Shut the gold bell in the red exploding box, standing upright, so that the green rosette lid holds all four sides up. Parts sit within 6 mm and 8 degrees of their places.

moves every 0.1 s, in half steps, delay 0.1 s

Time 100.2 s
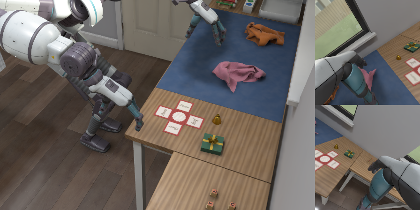C544 R471705442500600499592500462119t521486652i530630654m506630655e344630495 L553700558499600501408499538119t522514652i530370654m506370654e566658677

hold
B498498500
B494492500
B489484500
B483477500
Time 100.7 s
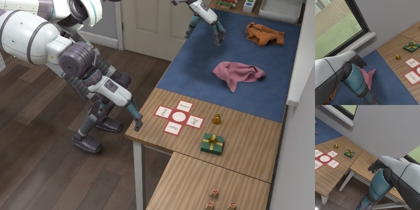C544 R469705440499600499593500462119t521486652i530630654m506630655e341630493 L551701556499600500408499538119t522514652i530370654m506370654e563659675

B479472500
B476468500
B475466500
B476467501
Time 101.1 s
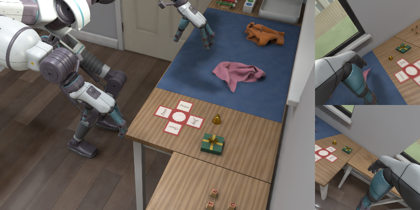C544 R454705432500600499592500462119t521486652i530630654m506630655e327630485 L536700548499600501408499538119t522514652i530370654m506370654e549659667

B479470501
B482475500
B486482500
B492489500
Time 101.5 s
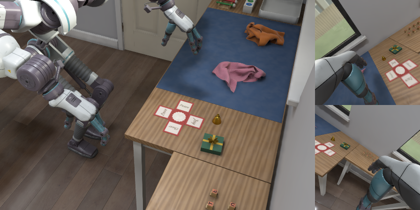C544 R443706424500600499593500462119t521486652i530630654m506630655e316630478 L525700540500600501408499538119t522514652i530370654m506370654e538658660

hold
hold
hold
hold
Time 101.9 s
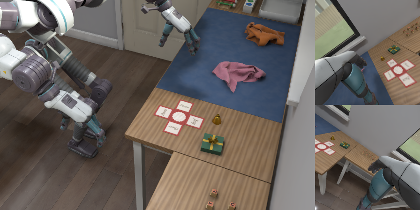C544 R443705424500600499593500462119t521486652i530630654m506630655e315630477 L525701540499600501408499538119t522514652i530370654m506370654e537658659

hold
hold
hold
hold
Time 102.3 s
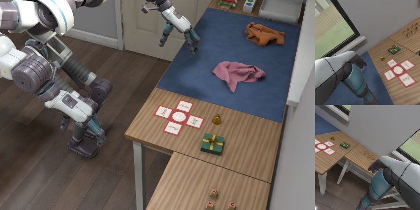C544 R442705424500600499593500462119t521486652i530630654m506630655e315630477 L524700540499600501408499538119t522514652i530370654m506370654e537659659

hold
R500492500e500500498 L500492500e504518494
R498480500e490506494 L498478500e506536488
R498464500e486504490 L498464500e504540482
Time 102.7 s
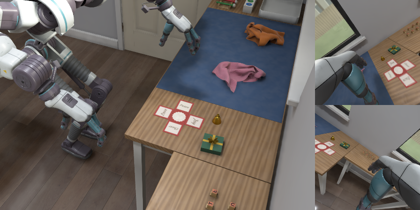C544 R442703424500600499593500462119t521486652i530630654m506630655e314630477 L524698540499600501408499538119t522514652i530370654m506370654e538662658

R500452500e486494490 L500452500500500498500e500532480
R500446500e490484492 L500446500e498520480
R500454500e492480494 L500454500e496506484
R502460500e494478494 L500462500e494498488
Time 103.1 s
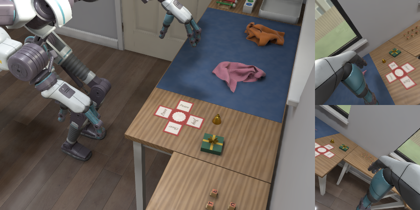C544 R442693424500600499593500462119t521486652i530630654m506630655e312628475 L524688540500600500408500538119t522514652i530370654m506370654e537666654

R502462500500500500500e494476494 L500464500e494496488
R500456500e494474496 L500458500e494494486
R500460500e496474496 L500460500e494494488
R500462500e496476496 L500460500e492496486
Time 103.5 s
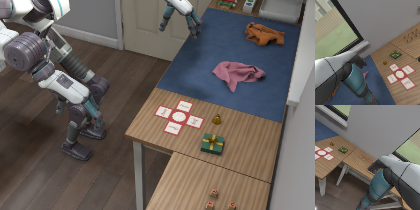C544 R442685424500600499592499462119t521486652i530630654m506630655e312624474 L524680540500600500408500538119t522514652i530370654m506370654e536665653

R500464500e496476494 L500466500e492496488
R500460500e496472494 L500462498e490500484
R502464500e498470494 L500464500e488506482
R502476500e500474494 L502476500e486516482
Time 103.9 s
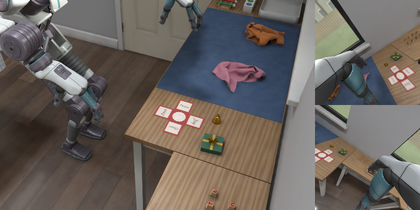C544 R442676424500600499592500462119t521486652i530630654m506630655e311617473 L524671540500600500408500538119t522514652i530370654m506370654e534665649

L502494500e488528482
L500504498500500502500e494524490
Le498510494
hold
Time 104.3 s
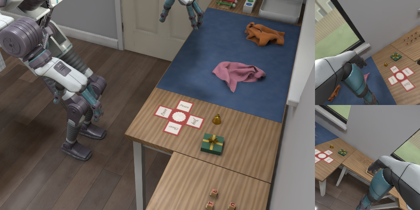C544 R442676424500600499593500462119t521486652i530630654m506630655e311615472 L524671540499600500408499538119t522514652i530370654m506370654e532670647

hold
hold
Li499500500m500506500
L502498500i496500500m500535495
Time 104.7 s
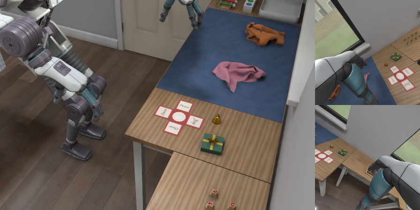C544 R442675424500600499593500462119t521486652i530630654m506630655e311615472 L524670540499600500408499538119t522514652i530370654m506371654e532669646

Li494500499m501565471
Li493500499m502564449
Lm503540446
hold
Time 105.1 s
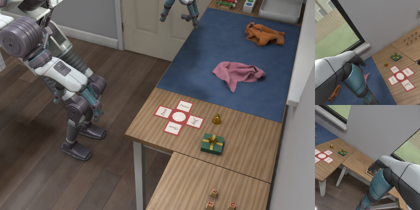C544 R442675424500600499593500462119t521486652i530630654m506630655e311615472 L524670540499600500408499538087t522514652i522371653m508442608e533669647

Lm501503486
Lm500501496
hold
Lm500500499
Ri498500500m500490500
Ri496500500m500463493
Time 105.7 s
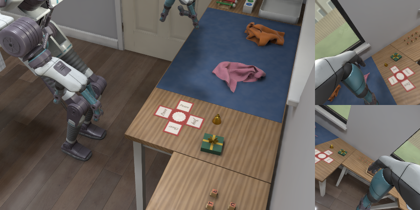C544 R442675424500600499593500462119t521486652i530630654m506630655e311615472 L524670540499600500408499538085t522514652i522370653m509446593e533669647

Ri493500499m501435468
Ri493500499m502438449
Rm503462448
Rm502487468
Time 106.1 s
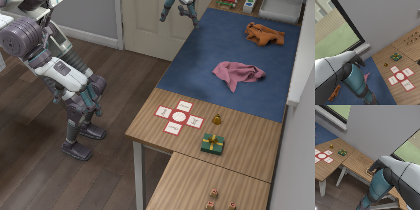C544 R442675424500600499592500462088t521486652i522629653m507561615e311615472 L524670540499600500408499538086t522514652i522370653m509445593e533669647

hold
Rm500500496
Rm500500498
hold
R508506506500504500500t500502501i500491502 L500506498500504500500t500498501i500510502
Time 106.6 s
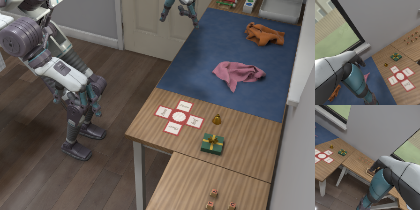C544 R442675424500600499593500462085t521486652i521629653m508555593e311615472 L524670540499600500408499538086t522514652i522370653m509445593e533669647

R534524522502518502500t500506501i500487502 L506528492498518498500t500494501i500513502e504504530
R560544541504532504500t500509501i500485501 L514550486498534498500t500491501i500515501
R579558555506542504500t500511501i500488500e565514457 L520564484496544498500t500489501i500512500
R581558555504542502500t500511501i500490500e569544447 L520566482494544498500t500489501i500511500
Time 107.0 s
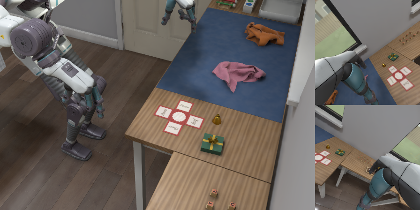C544 R450681430498600501585502448072t521492653i521614654m508554593e320615467 L526677538501600500415500553072t522508653i522385654m509445593e533673653

R564546541504534500500i500490498e557556453 L514552484494536498500i500510498
R542530529502524500500t500504498i501489492 L508538488496526500500t499496499i500511492
R532524524502520500500t500506499i502490489 L504528492496522500500t499494499
R532524524502518500500t500509500i501496492 L506528492496520498500t500491500i501504492
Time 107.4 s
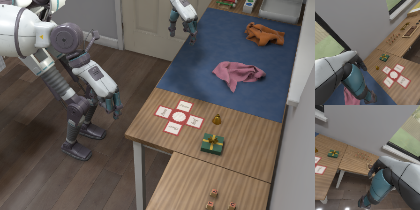C544 R463690438498600505571505430054t522503653i522600650m508554593e330627458 L528687535501600497430503571054t521498654i522400650m509445593e532680660

R532524522502518502500t500509499i501497492e540582468 L508528492496518498500t500491499i501503492
R526518514500516502500t501510493i501498494e534528482 L508524494498514500500t501491494i502504492
R520516512500512502500t502512484e528476494 L506516496498512500500t502490487
R516512514500508500500t500505492i500499498e526462498 L502514498498510500500t501494490
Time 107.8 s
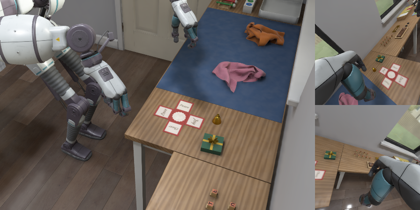C544 R469695442498600506562506422040t523515650i524595639m508554593e337634454 L530692533501600495439505579040t522486651i524405639m509445593e531684662

R516510514502508500500t500503493e524468498 L502512498498510500500t500497493
R516510510502510500500t500501499i500499500e526468498 L504514496498510500500t500497495
R518514510502510500500t500504499i501497499m500500498 L504516494500510500500t500497500i500503500m500500499
R518510510500508500500t500501497i500501500m501500500 L506512494500510500500t501499497i499500500m500501500
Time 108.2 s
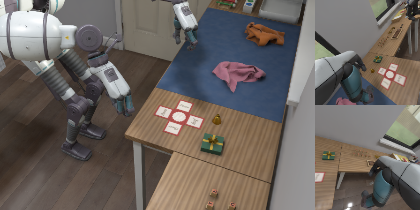C544 R472697445498600507556507418034t523520641i524594638m508554593e343627454 L530695533501600494445506584033t523479640i524406638m509445593e530685664

R516514512500508500500t500499498i500501501m500500501 L502514496498510500500t500501499i499499501m500501500
R516512512502510500500t501500496i500502500m500500501 L502514498498508500500t501500496i500498500m500500501
R520512514502512500500 L504516496498510498500
R532522520502518502500 L508528492498520498500
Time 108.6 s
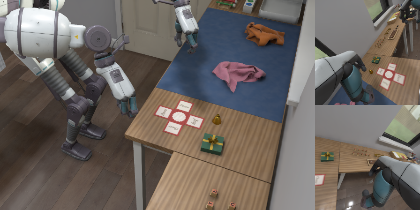C544 R476699447498600508551508414033t524521638i524595638m508554593e351618454 L531698532501600494451506587033t524479638i524406639m509446593e530687665

R546534531504526502500 L512540488498528500500
R558542539504530502500 L516548488496532500500
R567548547504536502500 L518556486496538498500
R575554553504542502500 L516564482494542498500
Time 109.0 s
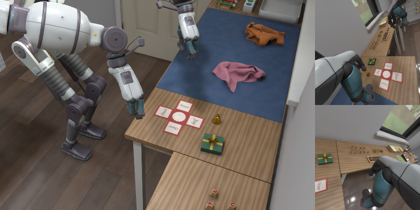C544 R485707454499599511533510406032t524522637i524595638m508554593e374605457 L533706529500600492470508595032t524479637i524406638m509446593e528693667

R581560557506546502500 L518570478494546498500
R583562557506546502500 L520576478494548498500e490528490
R583566557506546502500 L520582476494548498500
R579568557504544502500 L516590476494544498500
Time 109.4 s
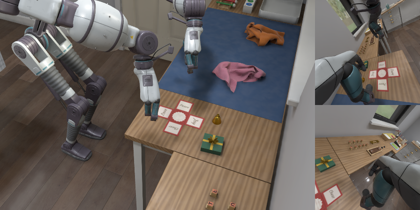C544 R503719466501599515501515401032t524522637i524595638m508554593e409603464 L537721525499599488504512599033t524479637i524406638m509446593e526699664

R565580549504534502500e614562519 L508594478496532498500
R546592541504524502500e570598491 L500590484
R524598524502512500500e536622472 L496584488500504500500
R510592512500504498500e516606474 L494576490
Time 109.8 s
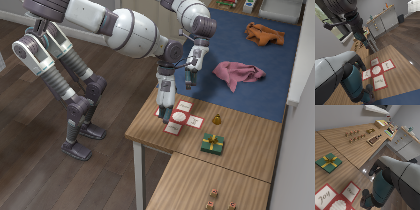C544 R515737476503598517478517404032t524522637i524595638m508554593e428620464 L538740521497599487522514597033t524479637i524406638m509446593e522707660

R502582506e504590478 L496566494
R500568506e504560488 L498554496
R500540502e504530496 L500532498
R500516500 L498514500
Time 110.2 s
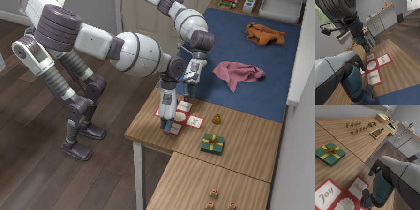C544 R516753478503598517478517404032t524522637i524595638m508554593e430634462 L538753519497599487523514596033t524479637i524406638m509446593e519712659

hold
hold
L500500500
hold
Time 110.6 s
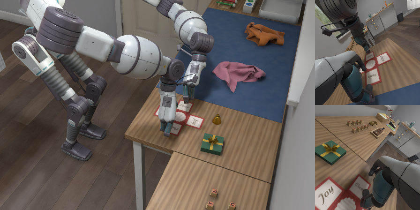C544 R516754478504598517478517404032t524522637i524595638m508554593e430634462 L538754519497599486522514596033t524479637i524406638m509446593e520712659

hold
L502502500
hold
L500500500
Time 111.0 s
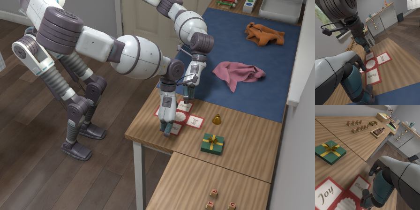C544 R516754478504598517478517404032t524522637i524595638m508554593e429634462 L538754519497599487522514596033t524479637i524406638m509446593e519713659

hold
hold
R506512504 L498516496
R510524506500498500500 L494530492
R510528504 L494534492
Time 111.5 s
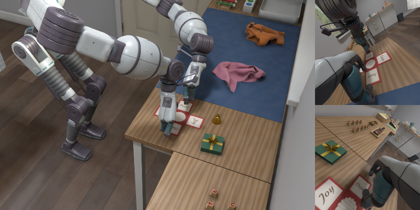C544 R517756478504598517478517404032t524522637i524595638m508554593e431635463 L537757518497599487522514597033t524479637i524406638m509446593e519714658

R506522502 L498524494
R502516500 L498518496
R500514500 L498516498
Ri499500501
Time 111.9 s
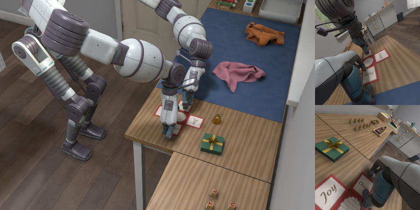C544 R518759478504599516479517404032t524522637i524594637m508554593e433637463 L537761518497599487522514596032t524478636i524406638m509446593e518716657

Ri499501502
R500510502
Ri499501503
Ri499502503
R500506504 L500506496
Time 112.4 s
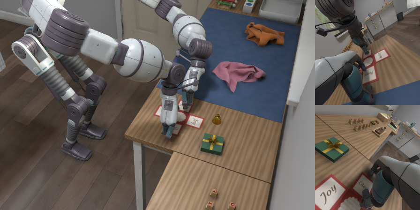C544 R518759478504599516479516404032t524522636i524593637m508554593e433637463 L537761518497599487522513597032t523478636i524406638m509446593e518716657

R502502506 L498502494
R502504510i499502502 L496502490t501501502
R504504512 L496502488e500494492
R504506514 L496502488
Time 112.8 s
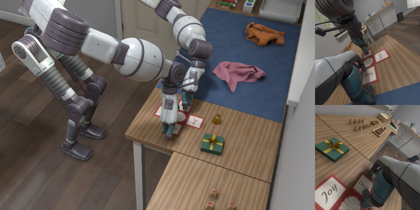C544 R518759479504599516479516404033t524522636i524595639m508554593e434636464 L536761516497599487522514597032t524478636i524406638m509446593e518715656

R504506512 L498504490
hold
Ri500499500 Lt500499500
Ri500498500
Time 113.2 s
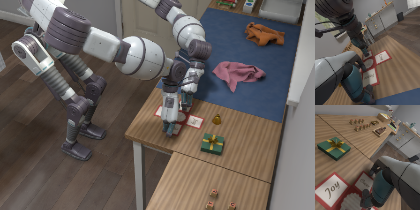C544 R519759481504599516479516404033t524522636i523597639m508554593e435636464 L536761515497599487522513597033t524479637i524406638m509446593e518714655

Ri500497500
R502506502 L500504498500502500500
R502502502i500496500 L498502494510502498500t500499500
R500498502 L498500490522500494500
R500494502i501495499 L498498488528500492500t500499500
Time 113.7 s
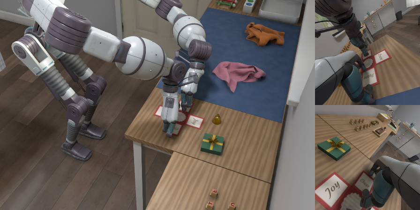C544 R519758481504599516479517404034t524522636i523597639m508554593e435636464 L536761515499600494523506597033t524479637i524406638m509446593e519712652

R500490502 L496494490526500494500t500498499
R502486504i501494498 L496488494512498498500
R502484506i501494498 L498482498496498500500
R504484508i501493498e496498498 L500480500486500502500t501497498
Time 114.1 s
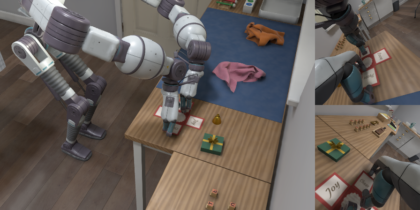C544 R519756481504599517478517404033t524522636i523597639m508554593e434634464 L536759514501600504523496597034t524480638i524406638m509446593e521707647

R504482510i501493498 L498476498480500504500
R502484510502496500500i501493498 L498476496476498506500t500496498
R504482512502494500500i501492499 L496476494478496506500
R504480514500492500500i501492499 L496478490486492504500
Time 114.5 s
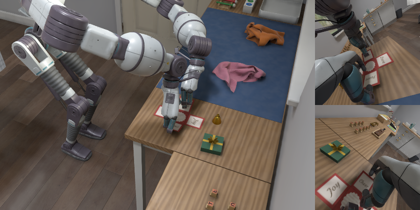C544 R519752482503599517480517404033t524522637i524596638m508554593e433633464 L535754514498599489522511597033t524479637i524406638m509446593e519711653

R502484514500490500500i501492499 L496480488492492502500t500496498
R496502496502494500500 L502498502
R486518480502496500500i501492499 L514518520500496500500e502502522
R468512486496482498500 L536510514506480502500
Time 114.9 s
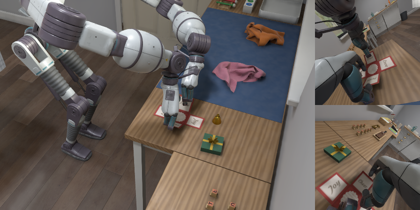C544 R518751481503599517484517403030t524522637i524590637m508554593e431632463 L536753515498599487518513597030t524476635i524406638m509446593e519712656

R448490503490460494500i500500501 L554484497510460506500t500501501
R436470525486444492500i499505501 L560462475514442506500t500502501
R432468537484436492500i499506501 L560460463516434506500t500503501
R445476547482432492500e434484477 L551466451516430506500
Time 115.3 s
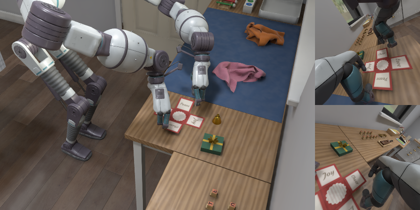C544 R506747484503600508520507402031t524522637i524592638m508554593e418627458 L548748512496600495481504598031t524477636i524406638m509446593e522706650

R463488554484432492500 L539480444518430506500
R483498562484432494500i500501500 L521492436518430506500
R499506568484432494500 L503502432518430506500e481474390
R511520572484434492500 L489516430518430504500e471476382
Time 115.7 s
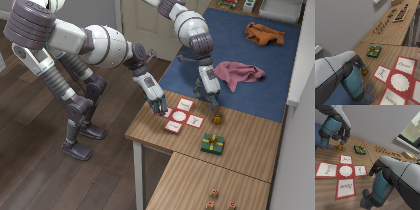C544 R502746497506600497565494424032t524522636i524594638m508554593e412626456 L553746500489599505437489577032t524478636i524406638m509446593e520701630

R517534566486440492500 L483528436516436502500
R514548540492462494500 L483546458512458500500
R512552514498484498500 L490550482506482500500
R508536502 L496536498
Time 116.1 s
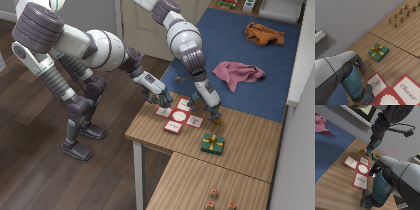C544 R504753505512599492583486447032t524522636i524594638m508554593e416629457 L550753491485598510417482553032t524478636i524406638m509446593e514699615

hold
R500500500
hold
hold
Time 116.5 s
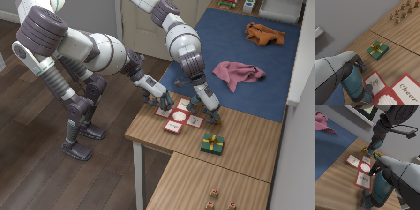C544 R505756506511599492584486447032t524522636i524594638m508554593e418632457 L549756491485598509417482552032t524478636i524406638m509446593e513701614

hold
R502502498
hold
hold
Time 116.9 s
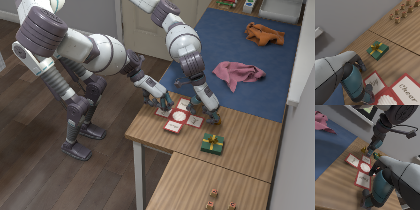C544 R505756505511599493584486447032t524522636i524594638m508554593e418632457 L549756491485598510417482552032t524478636i524406638m509446593e513701613

R500500500
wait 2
R508510502 L494516504500502500500
R514520502500498498500 L488530508500504500500
R512524502 L490534506
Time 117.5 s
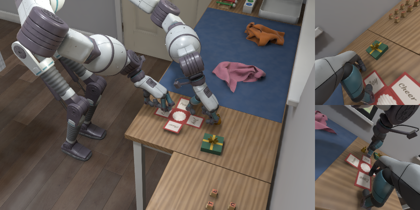C544 R507758506512599493584486447032t524522636i524594638m508554593e420634457 L548759492485598510417482553032t524478636i524406638m509446593e512703615

R506518498 L496522502
R502510498 L498512500
R500508498 L498510500500500500500
hold
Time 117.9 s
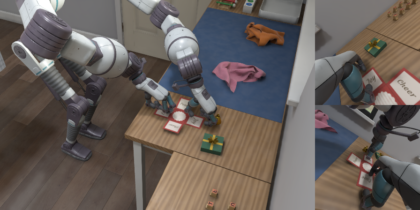C544 R507760506512599493584486448031t524523636i524594638m508554593e421635457 L548761492486599509417484554032t524478636i524406637m509446593e512704615

Li500499502
Rt500498502
R502504496 L496506500
R504502496 L494502502
R508502494 L490502502e504496504
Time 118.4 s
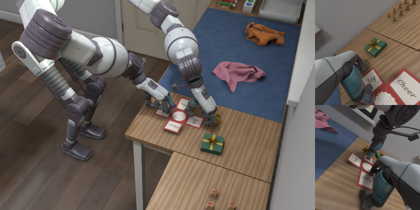C544 R508760506512599493584486448032t524522636i524594638m508554593e421635457 L548760492487599509417484554032t524478636i524405638m509446593e512705616

R512504492 L488504504i500500501
R512504492t500499501 L490504504
R510504494 L492504504
hold
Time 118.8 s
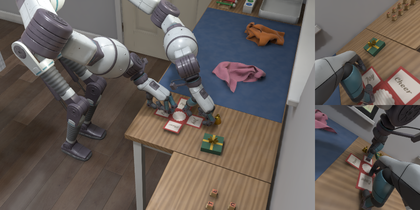C544 R510759505512599493584486448033t523521637i524594638m508554593e421635458 L545760493486599509417484554033t524478636i524405639m509446593e513705617

Rt500500501 L498506502i500501501
hold
Rt501501500 Li500503500
R504506496500502500500
R506506496506502510500t501502500 L500502500
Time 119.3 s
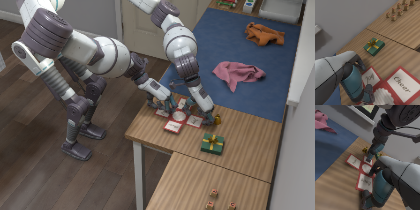C544 R510759505512599493584487448034t523520637i524594638m508554593e421634458 L545760493486599509417484554033t524478636i523403639m509446593e513705617

R508504494512500518500t501502500 L500498502i500504499
R510500494514500522500e506472508 L500494502
R508496494512500522500t501502499e498486502 L498490502i501505499
R506488496506500510500 L496486500i501506499
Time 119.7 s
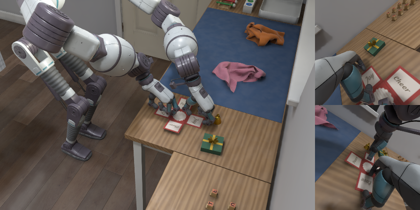C544 R511760505497600502585504447034t524520638i524594638m508554593e422630459 L545759493486599509417483554034t524478636i523403639m509446593e513704617

R504484496498500498500t501503498 L494486500i501507498
R504476498492502488500 L494480500
R504476498490502482500t500504498 L492482502500502500500i501508498
R504476498488502480500t500504498 L490484504i501508498
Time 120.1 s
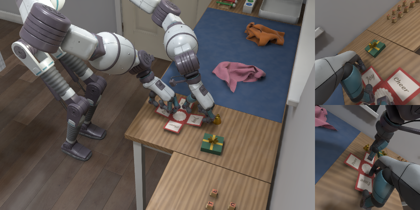C544 R511756504503600499585497447034t524520637i524594638m508554593e419631458 L545755493486599509417484554034t524478636i523403639m509446593e514703618

R506476496488504480500t500504498 L490484504500504502500i501508498
R510476494492508486500 L488482506502508502500i501509498
R510480492496510494500t500504498 L488486506502510502500i501509498
R502496496 L500502500
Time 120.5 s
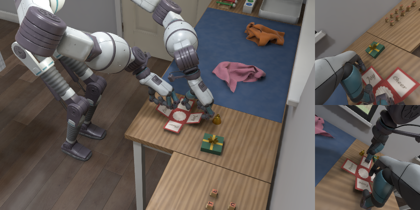C544 R512750504512599493582486444032t524522636i524594638m508554593e418632457 L543751494487599509420484557033t524478636i524405638m509446593e515702619

R488514504498502500500 L514520494
R476522508t500501500 L524524488502498500500i500502500e494494484
R472516510500498500500t500498501 L526512486500498500500i499495501e496488482
R482506508 L516504490i499494502
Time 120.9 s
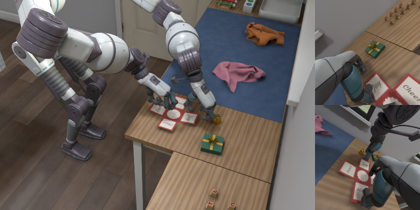C544 R508754505512599492582486444030t524524636i524594638m508554593e417634456 L547754492486598510420483557030t524478636i524410637m509446593e514701616

R492502506500498500500t500498501
hold
hold
R500498498 L498492504492502500500t499501503i500498502
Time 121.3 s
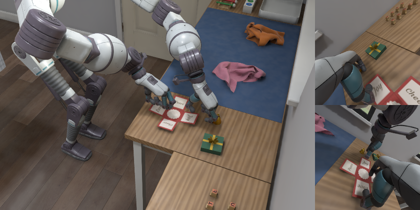C544 R507754506512599492582486445032t524522636i524594638m508554593e417634456 L548754492486599510420483557032t524478636i524406638m509446593e514701616

R498494498 L492480506484506502500t496505509i499498506
R496490502500498500500 L488472510476510502500t497507513i498492513
R496488504 L484470510468512504500t499507513i498493513
R492492502500496500500 L484472514464514504500t502510509i499488509
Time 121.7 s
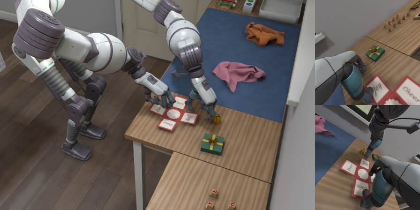C544 R507752506512599492583486445032t524522636i524594638m508554593e416633456 L546750493486599498423490563041t521484647i522400649m509446593e516704623

R488498504500494500500 L482480514462516504500t502511504
R484506506500492500500 L482486512462516504500t503511501i500488501e495544578
R484510506500492500500 L480494512462516504500t500512500i500489500
R486512504500492500500 L480510508468514504500t500509500i500491500
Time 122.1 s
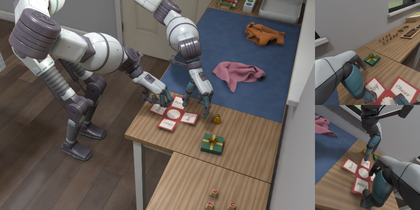C544 R504752507512599493585486449032t524522636i524594638m508554593e413633455 L542746494482595474430506572060t523497653i521387655m509446593e516713638

R488514504500492500500 L482530504476510504500t498506500
R490514502500494500500 L486538498486506504500
R490514502500496500500 L490538498
R494510502500496500500 L494528498
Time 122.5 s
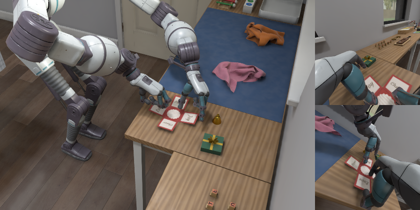C544 R502755507513599493587485454032t524522636i524594638m508554593e411635454 L538752494478590462435516574071t522504653i521380655m509446593e512722647

R494508502500496500500 L496522498
R496508502 L496518498
R498510500500498500500 L496518500
R502514498496498494500 L498514500
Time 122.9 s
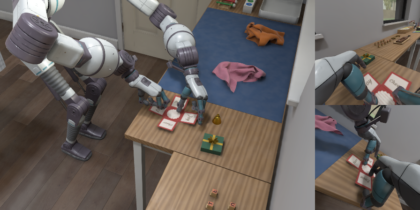C544 R501757508513599493588485456032t524522636i524594638m508554593e411636454 L538755494478590462435516574071t522504653i521380655m509446593e511723647

R508518496494500488500
R516514494496500488500 Lt499501500
R524504490498500492500
R526492488498500494500
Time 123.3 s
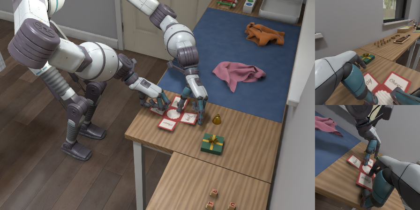C544 R503759507519598491587478456032t524522636i524594638m508554593e412640453 L538755494477590462435514575070t522504653i521380655m509446593e511723647

R528482488498500492500
R526470488498502488500
R522462488498502482500 Lt498502499
R522458486498500476500
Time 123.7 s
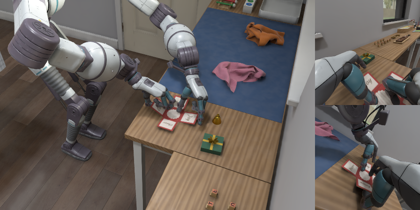C544 R509753504528595489585470456032t524522637i524594638m508554593e410641453 L538755494477590463435514575070t522504654i521380655m509446593e511723646

R526460484498500472500
R530466484496500470500
R534476484496500470500
R538486484496500474500 Lt498502500
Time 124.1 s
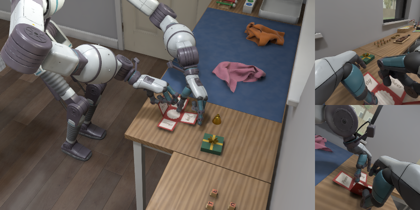C544 R516745501546588487577453457032t524522637i524594638m508554593e405645451 L537755494477590463435514575071t522504653i521380655m509446593e511723646

R538496482498500480500
R534504484502500488500
R532510484504500494500
R522510490
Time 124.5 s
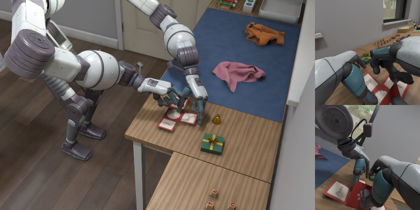C544 R524745498555583487572446457032t524522637i524594638m508554593e407649451 L538755494477590463435514575071t522504653i521380655m509446593e511723646

hold
R484498506t499500500
R460490516e478494494
R438490523498500502500
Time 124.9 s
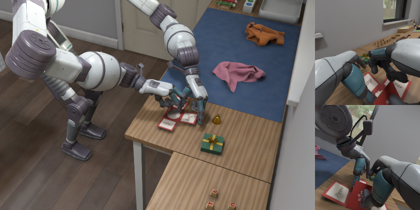C544 R521745499555583487572446457032t523522637i524594638m508554593e406649451 L538755494477590463435514574071t522504653i521380655m509446593e511723646

R426490531498500504500
R420484533498500510500t501500500
R424474533500500516500
R442466525502500522500 Lt497503499
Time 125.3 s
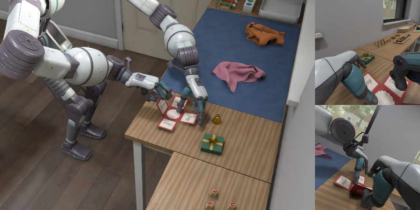C544 R505741506550586486575450457032t524522637i524594638m508554593e397647449 L538755494477590463435514575071t522504653i521380655m509446593e511723646

R462468518504500524500
R482480508502500516500
L500512500
hold
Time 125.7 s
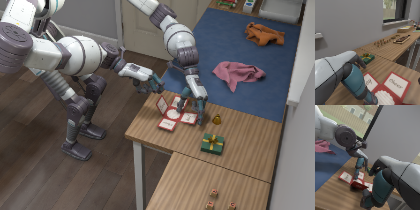C544 R499737508540591487580458457032t524522637i524594638m508554593e393641449 L537755494477590462435514574071t521504653i521380655m509446593e511723646

R502500500
R500500498502504502500
R498502482510518506500
R494504462520534512500
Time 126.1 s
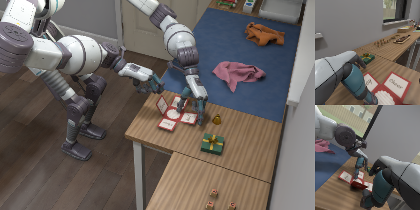C544 R498737507538592488578461451032t524522637i524594638m508554593e393641449 L538755494477590462435514574071t521504653i521380655m509446593e511723646

R491508446528548518500
R491508440532558520500
R497508438534562522500
R507508442534562522500
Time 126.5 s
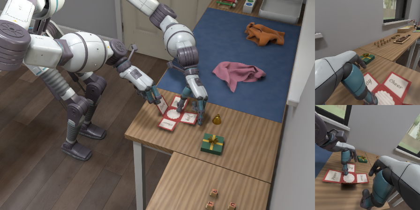C544 R496739496523597498556485419032t524522637i524594638m508554593e393638449 L537755494477590462435514574071t521504653i521380655m509446593e511723646

R521510446534562522500
R535512452532562524500
R547512457532562524500
R554516463532560522500
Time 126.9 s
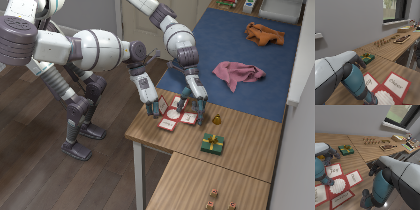C544 R501741486510598515515514402032t524522637i524594638m508554593e402635451 L538755494477590462435514574071t521504653i521380655m509446593e511723646

R552534471524554520500
R544554479510544518500
R528568490496526512500
R514568500486510506500 Lt498502499
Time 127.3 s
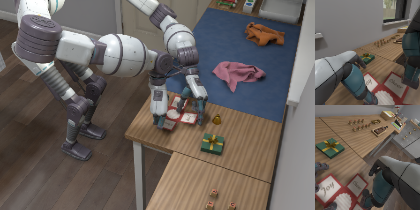C544 R510751482505597523482523404032t524522637i524594638m508554593e419638456 L538755494477590462435514574071t522505653i521380655m509446593e511723646

R504554506494502500500e528530508
R502534510508500498500e502528498
R506514512514500496500
R510502518512500496500 Lt497502500
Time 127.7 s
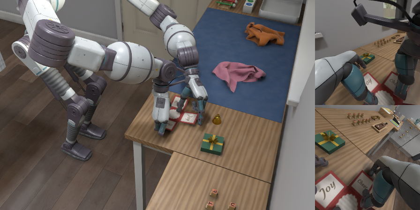C544 R511759484505597524481525405032t524522637i524594638m508554593e422643457 L537755494477590462435514574071t521505653i521380655m509446593e511723646

R510494524518500496500
R512484522526498494500
R510468516532498494500
R508452512536500492500
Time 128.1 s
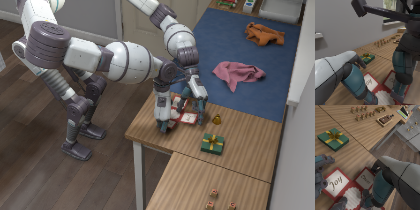C544 R513755489508591540482540410032t524522637i524595638m508554593e417643455 L538755494477590462435514574071t522504653i521380655m509446593e511723646

R508448518532500488500
R510454526524500484500
R510466536512502478500
R511478542502504470500i500499500e466508490
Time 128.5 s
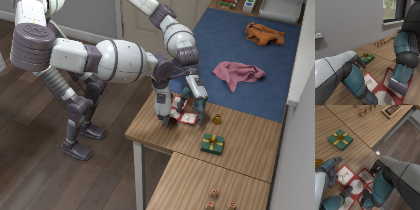C544 R515745495518582554488557418033t524522637i524595638m508554593e408642452 L538755494477590462435514574071t521504653i521380655m509446593e511723646

R507494546498506464500e464516488 Le498506506
R507504544498506464500e468522490
R508510538500506470500
R508518532500504480500
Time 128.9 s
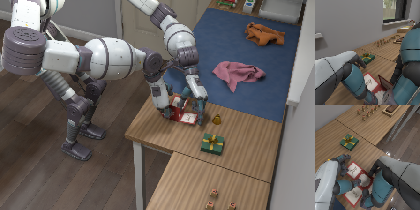C544 R518744503537577552497557418032t524522637i524594638m508554593e403645450 L537755494477590462435514574071t521505653i521380655m509446593e511723646

R508514520
R504508508502500496500
R494498482
R483490458500500500500
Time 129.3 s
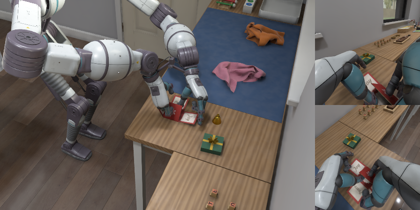C544 R519746506543574552500558418032t524522637i524594638m508554593e402647450 L538755494477590462435514574071t522505653i521380655m509446593e511723646

R477486436498500506500
R473488424496498512500 Lt497501499
R473482416492498518500e468486496
R475472420488498522500e480482498
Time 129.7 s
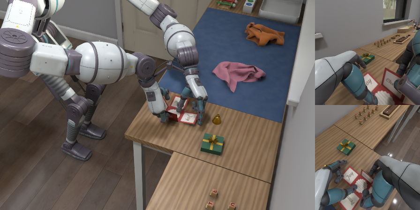C544 R513743490537578550497555416032t524522637i524594638m508554593e393645448 L537755494477590462435514574071t521505653i521380655m509446593e511723646

R481466438484498524500e502476502
R488466460480498522500 Lt497501500
R496478482486498514500
hold
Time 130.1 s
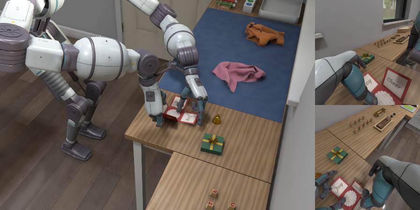C544 R509737481526587542491545411032t524522637i524594638m508554593e393641449 L537755494477590462435514574072t521505653i521380655m509446593e511722646

Lt497501500
hold
hold
Rt500497504i500504505m500500505
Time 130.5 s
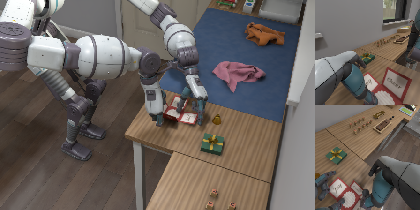C544 R509737481525588541491544411032t524522637i524594638m508554593e395640449 L537755494477590463435514574071t521505653i521380655m509446593e511722646

Rt501488512i501516513m499503524
Rt502476516i502528515m498529550
Rt496470511i504526510m497566555
Rt498478504i506514503m499564536
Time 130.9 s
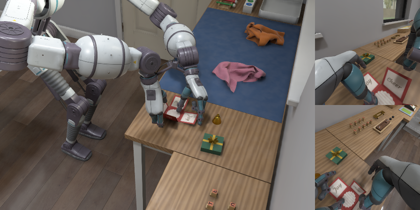C544 R509737481525588541491544411081t525499653i525622654m506579643e395640449 L537755494477590462435514574071t521504653i521380655m509446593e511722646

Rt498488500m500544512 Lt497501499
Rt499495499i503504499m500521500
Rm500511500
Ri500504499
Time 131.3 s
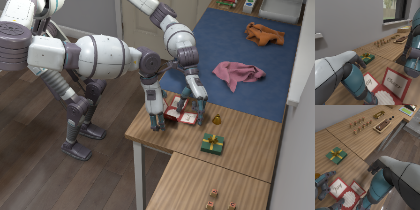C544 R509737481525588541491544411119t522487652i530627654m506626655e395640449 L537755494477590462435514574071t521505653i521380655m509446593e511722646

Rm500503500
R502500500498500500500 L500510500t499497500i500502500
R506494502490494496500 L500498500t500493500i500506500
R510488502480486490500 L500484500t500490500i500509500
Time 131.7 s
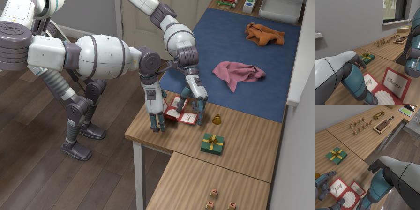C544 R509736481525589539493542409119t521486652i530630653m506630655e395639449 L537755494477590463435514574068t521503653i521383655m509446593e511722646

R514484504468476482500 L500458500t500488501i500510500
R516482506462472478500 L498438504498502496500t500489500i500510500
R518486506458470475500 L494428522498518488500t500489495i500511494
R518496506458468475500 L491434542500536480500t501489489i501511488
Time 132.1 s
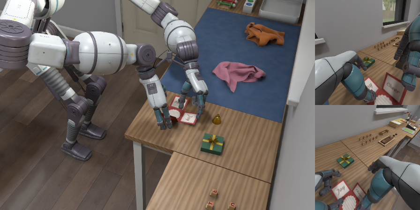C544 R513733480532592521515517403119t521486652i530630653m506630655e395638449 L537744495479590462439518577047t521488652i521396654m509446593e514719649

R518504508458468475500 L491458560500550474500t502490484i501505492
R518514508460470478500 L489484570500558470500i501503492
R520534506468478482500e518534500 L487498574500564468500t501496493i501504493m500500499e517478542
R520556506480486488500 L485498572500564466500t499499498i501503494e523462560
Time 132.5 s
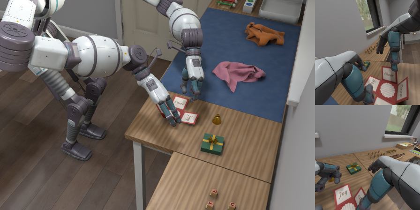C544 R517736481543590503535486408119t521486652i530630653m506630655e397642449 L535738509486594470478527594032t524478637i523405641m509446593e520711661

R520570506490494492500 L485516568502562468500t500500499
R516568504 L489532562508554472500t500501500
R514556506 L490560538514536484500
R508544502500500500500 L496576514516518492500
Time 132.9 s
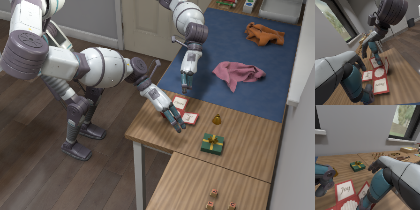C544 R521749482546589500537481409119t521486652i530630653m506630655e404649451 L533745521496597477518523596032t523478637i524406638m509446593e522706669

R506534502 L496580500516508496500
R504526500 L498568494512502498500e496508478
R502514502 L496548494502500500500
L496530492490500502500
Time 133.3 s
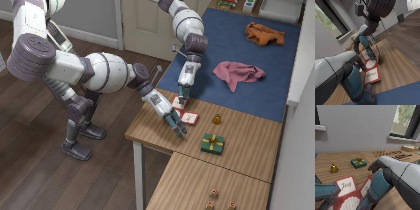C544 R522754483546589501538481409119t522486652i530630653m506630655e407651451 L532759521497599484521516596032t523478637i524406638m509446593e521709665

R500506502 L494516486488500502500
L494504478492500502500
L490494474494500504500
L490484472494498506500
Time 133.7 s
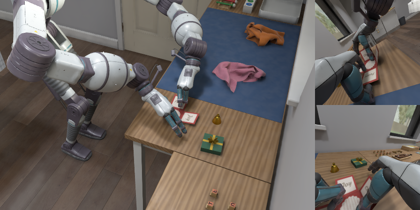C544 R522754483546589501538482409119t522486652i530630653m506630655e407651451 L531760518495597478521522595032t523478636i524406638m509446593e519712664

L492470474492498512500
L494460476488498520500
L496458476482496526500
Rt498501500 L494462472476496528500
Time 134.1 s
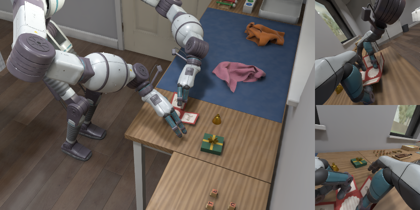C544 R522754483546589501538482409119t522486652i530630653m506630655e407651451 L529752511483594469515533593032t523478637i524406638m509446593e518715661

L492470470474498530500
L490476468474500530500
L488486464478502528500e470538466
Rt498501500 L488498462484502522500e474530460
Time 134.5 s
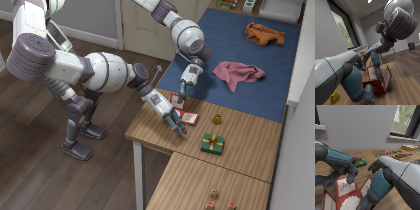C544 R522754483546589501538482409119t522486652i530630653m506630655e407651451 L526746504465581454506551586032t523478637i524406638m509446593e511724656

L488506462492502516500t501500500
L490514468498502512500
L494510478500500506500
hold
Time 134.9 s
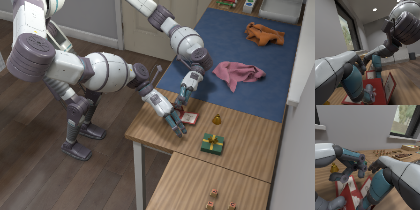C544 R522754483546589501538482409119t522485651i530630653m506630655e407651451 L523747497457576452503555584032t524478637i524406638m509446593e508727648

Rt498502500 L508496516
L518490540
L527490564502500496500t499500500
Rt497503500 L529490574504500490500e517486572
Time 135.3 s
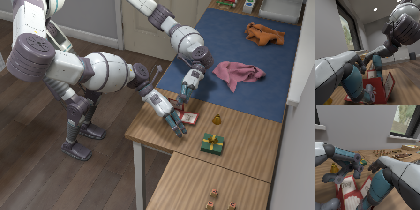C544 R522754483546589502538482409119t522485651i530630653m506630655e407651451 L526746505458577452503554584032t524478637i524406638m509446593e509727655

L531482580508498482500e527468582
Rt498504501 L529472578512498476500e533454580
Rt498506501 L523464560516500476500e535444560
Rt498507502 L514468540518500480500e536442536
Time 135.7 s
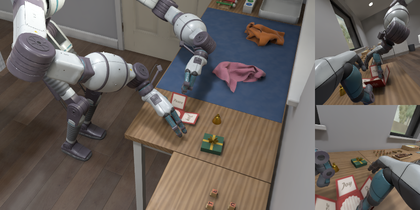C544 R522754483546589502538482409119t521486651i530630653m506630655e407651451 L532742519470585456508548587032t523478637i524406638m509446593e514722668

L508478516512500488500
Rt498506501 L504492504506500496500
Rt498505500
hold
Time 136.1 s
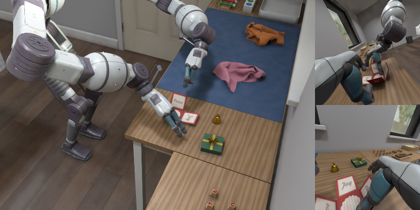C544 R522754483546589502538482409119t522488651i530630653m506630655e407651451 L534738523476590463512541591032t523478637i524406638m509446593e518713672

Rt498505501
Rt498502500
L500500498
hold
L500500498
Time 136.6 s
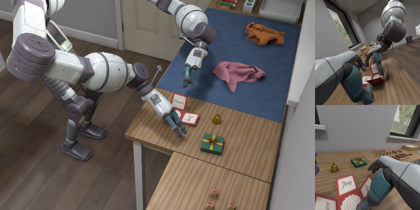C544 R522754483546589502538482409119t522490651i530630653m506630655e407651451 L534738523476590463512541591032t523478637i524406638m509446593e518713672

Rt497502501
hold
hold
hold
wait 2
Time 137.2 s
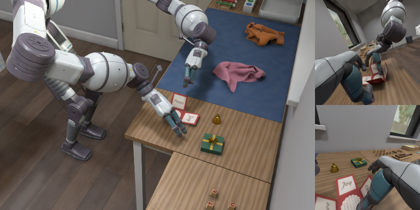C544 R522753483546589502538482409119t522490652i530630653m506630655e407651451 L533738523476590463512541591032t523478637i524406638m509446593e519713672

hold
Rt498502500
L504502496502496500500
L518504488512482502500
L532504476524466506500
Rt498503500 L542504469532454508500
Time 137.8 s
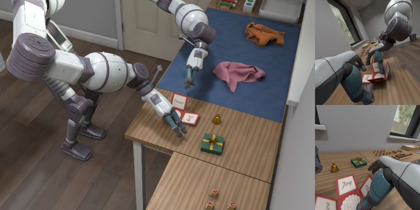C544 R522754483546589501538482409119t522491652i530630653m506630655e407651451 L537739521478592468500533594032t523478637i524406638m509446593e521709670

L546506463536446508500
L545508459538442506500
L537508450540440506500
L525510444542438507500
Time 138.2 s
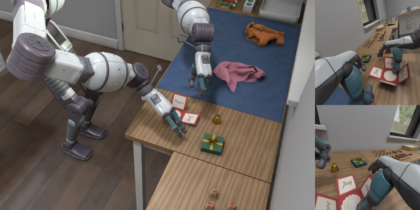C544 R522754483546589502538482409119t522491652i530630653m506630655e407651451 L546741513481597486461506592032t523478637i524406638m509446593e526698657

L511510438542438507500e501454378
L497512434542438507500e492452364
L489516432540440504500e478456356
L483536438532446498500e468476370
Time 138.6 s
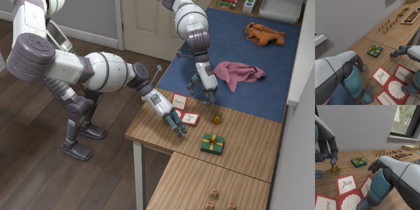C544 R522754483545589502538482409119t522491652i530630653m506630655e407651451 L546743501477597505426479564032t523478637i524406638m509446593e524689630

L483556450522456492500e463498400
L486572474508474486500e475520452
L490570494498492484500
L492558506500500494500
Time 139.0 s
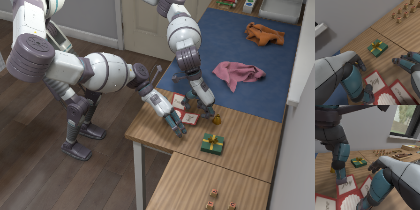C544 R522754483546589502538482409118t523492652i530630653m506630655e407651451 L543756495483598509413480546032t523478637i524405638m509446593e519692618

L492536504504500508500
L486516504506500512500
L478506508506500512500
L476494510510500516500
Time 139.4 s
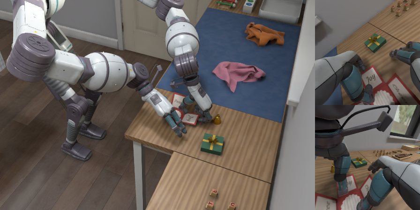C544 R522754483546589502538482409118t522492652i530630653m506630655e407651451 L540760496477597512414474545032t523478637i524406638m509446593e518694618

L478484508514500524500
L482466504516500530500
L484454504516502532500
L480450508514502530500e496468472
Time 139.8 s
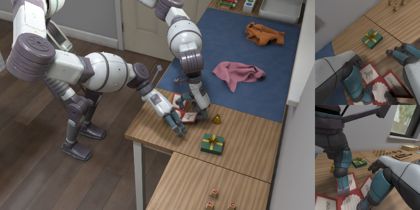C544 R522753483546589502538482409118t522491652i530630653m506630655e407651451 L535753498459589521422454541033t523478637i523404639m509446592e516691612

L472454512510500524500m500500501
L466466518502498516500i501504499
L462482522494498512500
L460494524488498510500i500502499
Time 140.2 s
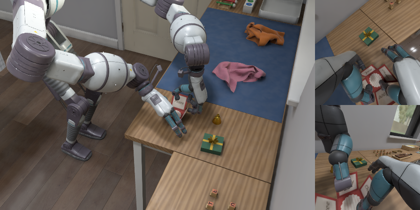C544 R522754483546589502538482409118t522491652i530630653m506630655e407651451 L528745502448582522428443540032t523478637i524406638m509446593e518690614

L460502522486498508500
L466512518490498506500
L472514514494498506500
L482514508
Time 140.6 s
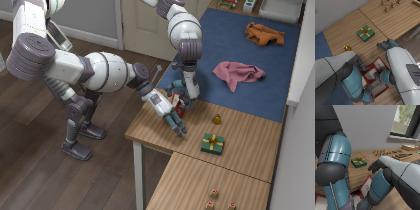C544 R522753483546589502538482409118t522492652i530630653m506630655e407651451 L520746506444581515430444543032t523478637i524406638m509446593e519697624

L494508502
L518498490e502486490
L540490482e502474476
L562486473502502498500i500499501e498466462
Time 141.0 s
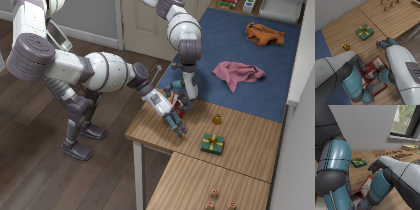C544 R522753483546589501538482409118t522492652i530630653m506630655e407651451 L523746504443581515430443543032t523478637i524407638m509446593e519695622

L574490467502502494500e493464452
L580484463502500488500e491456448
L578472463500500482500e493452452
L560464471496500478500e500458474
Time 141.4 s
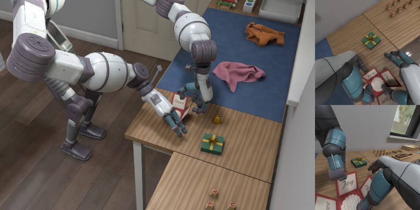C544 R522753483546589502538482409118t522491652i530630653m506630655e407651451 L539742497449584517427447543032t523478637i524406639m509446593e517686611

L540466482496500476500
L520478492496500484500
hold
L502502500
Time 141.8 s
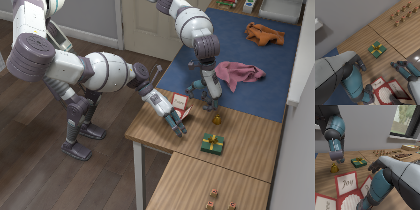C544 R522753483546589501538482409118t522492652i530630653m506630655e407651451 L544738495458590515422456544032t523478637i524406639m509446593e518682611

hold
hold
hold
L502502500
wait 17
Rt497501501
hold
hold
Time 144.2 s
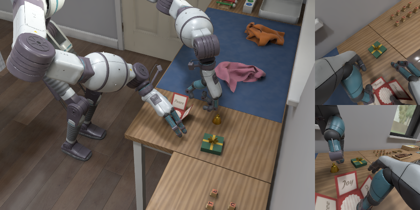C544 R522753483546589502538482409118t522492652i530630653m506630655e407651451 L545738495458590515422456544032t523478637i524406639m509446593e518682611

Rt497501500
hold
Rt497500499
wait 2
Rt497501500
Rt497502500
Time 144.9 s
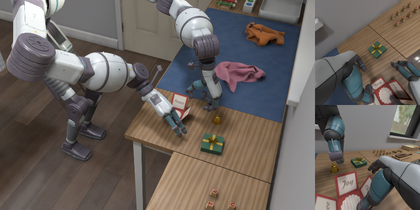C544 R522753483546589502538482409117t522492652i530630653m506630655e407651451 L545738495458590515422456544032t523478637i524406639m509446593e518682611

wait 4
R500476498t499510502i500493501m500497500 L502492514492498500500
R504442498496498500500t499512502i500490501m500494500 L504484534482494500500
R524412506496490504500t501513501i500488501m500491500 L505482568466490500500e528574628
R548408513494480512500t501511500i500489500m500489500 L503488592454486501500e518604668
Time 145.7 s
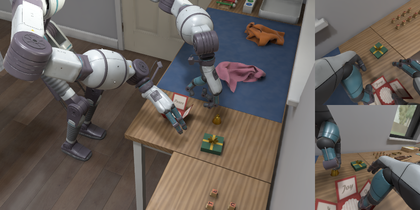C544 R524744483545589502540481410099t521503654i530619655m506625654e405646451 L545735500459591502420463547032t523478637i524406639m509446593e523689625

R586436521490466522500t500509499i500489500m500489500 L503498606448484501500
R616470523488454530500t500509500i500489500m500489500 L499502602444484501500
R630494526486446534500t500509500i500489500m500489500 L489514596444484503500
R630496524486446534500t500510500i500489500m500489500 L481522588444484503500
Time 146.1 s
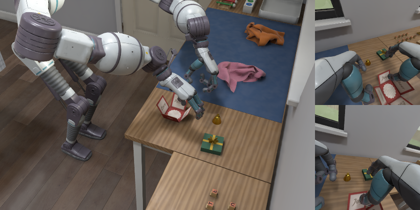C544 R544736488525597505569486429073t521515653i530606655m506611654e421632458 L545735520461584463414481548032t523478637i524406639m509446593e520711664

R618492523488452530500i500489500m500489500 L473524576448484503500
R604490523490456526500t500501500i500495500m500489500e605464573 L469526566454486501500e429578619
R586502519492464522500t500501500i500495500m500494500e577504551 L469526554458488501500
R562524513494476514500t500501500m500495500e550548523 L473526546464490502500
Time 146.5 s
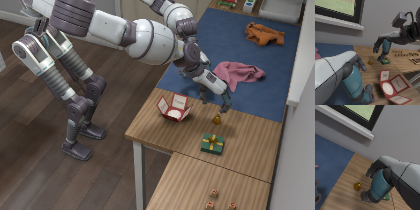C544 R566734492504600502589497455057t521520653i530596655m506598655e443625472 L539739533466567434410496542032t523478637i524406639m509446593e506727690

R532534504496486508500t500500499i500498500m500499500e522562500 L482522532472492502500
R510524498t500507499i500494499m500497499 L490514514
Rt500501500i500499500m500498500 L496504502
Rt500504500i500497500m500498500 L500498500
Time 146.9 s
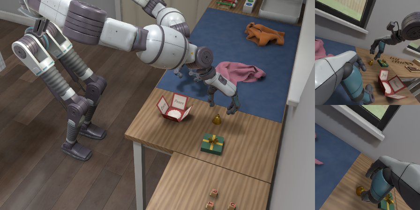C544 R570739492500600500592500461049t521524653i530591654m506596654e446633472 L537741536468558425408501539032t523478637i524406639m509446593e498733697

Rt500498501i500503501
R500504502i500502500
hold
R500504502t500499500
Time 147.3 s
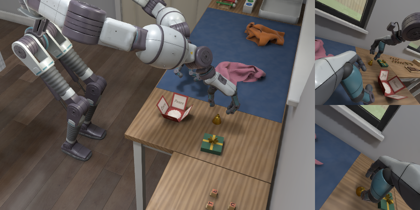C544 R570739493500600500592500461051t521522653i530594655m506595654e446633472 L537741537468558425408500539032t523478637i524406639m509446593e498733697

R498502502
hold
hold
hold
R500518498t500502500i500499500m500499500
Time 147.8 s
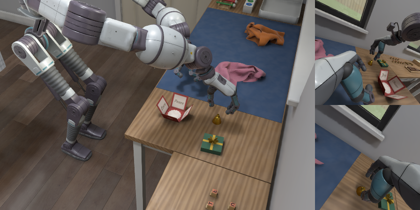C544 R569739493500600500592500461052t521522653i530594654m506595654e446634472 L537741537468558425408500539032t523478637i524406639m509446593e498733697

R498536496t500505500i500495500m500495500
R498546496e502534496
R500540498t500505500i500495500m500495500e502534496
R498538498t500502500i500499500m499500500e504530498
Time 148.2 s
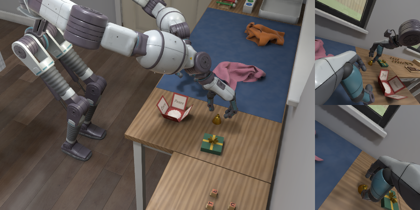C544 R569746493500600500592500461044t521526653i530590654m506590654e447637472 L537741537468558425408500539032t523478637i524406639m509446593e498733697

R500534500t500505499i500497500m500499500e506528500
R500532500t500501500i500499500m500498500e502530498
R502526500t500503500i500498500m500498500e500526498
R500520500t500499500m500499500
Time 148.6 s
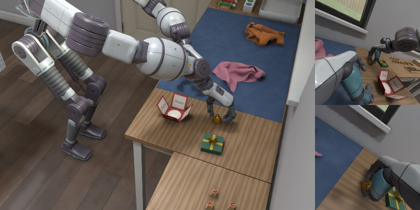C544 R569754492500600500592500461038t521529653i530587654m506588654e447645472 L537741537468558425408500539032t523478637i524406639m509446593e498733697

Rm500499500
hold
Ri500501500
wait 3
R498498498
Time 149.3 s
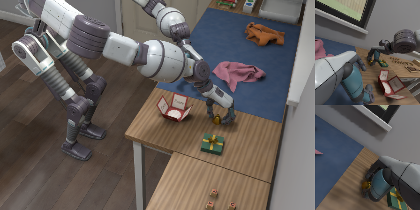C544 R569755492500600500592500461038t521529653i530587654m506587654e448646472 L537741537468558425408500539032t523478637i524406639m509446593e498733697

hold
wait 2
Rt500501500i500499500m500499500
Rt500504500i500496500m500495500
hold
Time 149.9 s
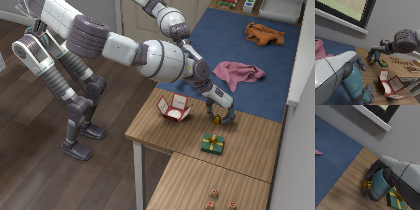C544 R569755492500600500592500461038t521529653i530587654m506587654e447645472 L537741537468558425408500539032t523478637i524406639m509446593e498733697

Rt500504500i500496500m500495500
Rt500504500i500496500m500495500
Ri500496500m500495500
Rt500503500i500496500m500495500
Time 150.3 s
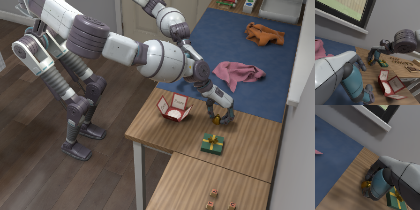C544 R569755492500600500592500461027t522534653i530582654m506580654e447645472 L537741537468558425408500539032t523478637i524406639m509446593e498733697

Rt500499500i500495500m500501500
Ri500495500m500501500
Ri500495500
Rt500503500i500500499m500498500
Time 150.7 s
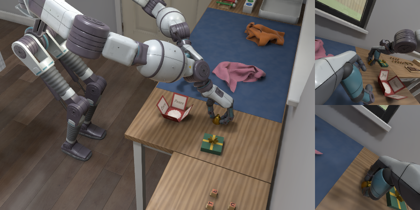C544 R569755492500600500592500461025t522533653i530577655m506580655e447645472 L537741537468558425408500539032t523478637i524406639m509446593e498733697

R500500500t500506499i500500499
Rm500497499
Rt500504499i500499500m500498499
Ri500498500
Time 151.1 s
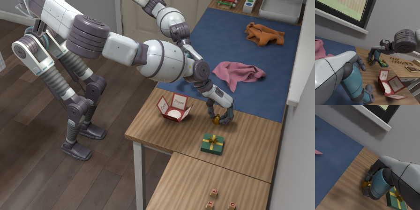C544 R569755492500600500592500461023t522535653i530577654m506579655e447645472 L537741537468558425408500539032t523478637i524406639m509446593e498733697

hold
hold
R500484500
R500464500
R500438500
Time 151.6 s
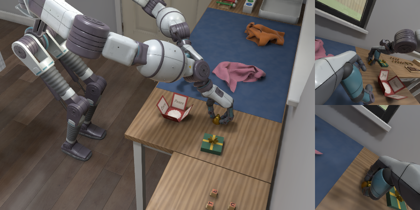C544 R569753492500600500592500461023t522535653i530577654m506578654e447643471 L537742537468558425408500539032t523478637i524406639m509446593e498733697

R496424502500496500500
R480424504500480500500
R462436508500464500500
R448462507500452500500
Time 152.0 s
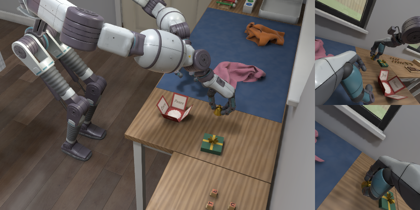C544 R567738493501600500595499469023t522535653i530577654m506578654e439634468 L537741537468558425408500539032t523478637i524406639m509446593e498733697

R442484509502446500500e436492463
R438500509502442502500t500504499i500498499e438510463
R440502509502442502500
R442500509502444500500
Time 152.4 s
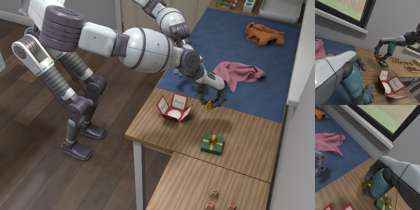C544 R554734495501600499600500508022t522535653i530577654m506578654e427634460 L537741537468558425408500539032t523478637i524406639m509446593e498733697

R440504511502444500500
R442502511502444500500
R440502511502442502500
R440502509502442502500
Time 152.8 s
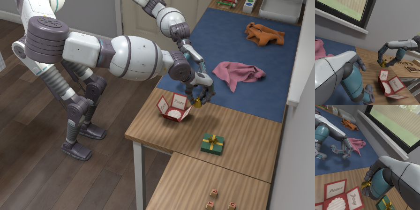C544 R542735497501600499589499546022t522535653i530577654m506578654e416643455 L537741537468558425408500539032t523478637i524406639m509446593e498733697

R440502511502442502500e472528488
R440502511502442500500e484506494
R440502511500442500500e494498498
R444502511500446502500e496508498
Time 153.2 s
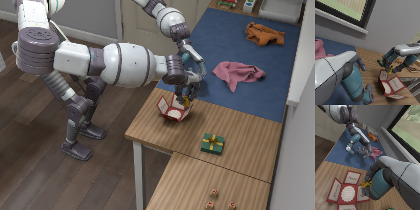C544 R530735500502600500563499578022t522535653i530577654m506578654e411645453 L537741537468558425408500539032t523478637i524406639m509446593e498733697

R450504509502452504500
R468506506502470504500
R490500502500488502500
Ri500498500
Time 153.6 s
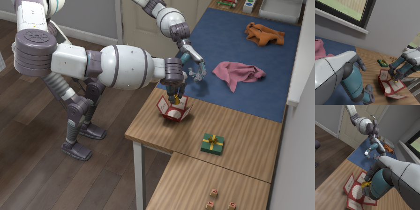C544 R522735501501600500539500592022t522535653i530577654m506578654e411647452 L537741537468558425408500539032t523478637i524406639m509446593e498733697

Ri500499500
R498504500t500503500
R498522500e506500502
R500544498e512502504
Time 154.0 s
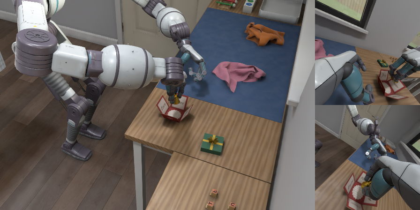C544 R521735501500600500539500592022t522535653i530577654m506578654e411647453 L537741537468558425408500539032t523478637i524406639m509446593e498733697

R500564500e520510506
R500574500
R500562500
R500542498
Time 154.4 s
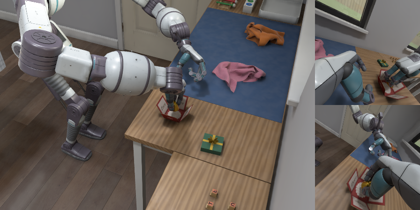C544 R521749501500600500538500592022t522535653i530577654m506578654e415651454 L537741537468558425408500539032t523478637i524406639m509446593e498733697

R500526500
R500520500e506502502
Re506496502
R500504500
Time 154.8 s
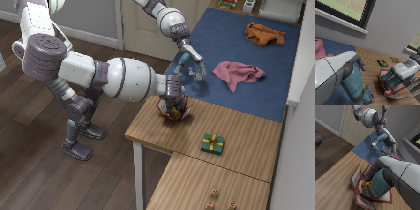C544 R521755501500600500538500592022t522535653i530577654m506578654e416652454 L537741537468558425408500539032t523478637i524406639m509446593e498733697

hold
hold
R500496500
R500492500t500501500m500499500
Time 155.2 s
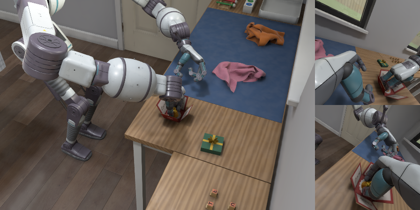C544 R521754501500600500538500592022t522535653i530577654m506578654e416652454 L537741537468558425408500539032t523478637i524406639m509446593e498733697

R500480500t500499500i500501500m500501500
R500468500
R502452498t500499500i500502500m500501500
R504442498t500498500i500504500m500503500
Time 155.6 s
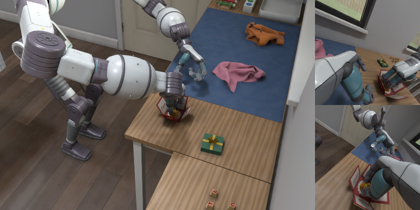C544 R521748501500600500539500592024t522534653i530578654m506579654e415649454 L537741537468558425408500539032t523478637i524406639m509446593e498733697

R504442498t500495500i500508500m500507500
R502452498t500492500i500510500m500510500
R500472498t500491500i500511500m500510500
Rm500507500
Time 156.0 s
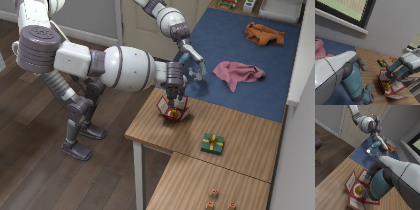C544 R522738501501600500538500592041t521527654i530588654m506589654e413645453 L537741537468558425408500539032t523478637i524406639m509446593e498733697

Rt500497500
hold
hold
Lt501506505i499491502m499498505
Lt501524512i500469503m498485526
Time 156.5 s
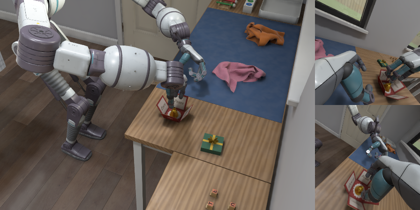C544 R522738501500600500539500592048t521524654i530592654m506592654e413645453 L537741537468558425408500539032t523478637i524406639m509446593e498733697

Lt500545508i503456499m497444546
Lt497555492i506448491m498412536
Lt497543484i506467490m499410511
Lt495524483i504479491
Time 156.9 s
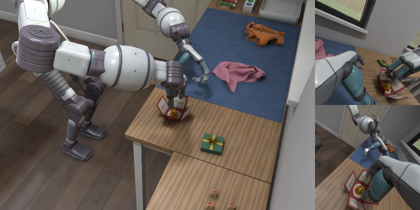C544 R522738501500600500539500592048t521524654i530592654m506592654e413645453 L537741537468558425408500539119t523520647i526362639m505398639e498733697

Lt499510491m500476492
Lt501503496m500493497
hold
Ri500501500
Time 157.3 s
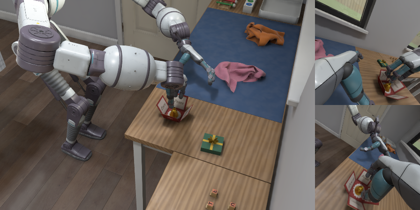C544 R522738501500600500539500592048t521524654i530592654m506592654e413645453 L537741537468558425408500539119t521545630i530341630m506340632e498733697

Rt500490501i500513500m500506500
Rt498469499i500533495m500521498
Rt498448489i500552485m500543491
Rt500447481i500554477m500557480
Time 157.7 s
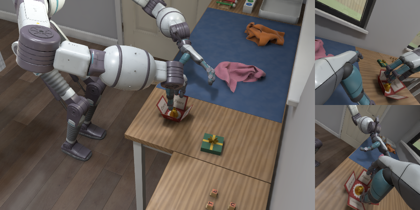C544 R522738501500600500539500592102t520496653i530623650m506613653e413645453 L537741537468558425408500539119t522545630i530341630m506340632e498733697

Rt501460478
Rt499480485i500517488
Rt501493493i500505496m500511493
Rt501498497
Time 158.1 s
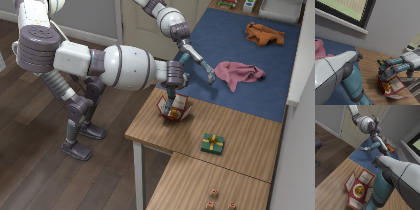C544 R522738501500600500539500592119t520456632i530659631m505657634e413645453 L537741537468558425408500539119t522545630i530341630m506340632e498733697

Rt502499498
hold
Rt500505504i500498503m500497503 L498504496498500500500t500497502i500502503m500502503
R502506498t500505504i500495505m500494505 L490518484494500502500t500493505i500505506m500506506
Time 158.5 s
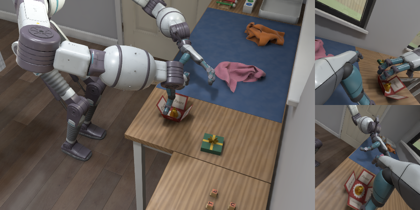C544 R522738501500600500539500592119t521456631i530659631m505660632e413645453 L537742536468557425408501539119t522544630i530341631m506340632e498734697

R502514498i500494505m500494505 L482534468490502504500t500491509i500509509m500509509
R502520498t500503503i500493506m500494505 L477542450486502506500t500492508i500506505m500506505
R500522498t500504505i500495505m500495504 L473542440484500508500t500496505i500506505m500506505
R500524500t500504505 L469536436486500508500t500498502i500501501m500501500
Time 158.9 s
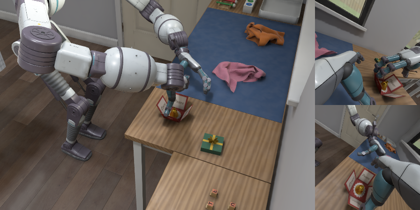C544 R522742500500600500539500592119t521462636i530652638m505652639e414646454 L532749527465549420409500540119t521535639i530349639m506349640e493741690

R500520500t500503503i500498501m500499501 L473526438486500506500t500497500i500504502m500502500e473536448
R500516500t500499498i500499500 L479520446488498504500t500502499i500502501m500501501e477528454
R500512500t500501501i500499500 L483516458492498502500t500499500i500501500m500499500e480522464
R500508500t500502501i500497502m500499501 L488508478t500497502i500503502m500502501e486514480
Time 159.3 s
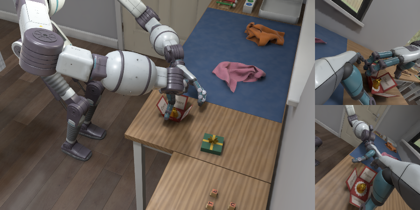C544 R522745500500600500539500592119t521463638i530650639m505651640e415648454 L527753515464541416408501540119t522535639i530352640m506350641e488747680

Rt500507504i500495503m500497501 Lt500490506i500508504m500504501e494506494
Rt500507503i500494503 Lt500488506i500509504m500505501
Rt500499500i500503499m500501500 Lt500504498i500497499m500499501
Lt500507496i500495498m500498500
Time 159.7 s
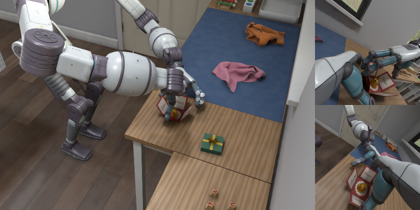C544 R522746500500600500539500592119t521470641i530645642m506649641e415648454 L527754515464541416408501540119t522525645i530359644m506354642e488748679

Rt500495498 Li500493497m500497500
hold
hold
Rt503500502i501495504m500495505
Rt505511508i501490506m500492505
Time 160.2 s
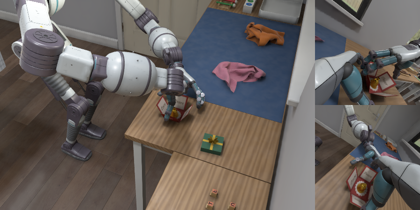C544 R522746500500600500539500592119t522465640i530650640m505651641e415648454 L527754515464541416408501540119t521533641i530352641m506351642e488748679

Rt506519511i502487506m499489505
Rt505514508i501487506m499487504
Rt498518507i500486505m500488504
Rt494514504i499486504m500489503
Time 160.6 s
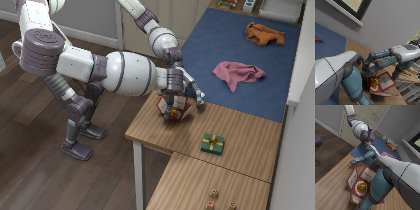C544 R522746500500600500539500592119t528481650i532636648m505637647e415648454 L527754515464541416408501540119t521533641i530352641m506351642e488748679

Rt494513503i499486503m500490503
Rt497508501i499486503m500490503
Rt499505500i500488502m500490502
Rt501506501i500489502m500490502
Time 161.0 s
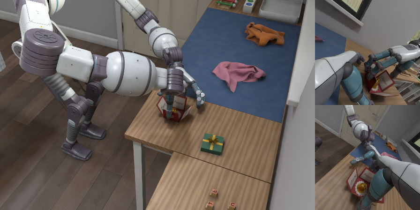C544 R522746500500600500539500592105t522496654i530618652m505624651e415648454 L527754515464541416408501540119t521533641i530352641m506351642e488748679

Rt501511501i500489502m500490502
Rt502513501i500490501m500491502
Rt501512500i499489501m501490502
Rt501511499i499489500m501490501
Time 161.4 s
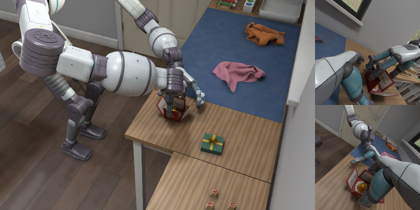C544 R522746500500600500539500592081t523507655i530605654m505613654e415648454 L527754515464541416408501540119t521533641i530352641m506351642e488748679

Rt500504499i500496500m500496500 L496500492t500497501i500502502m500503502
R500498502t501503500i500496500m500495500 L490502478t500493504i500506505m500507505
R500496502t501504500i500497500m500496500 L486502466t500490506i500509507m500510507
R500496500 L484504460t500489507i500511508m500511508
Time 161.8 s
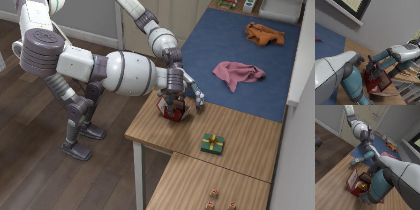C544 R522745501500600500538500592067t524514654i530598654m506605654e415648454 L525754512464541416408501540119t521529643i530355644m506355645e487749675

Rm500496500 L488502466t500493504i500511507m500511507
R500498500t500503499m500496500 L494502484500500500500i500512506m500512505
Ri500499500m500496500 Lt500497501i500512505m500512503
Rm500496500 L500500502t500495503i500511503m500511502
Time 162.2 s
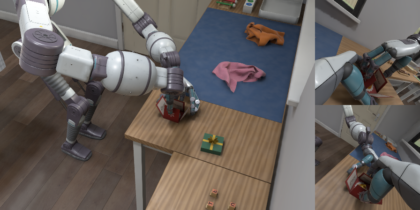C544 R522745500500600500539500592058t525519654i530595654m506599654e415648454 L523754506464541416408501540119t521520648i530369652m506369653e485750671

Rm500496500 Lt500493504i500509502m500509501
Lt500491504i500508500m500509500
Lt500490503i500509500m500505500
Lt500489502i500503500m500505500
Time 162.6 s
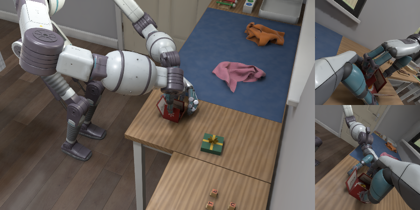C544 R522745500500600500539500592055t524520653i530595654m506595654e415648454 L523754506464541416408501540111t521512652i529381655m506381654e485750671

Lt500491501i500504500m500504500
Lt500491500m500504500
Lt501500500i500501500m500501500
Lt500497500i500504500m500502500
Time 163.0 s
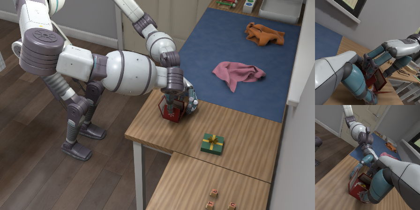C544 R522745500500600500539500592055t524520653i530595654m506595654e415648454 L523754506464541416408501540094t521500654i529386655m506386655e485750671

Lt503496500i501506501m500506500
Lt501489501
Lt501489501i501506500m499505500
Lt501490501i500506500m499505500
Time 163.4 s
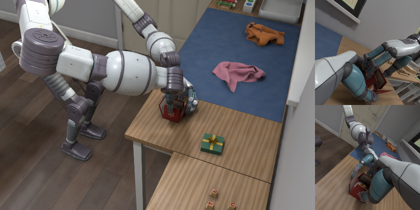C544 R522745500500600500539500592055t524520653i530595654m506595654e415648454 L523754506464541416408501540083t523495654i530391656m506391655e485750671

Lt501491500i500506500m500505500
Lt501491500i500506500m500505500
Lt500492500i500506500m500504500
Lt500491500i500506500m500504500
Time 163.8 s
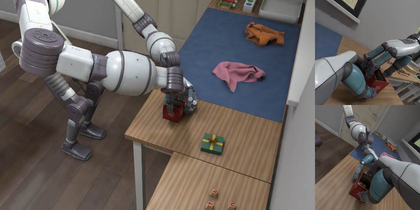C544 R522745500500600500539500592055t524520653i530595654m506595654e415648454 L523754506464541416408501540070t524486655i530396655m505396655e485750671

Lm500504500
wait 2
R500496500t497497500i500504500m500504500
R500488500t497494500i500508500m500508500
R500470500t497490500i500511500m500511500
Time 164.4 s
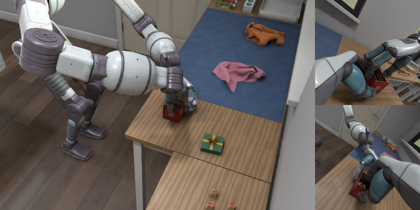C544 R522744500500600500539500592058t523518653i530596654m506597654e415648454 L523754506464541416408501540069t524486655i530397655m505397655e485750671

R502454496500504500500t499489500i500512500m500511500
R516448482500518500500t500488500i500511500m500511500
R532454464500536500500t500488500i500511500m500511500
R549472449502550500500t500489500i500510500m500510500
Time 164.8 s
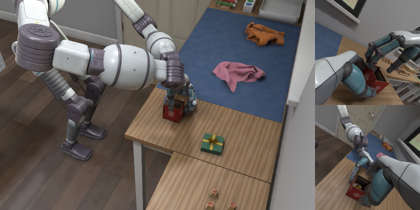C544 R526734497500600500550500586088t522504653i530613655m506612654e412642453 L523754506464541416408501540069t524486655i530397655m505397655e485750671

R555492441500558500500m500507500
R557502437500562500500t500497500
R557502437500562498500
R557502437498562498500
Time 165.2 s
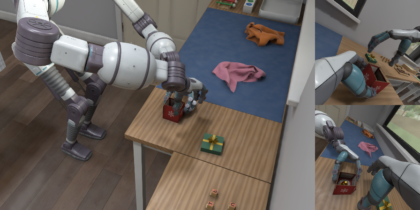C544 R537733484500600501582500557102t521497653i530619655m506619654e414637454 L523754506464541416408501540069t524486655i530397655m505397655e485750671

R559502439498562500500e540442526
R559502439498562500500e556428539
R559504439498562500500e567422551
R559504437498562498500e575432557
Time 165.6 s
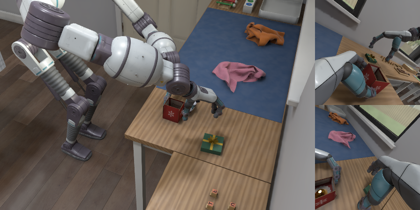C544 R549734471499600501599500516102t521497653i530619655m506619654e425625461 L523754506464541416408501540069t524486655i530397655m505397655e485750671

R557508439496560498500e585436569 L500500500
R549522447496552500500e581466561
R543538457496544500500e558506537
R526558470498528500500e534548506
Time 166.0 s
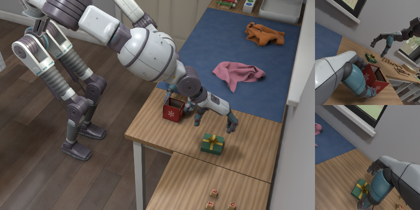C544 R559737460500600501598501478102t521497653i530619655m506619654e439620471 L523754507464541416408501540069t524486655i530397655m505397655e485750671

R512564484498512498500e516558492
R502550494e504544490
R500522500
hold
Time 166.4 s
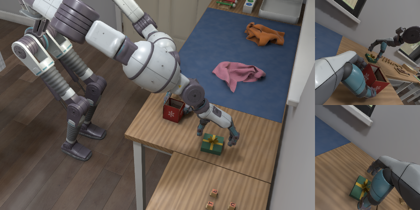C544 R561747458500600501596500473102t521497653i530619655m506619654e440629469 L523754506464541416408501540069t524486655i530397655m505397655e485750671

hold
R496518500t500501500i500499500m500499500e496516494
R492536500t500505500i500495500m500496500e490534486
R492546500m500495500e490548482
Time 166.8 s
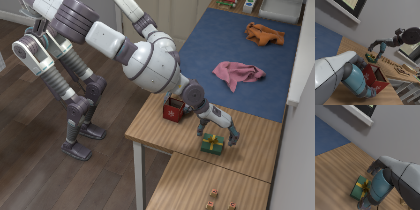C544 R560750459500600500596500473099t521498653i530618655m506618654e439633468 L523754507464541416408501540069t524486655i530397655m505397655e485751671

R500534498t500505500i500495500m500495500e490544486 Le502498500
R500524500t500505500i500495500m500495500e496530492
R500506500t500505500i500495500m500495500e498512496
R500498500t500505500i500495500m500495500
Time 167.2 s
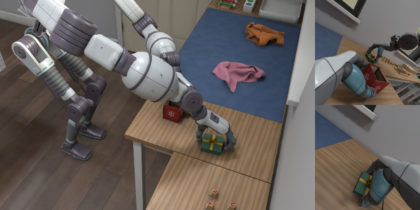C544 R560755458500600500596500473086t522505653i530611654m506612654e438639466 L523754506464541416408501540069t524486655i530397656m505397655e486750671

Rt500505500i500495500m500495500
Rt500505500i500495500m500495500
Rt500505500i500495500m500495500
Rt500499500i500499500m500495500
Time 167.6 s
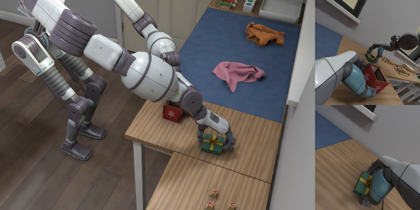C544 R560755458501600500596499473077t522509653i530606654m506606655e438639466 L523754506464541416408501540069t524486655i530397656m505397655e485750671

Rt500502500i500499500m500499500
Rt500506500i500497500
Rt500508500i500496500
R500498500i500495500m500498500
R500482500
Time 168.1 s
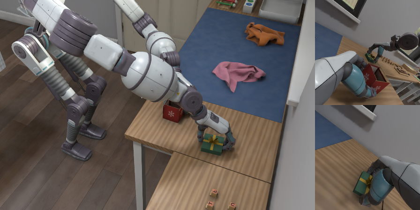C544 R560755458501600500596499473076t522510653i530606654m506606655e438639466 L523754506464541416408501540069t524486655i530397656m505397655e485750671

R500462500
R500436500
R498420504500496500500
R488416514502486502500
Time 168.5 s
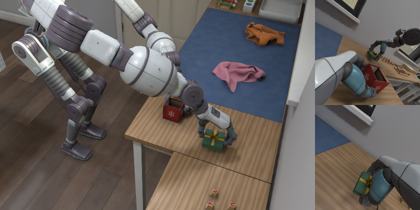C544 R560743458501600500596499474075t522510653i530605654m506606655e434632465 L523754506464541416408501540069t524486655i530397656m505397655e485750671

R476422526502474502500
R462448540504460502500
R453472551506450504500
R447492555508444504500
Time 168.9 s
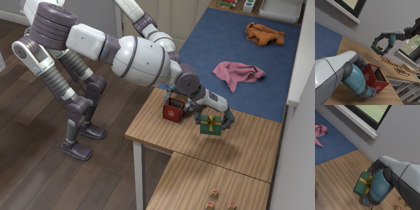C544 R553732466499600502600501499075t522510653i530605654m506606655e423632459 L523754506464541416408501540069t524486655i530397656m505397655e485750671

R447496557510442504500
R447498557510442504500
R449496557508442504500
R447498557508442504500
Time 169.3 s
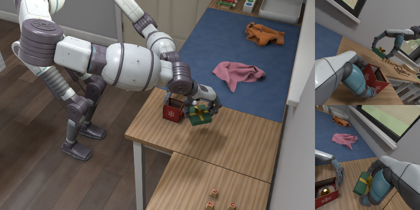C544 R542731478495600505592503540075t521510653i530605654m506606655e415642454 L523754506464541416408501540069t524486655i530397656m505397655e485750671

R447500559510442504500
R447500559510444504500
R447500557508444504500e508508502
R449500557508444504500e518498506
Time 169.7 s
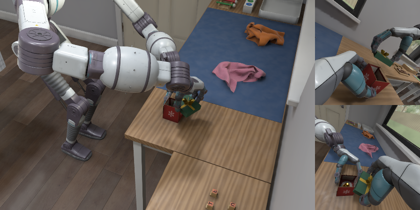C544 R531730490491599507568502573075t521510653i530605654m506606655e413646453 L523754506464541416408501540069t524486655i530397656m505397655e485750671

R451500555508446506500e524504508
R461508546506456506500e518516506
R474514532504470504500e518512506
R486516518502484504500e512510504
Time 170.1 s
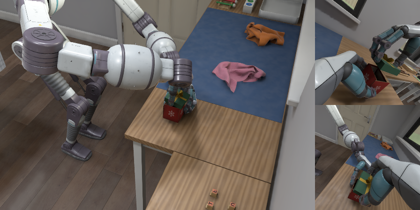C544 R523731499487599506544500590075t522510653i530605654m506606655e416647454 L523754506464541416408501540069t524486655i530397656m505397655e485750671

R498502506e504500502
hold
R500498500502500500500
hold
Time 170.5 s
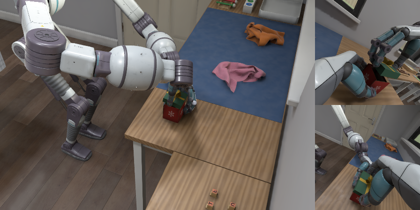C544 R522732501486599507540500592075t521510653i530605654m506606655e417648455 L523754506464541416408501540069t524486655i530397656m505397655e486750671

hold
R502506496498502500500
R504512492498504498500
R504518494
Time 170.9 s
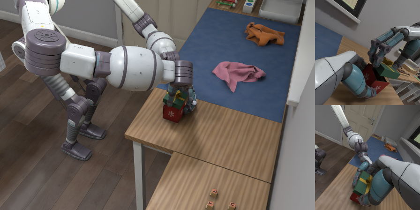C544 R522733500486599506541500591075t521510653i530605654m506606655e417649455 L523754506464541416408501540069t524486655i530397656m505397655e486750671

R502520496
R500520500
R500516500
R494510504
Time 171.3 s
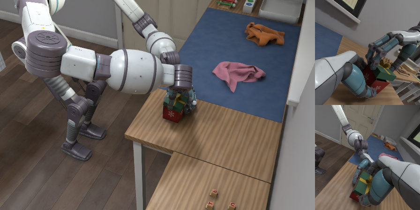C544 R522737500486599507541500591075t522510653i530605654m506606655e418650455 L523754506464541416408501540069t524486655i530397656m505397655e486750671

R488504504
R490506504498500498500
R494510502498500494500e494488498
R496514502494500488500e486480496
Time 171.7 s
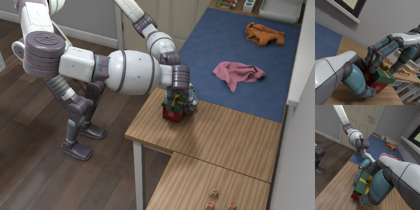C544 R521739500488599506541500591075t521510653i530605654m506606655e416650454 L523754506464541416408501540069t524486655i530397656m505397655e486750671

R496514502492500482500e476488492
R496514502492500482500e476494492
R498516500494502486500e482500494
R500512500e488506496
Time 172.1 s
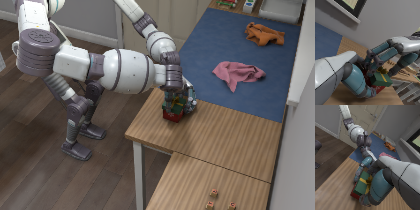C544 R521742500500600500542500591075t521510653i530605654m506606655e412647453 L523754506464541416408501540069t524486655i530397656m505397655e486750671

R500510502e494506498
hold
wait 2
R500506500t501503500i500498500m500499500 Lt501496500i500502500m500502500
Rt500499500i500499500m500499500 L500500500502500500500t501500500i500500501m500500501
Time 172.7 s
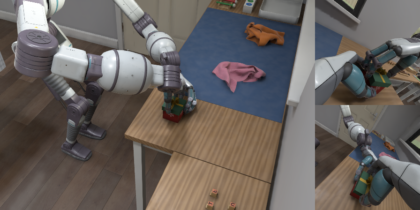C544 R521742500501600500542500591075t521509653i530605654m506605655e411648452 L523754506464541416408501540069t524486655i530397656m505397655e486750671

Ri500501500m500501500 Lt500501500i500499500m500499500
R500500500
R500496500t500499500i500502500m500502500 Lt500501500i500499499m500499499
R500492500i500502500m500502500 Lt500501500i500498500m500498500
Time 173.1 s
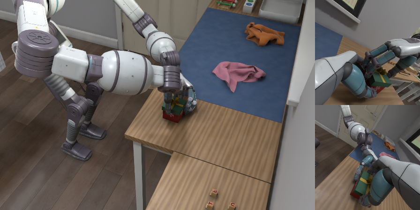C544 R521743500501600500542500591078t521508653i530606654m506606655e411648453 L523754506464542417408500540072t524488655i530396656m505395655e486750671

R500484500t500495500i500506500m500505500 Lt500506500i500494500m500495500
R500474500t500492500i500508500m500508500 Lt499512500i500489500m500489500
R500466500t500490500i500510500m500510500 Lt498516499i500487499m500486499
R500460500i500508500m500508500 L502498504
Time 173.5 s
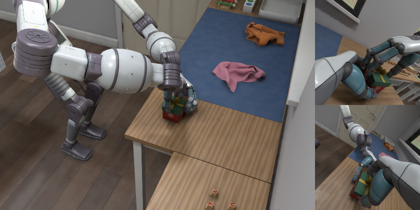C544 R521739500501600500542500591091t521502653i530613655m506613655e410646452 L523754506464542417408500540089t523496655i530387656m505388655e486750671

R500450500 L508496520500502500500
R500442500 L517492542t499501499i499498500m501499500
R502440500 L525488558500502500500
R500446500500498500500 L527482566502502500500
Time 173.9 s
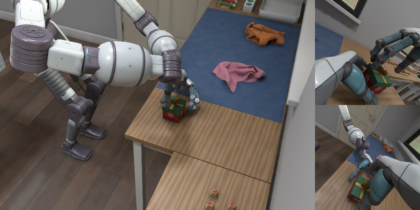C544 R521728500501600500542500591102t521496653i530619655m506619655e408641452 L526753512463542417409500541104t522504654i530380655m506380654e489747679

R500454500 L531468572506502498500
R500466500500500500500 L533458574510502494500e539448570
R500482500 L529456564512502494500e537448560
L523466550510500496500e529458544
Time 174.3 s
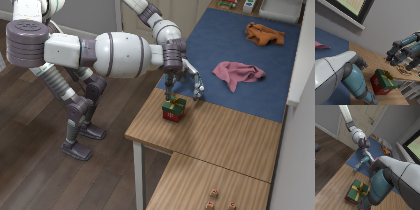C544 R521719500501600500542500591102t521496653i530619655m506619655e407638452 L532746527464547419409501542104t521504653i530380655m506380654e495738692

R500502500 L512480526506500498500e516476524
L504496510
L500500500
hold
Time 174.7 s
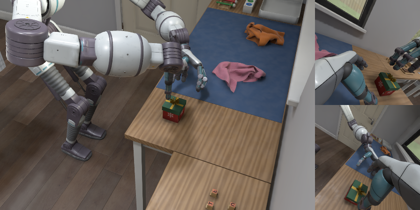C544 R521719500501600500542500591102t521496653i530619655m506619655e407638452 L535743532464550421409500542104t521504653i530380655m506380654e497735695

hold
hold
hold
hold
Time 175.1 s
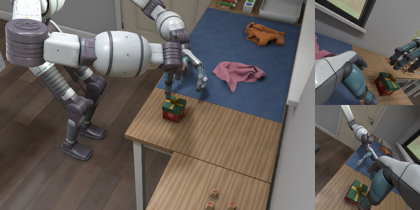C544 R521719500501600500542500591102t521496653i530619655m506619655e407638452 L535743532464550421409500542104t521504653i530380655m506380654e497735695

hold
hold
hold
hold
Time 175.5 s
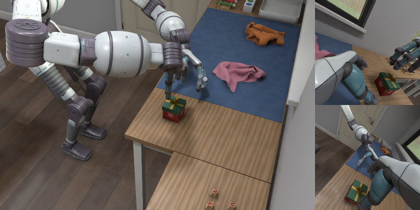C544 R521719500501600500542500591102t521496653i530619655m506619655e407638452 L535743532464550421409500542104t521504653i530380655m506380654e497735695

done
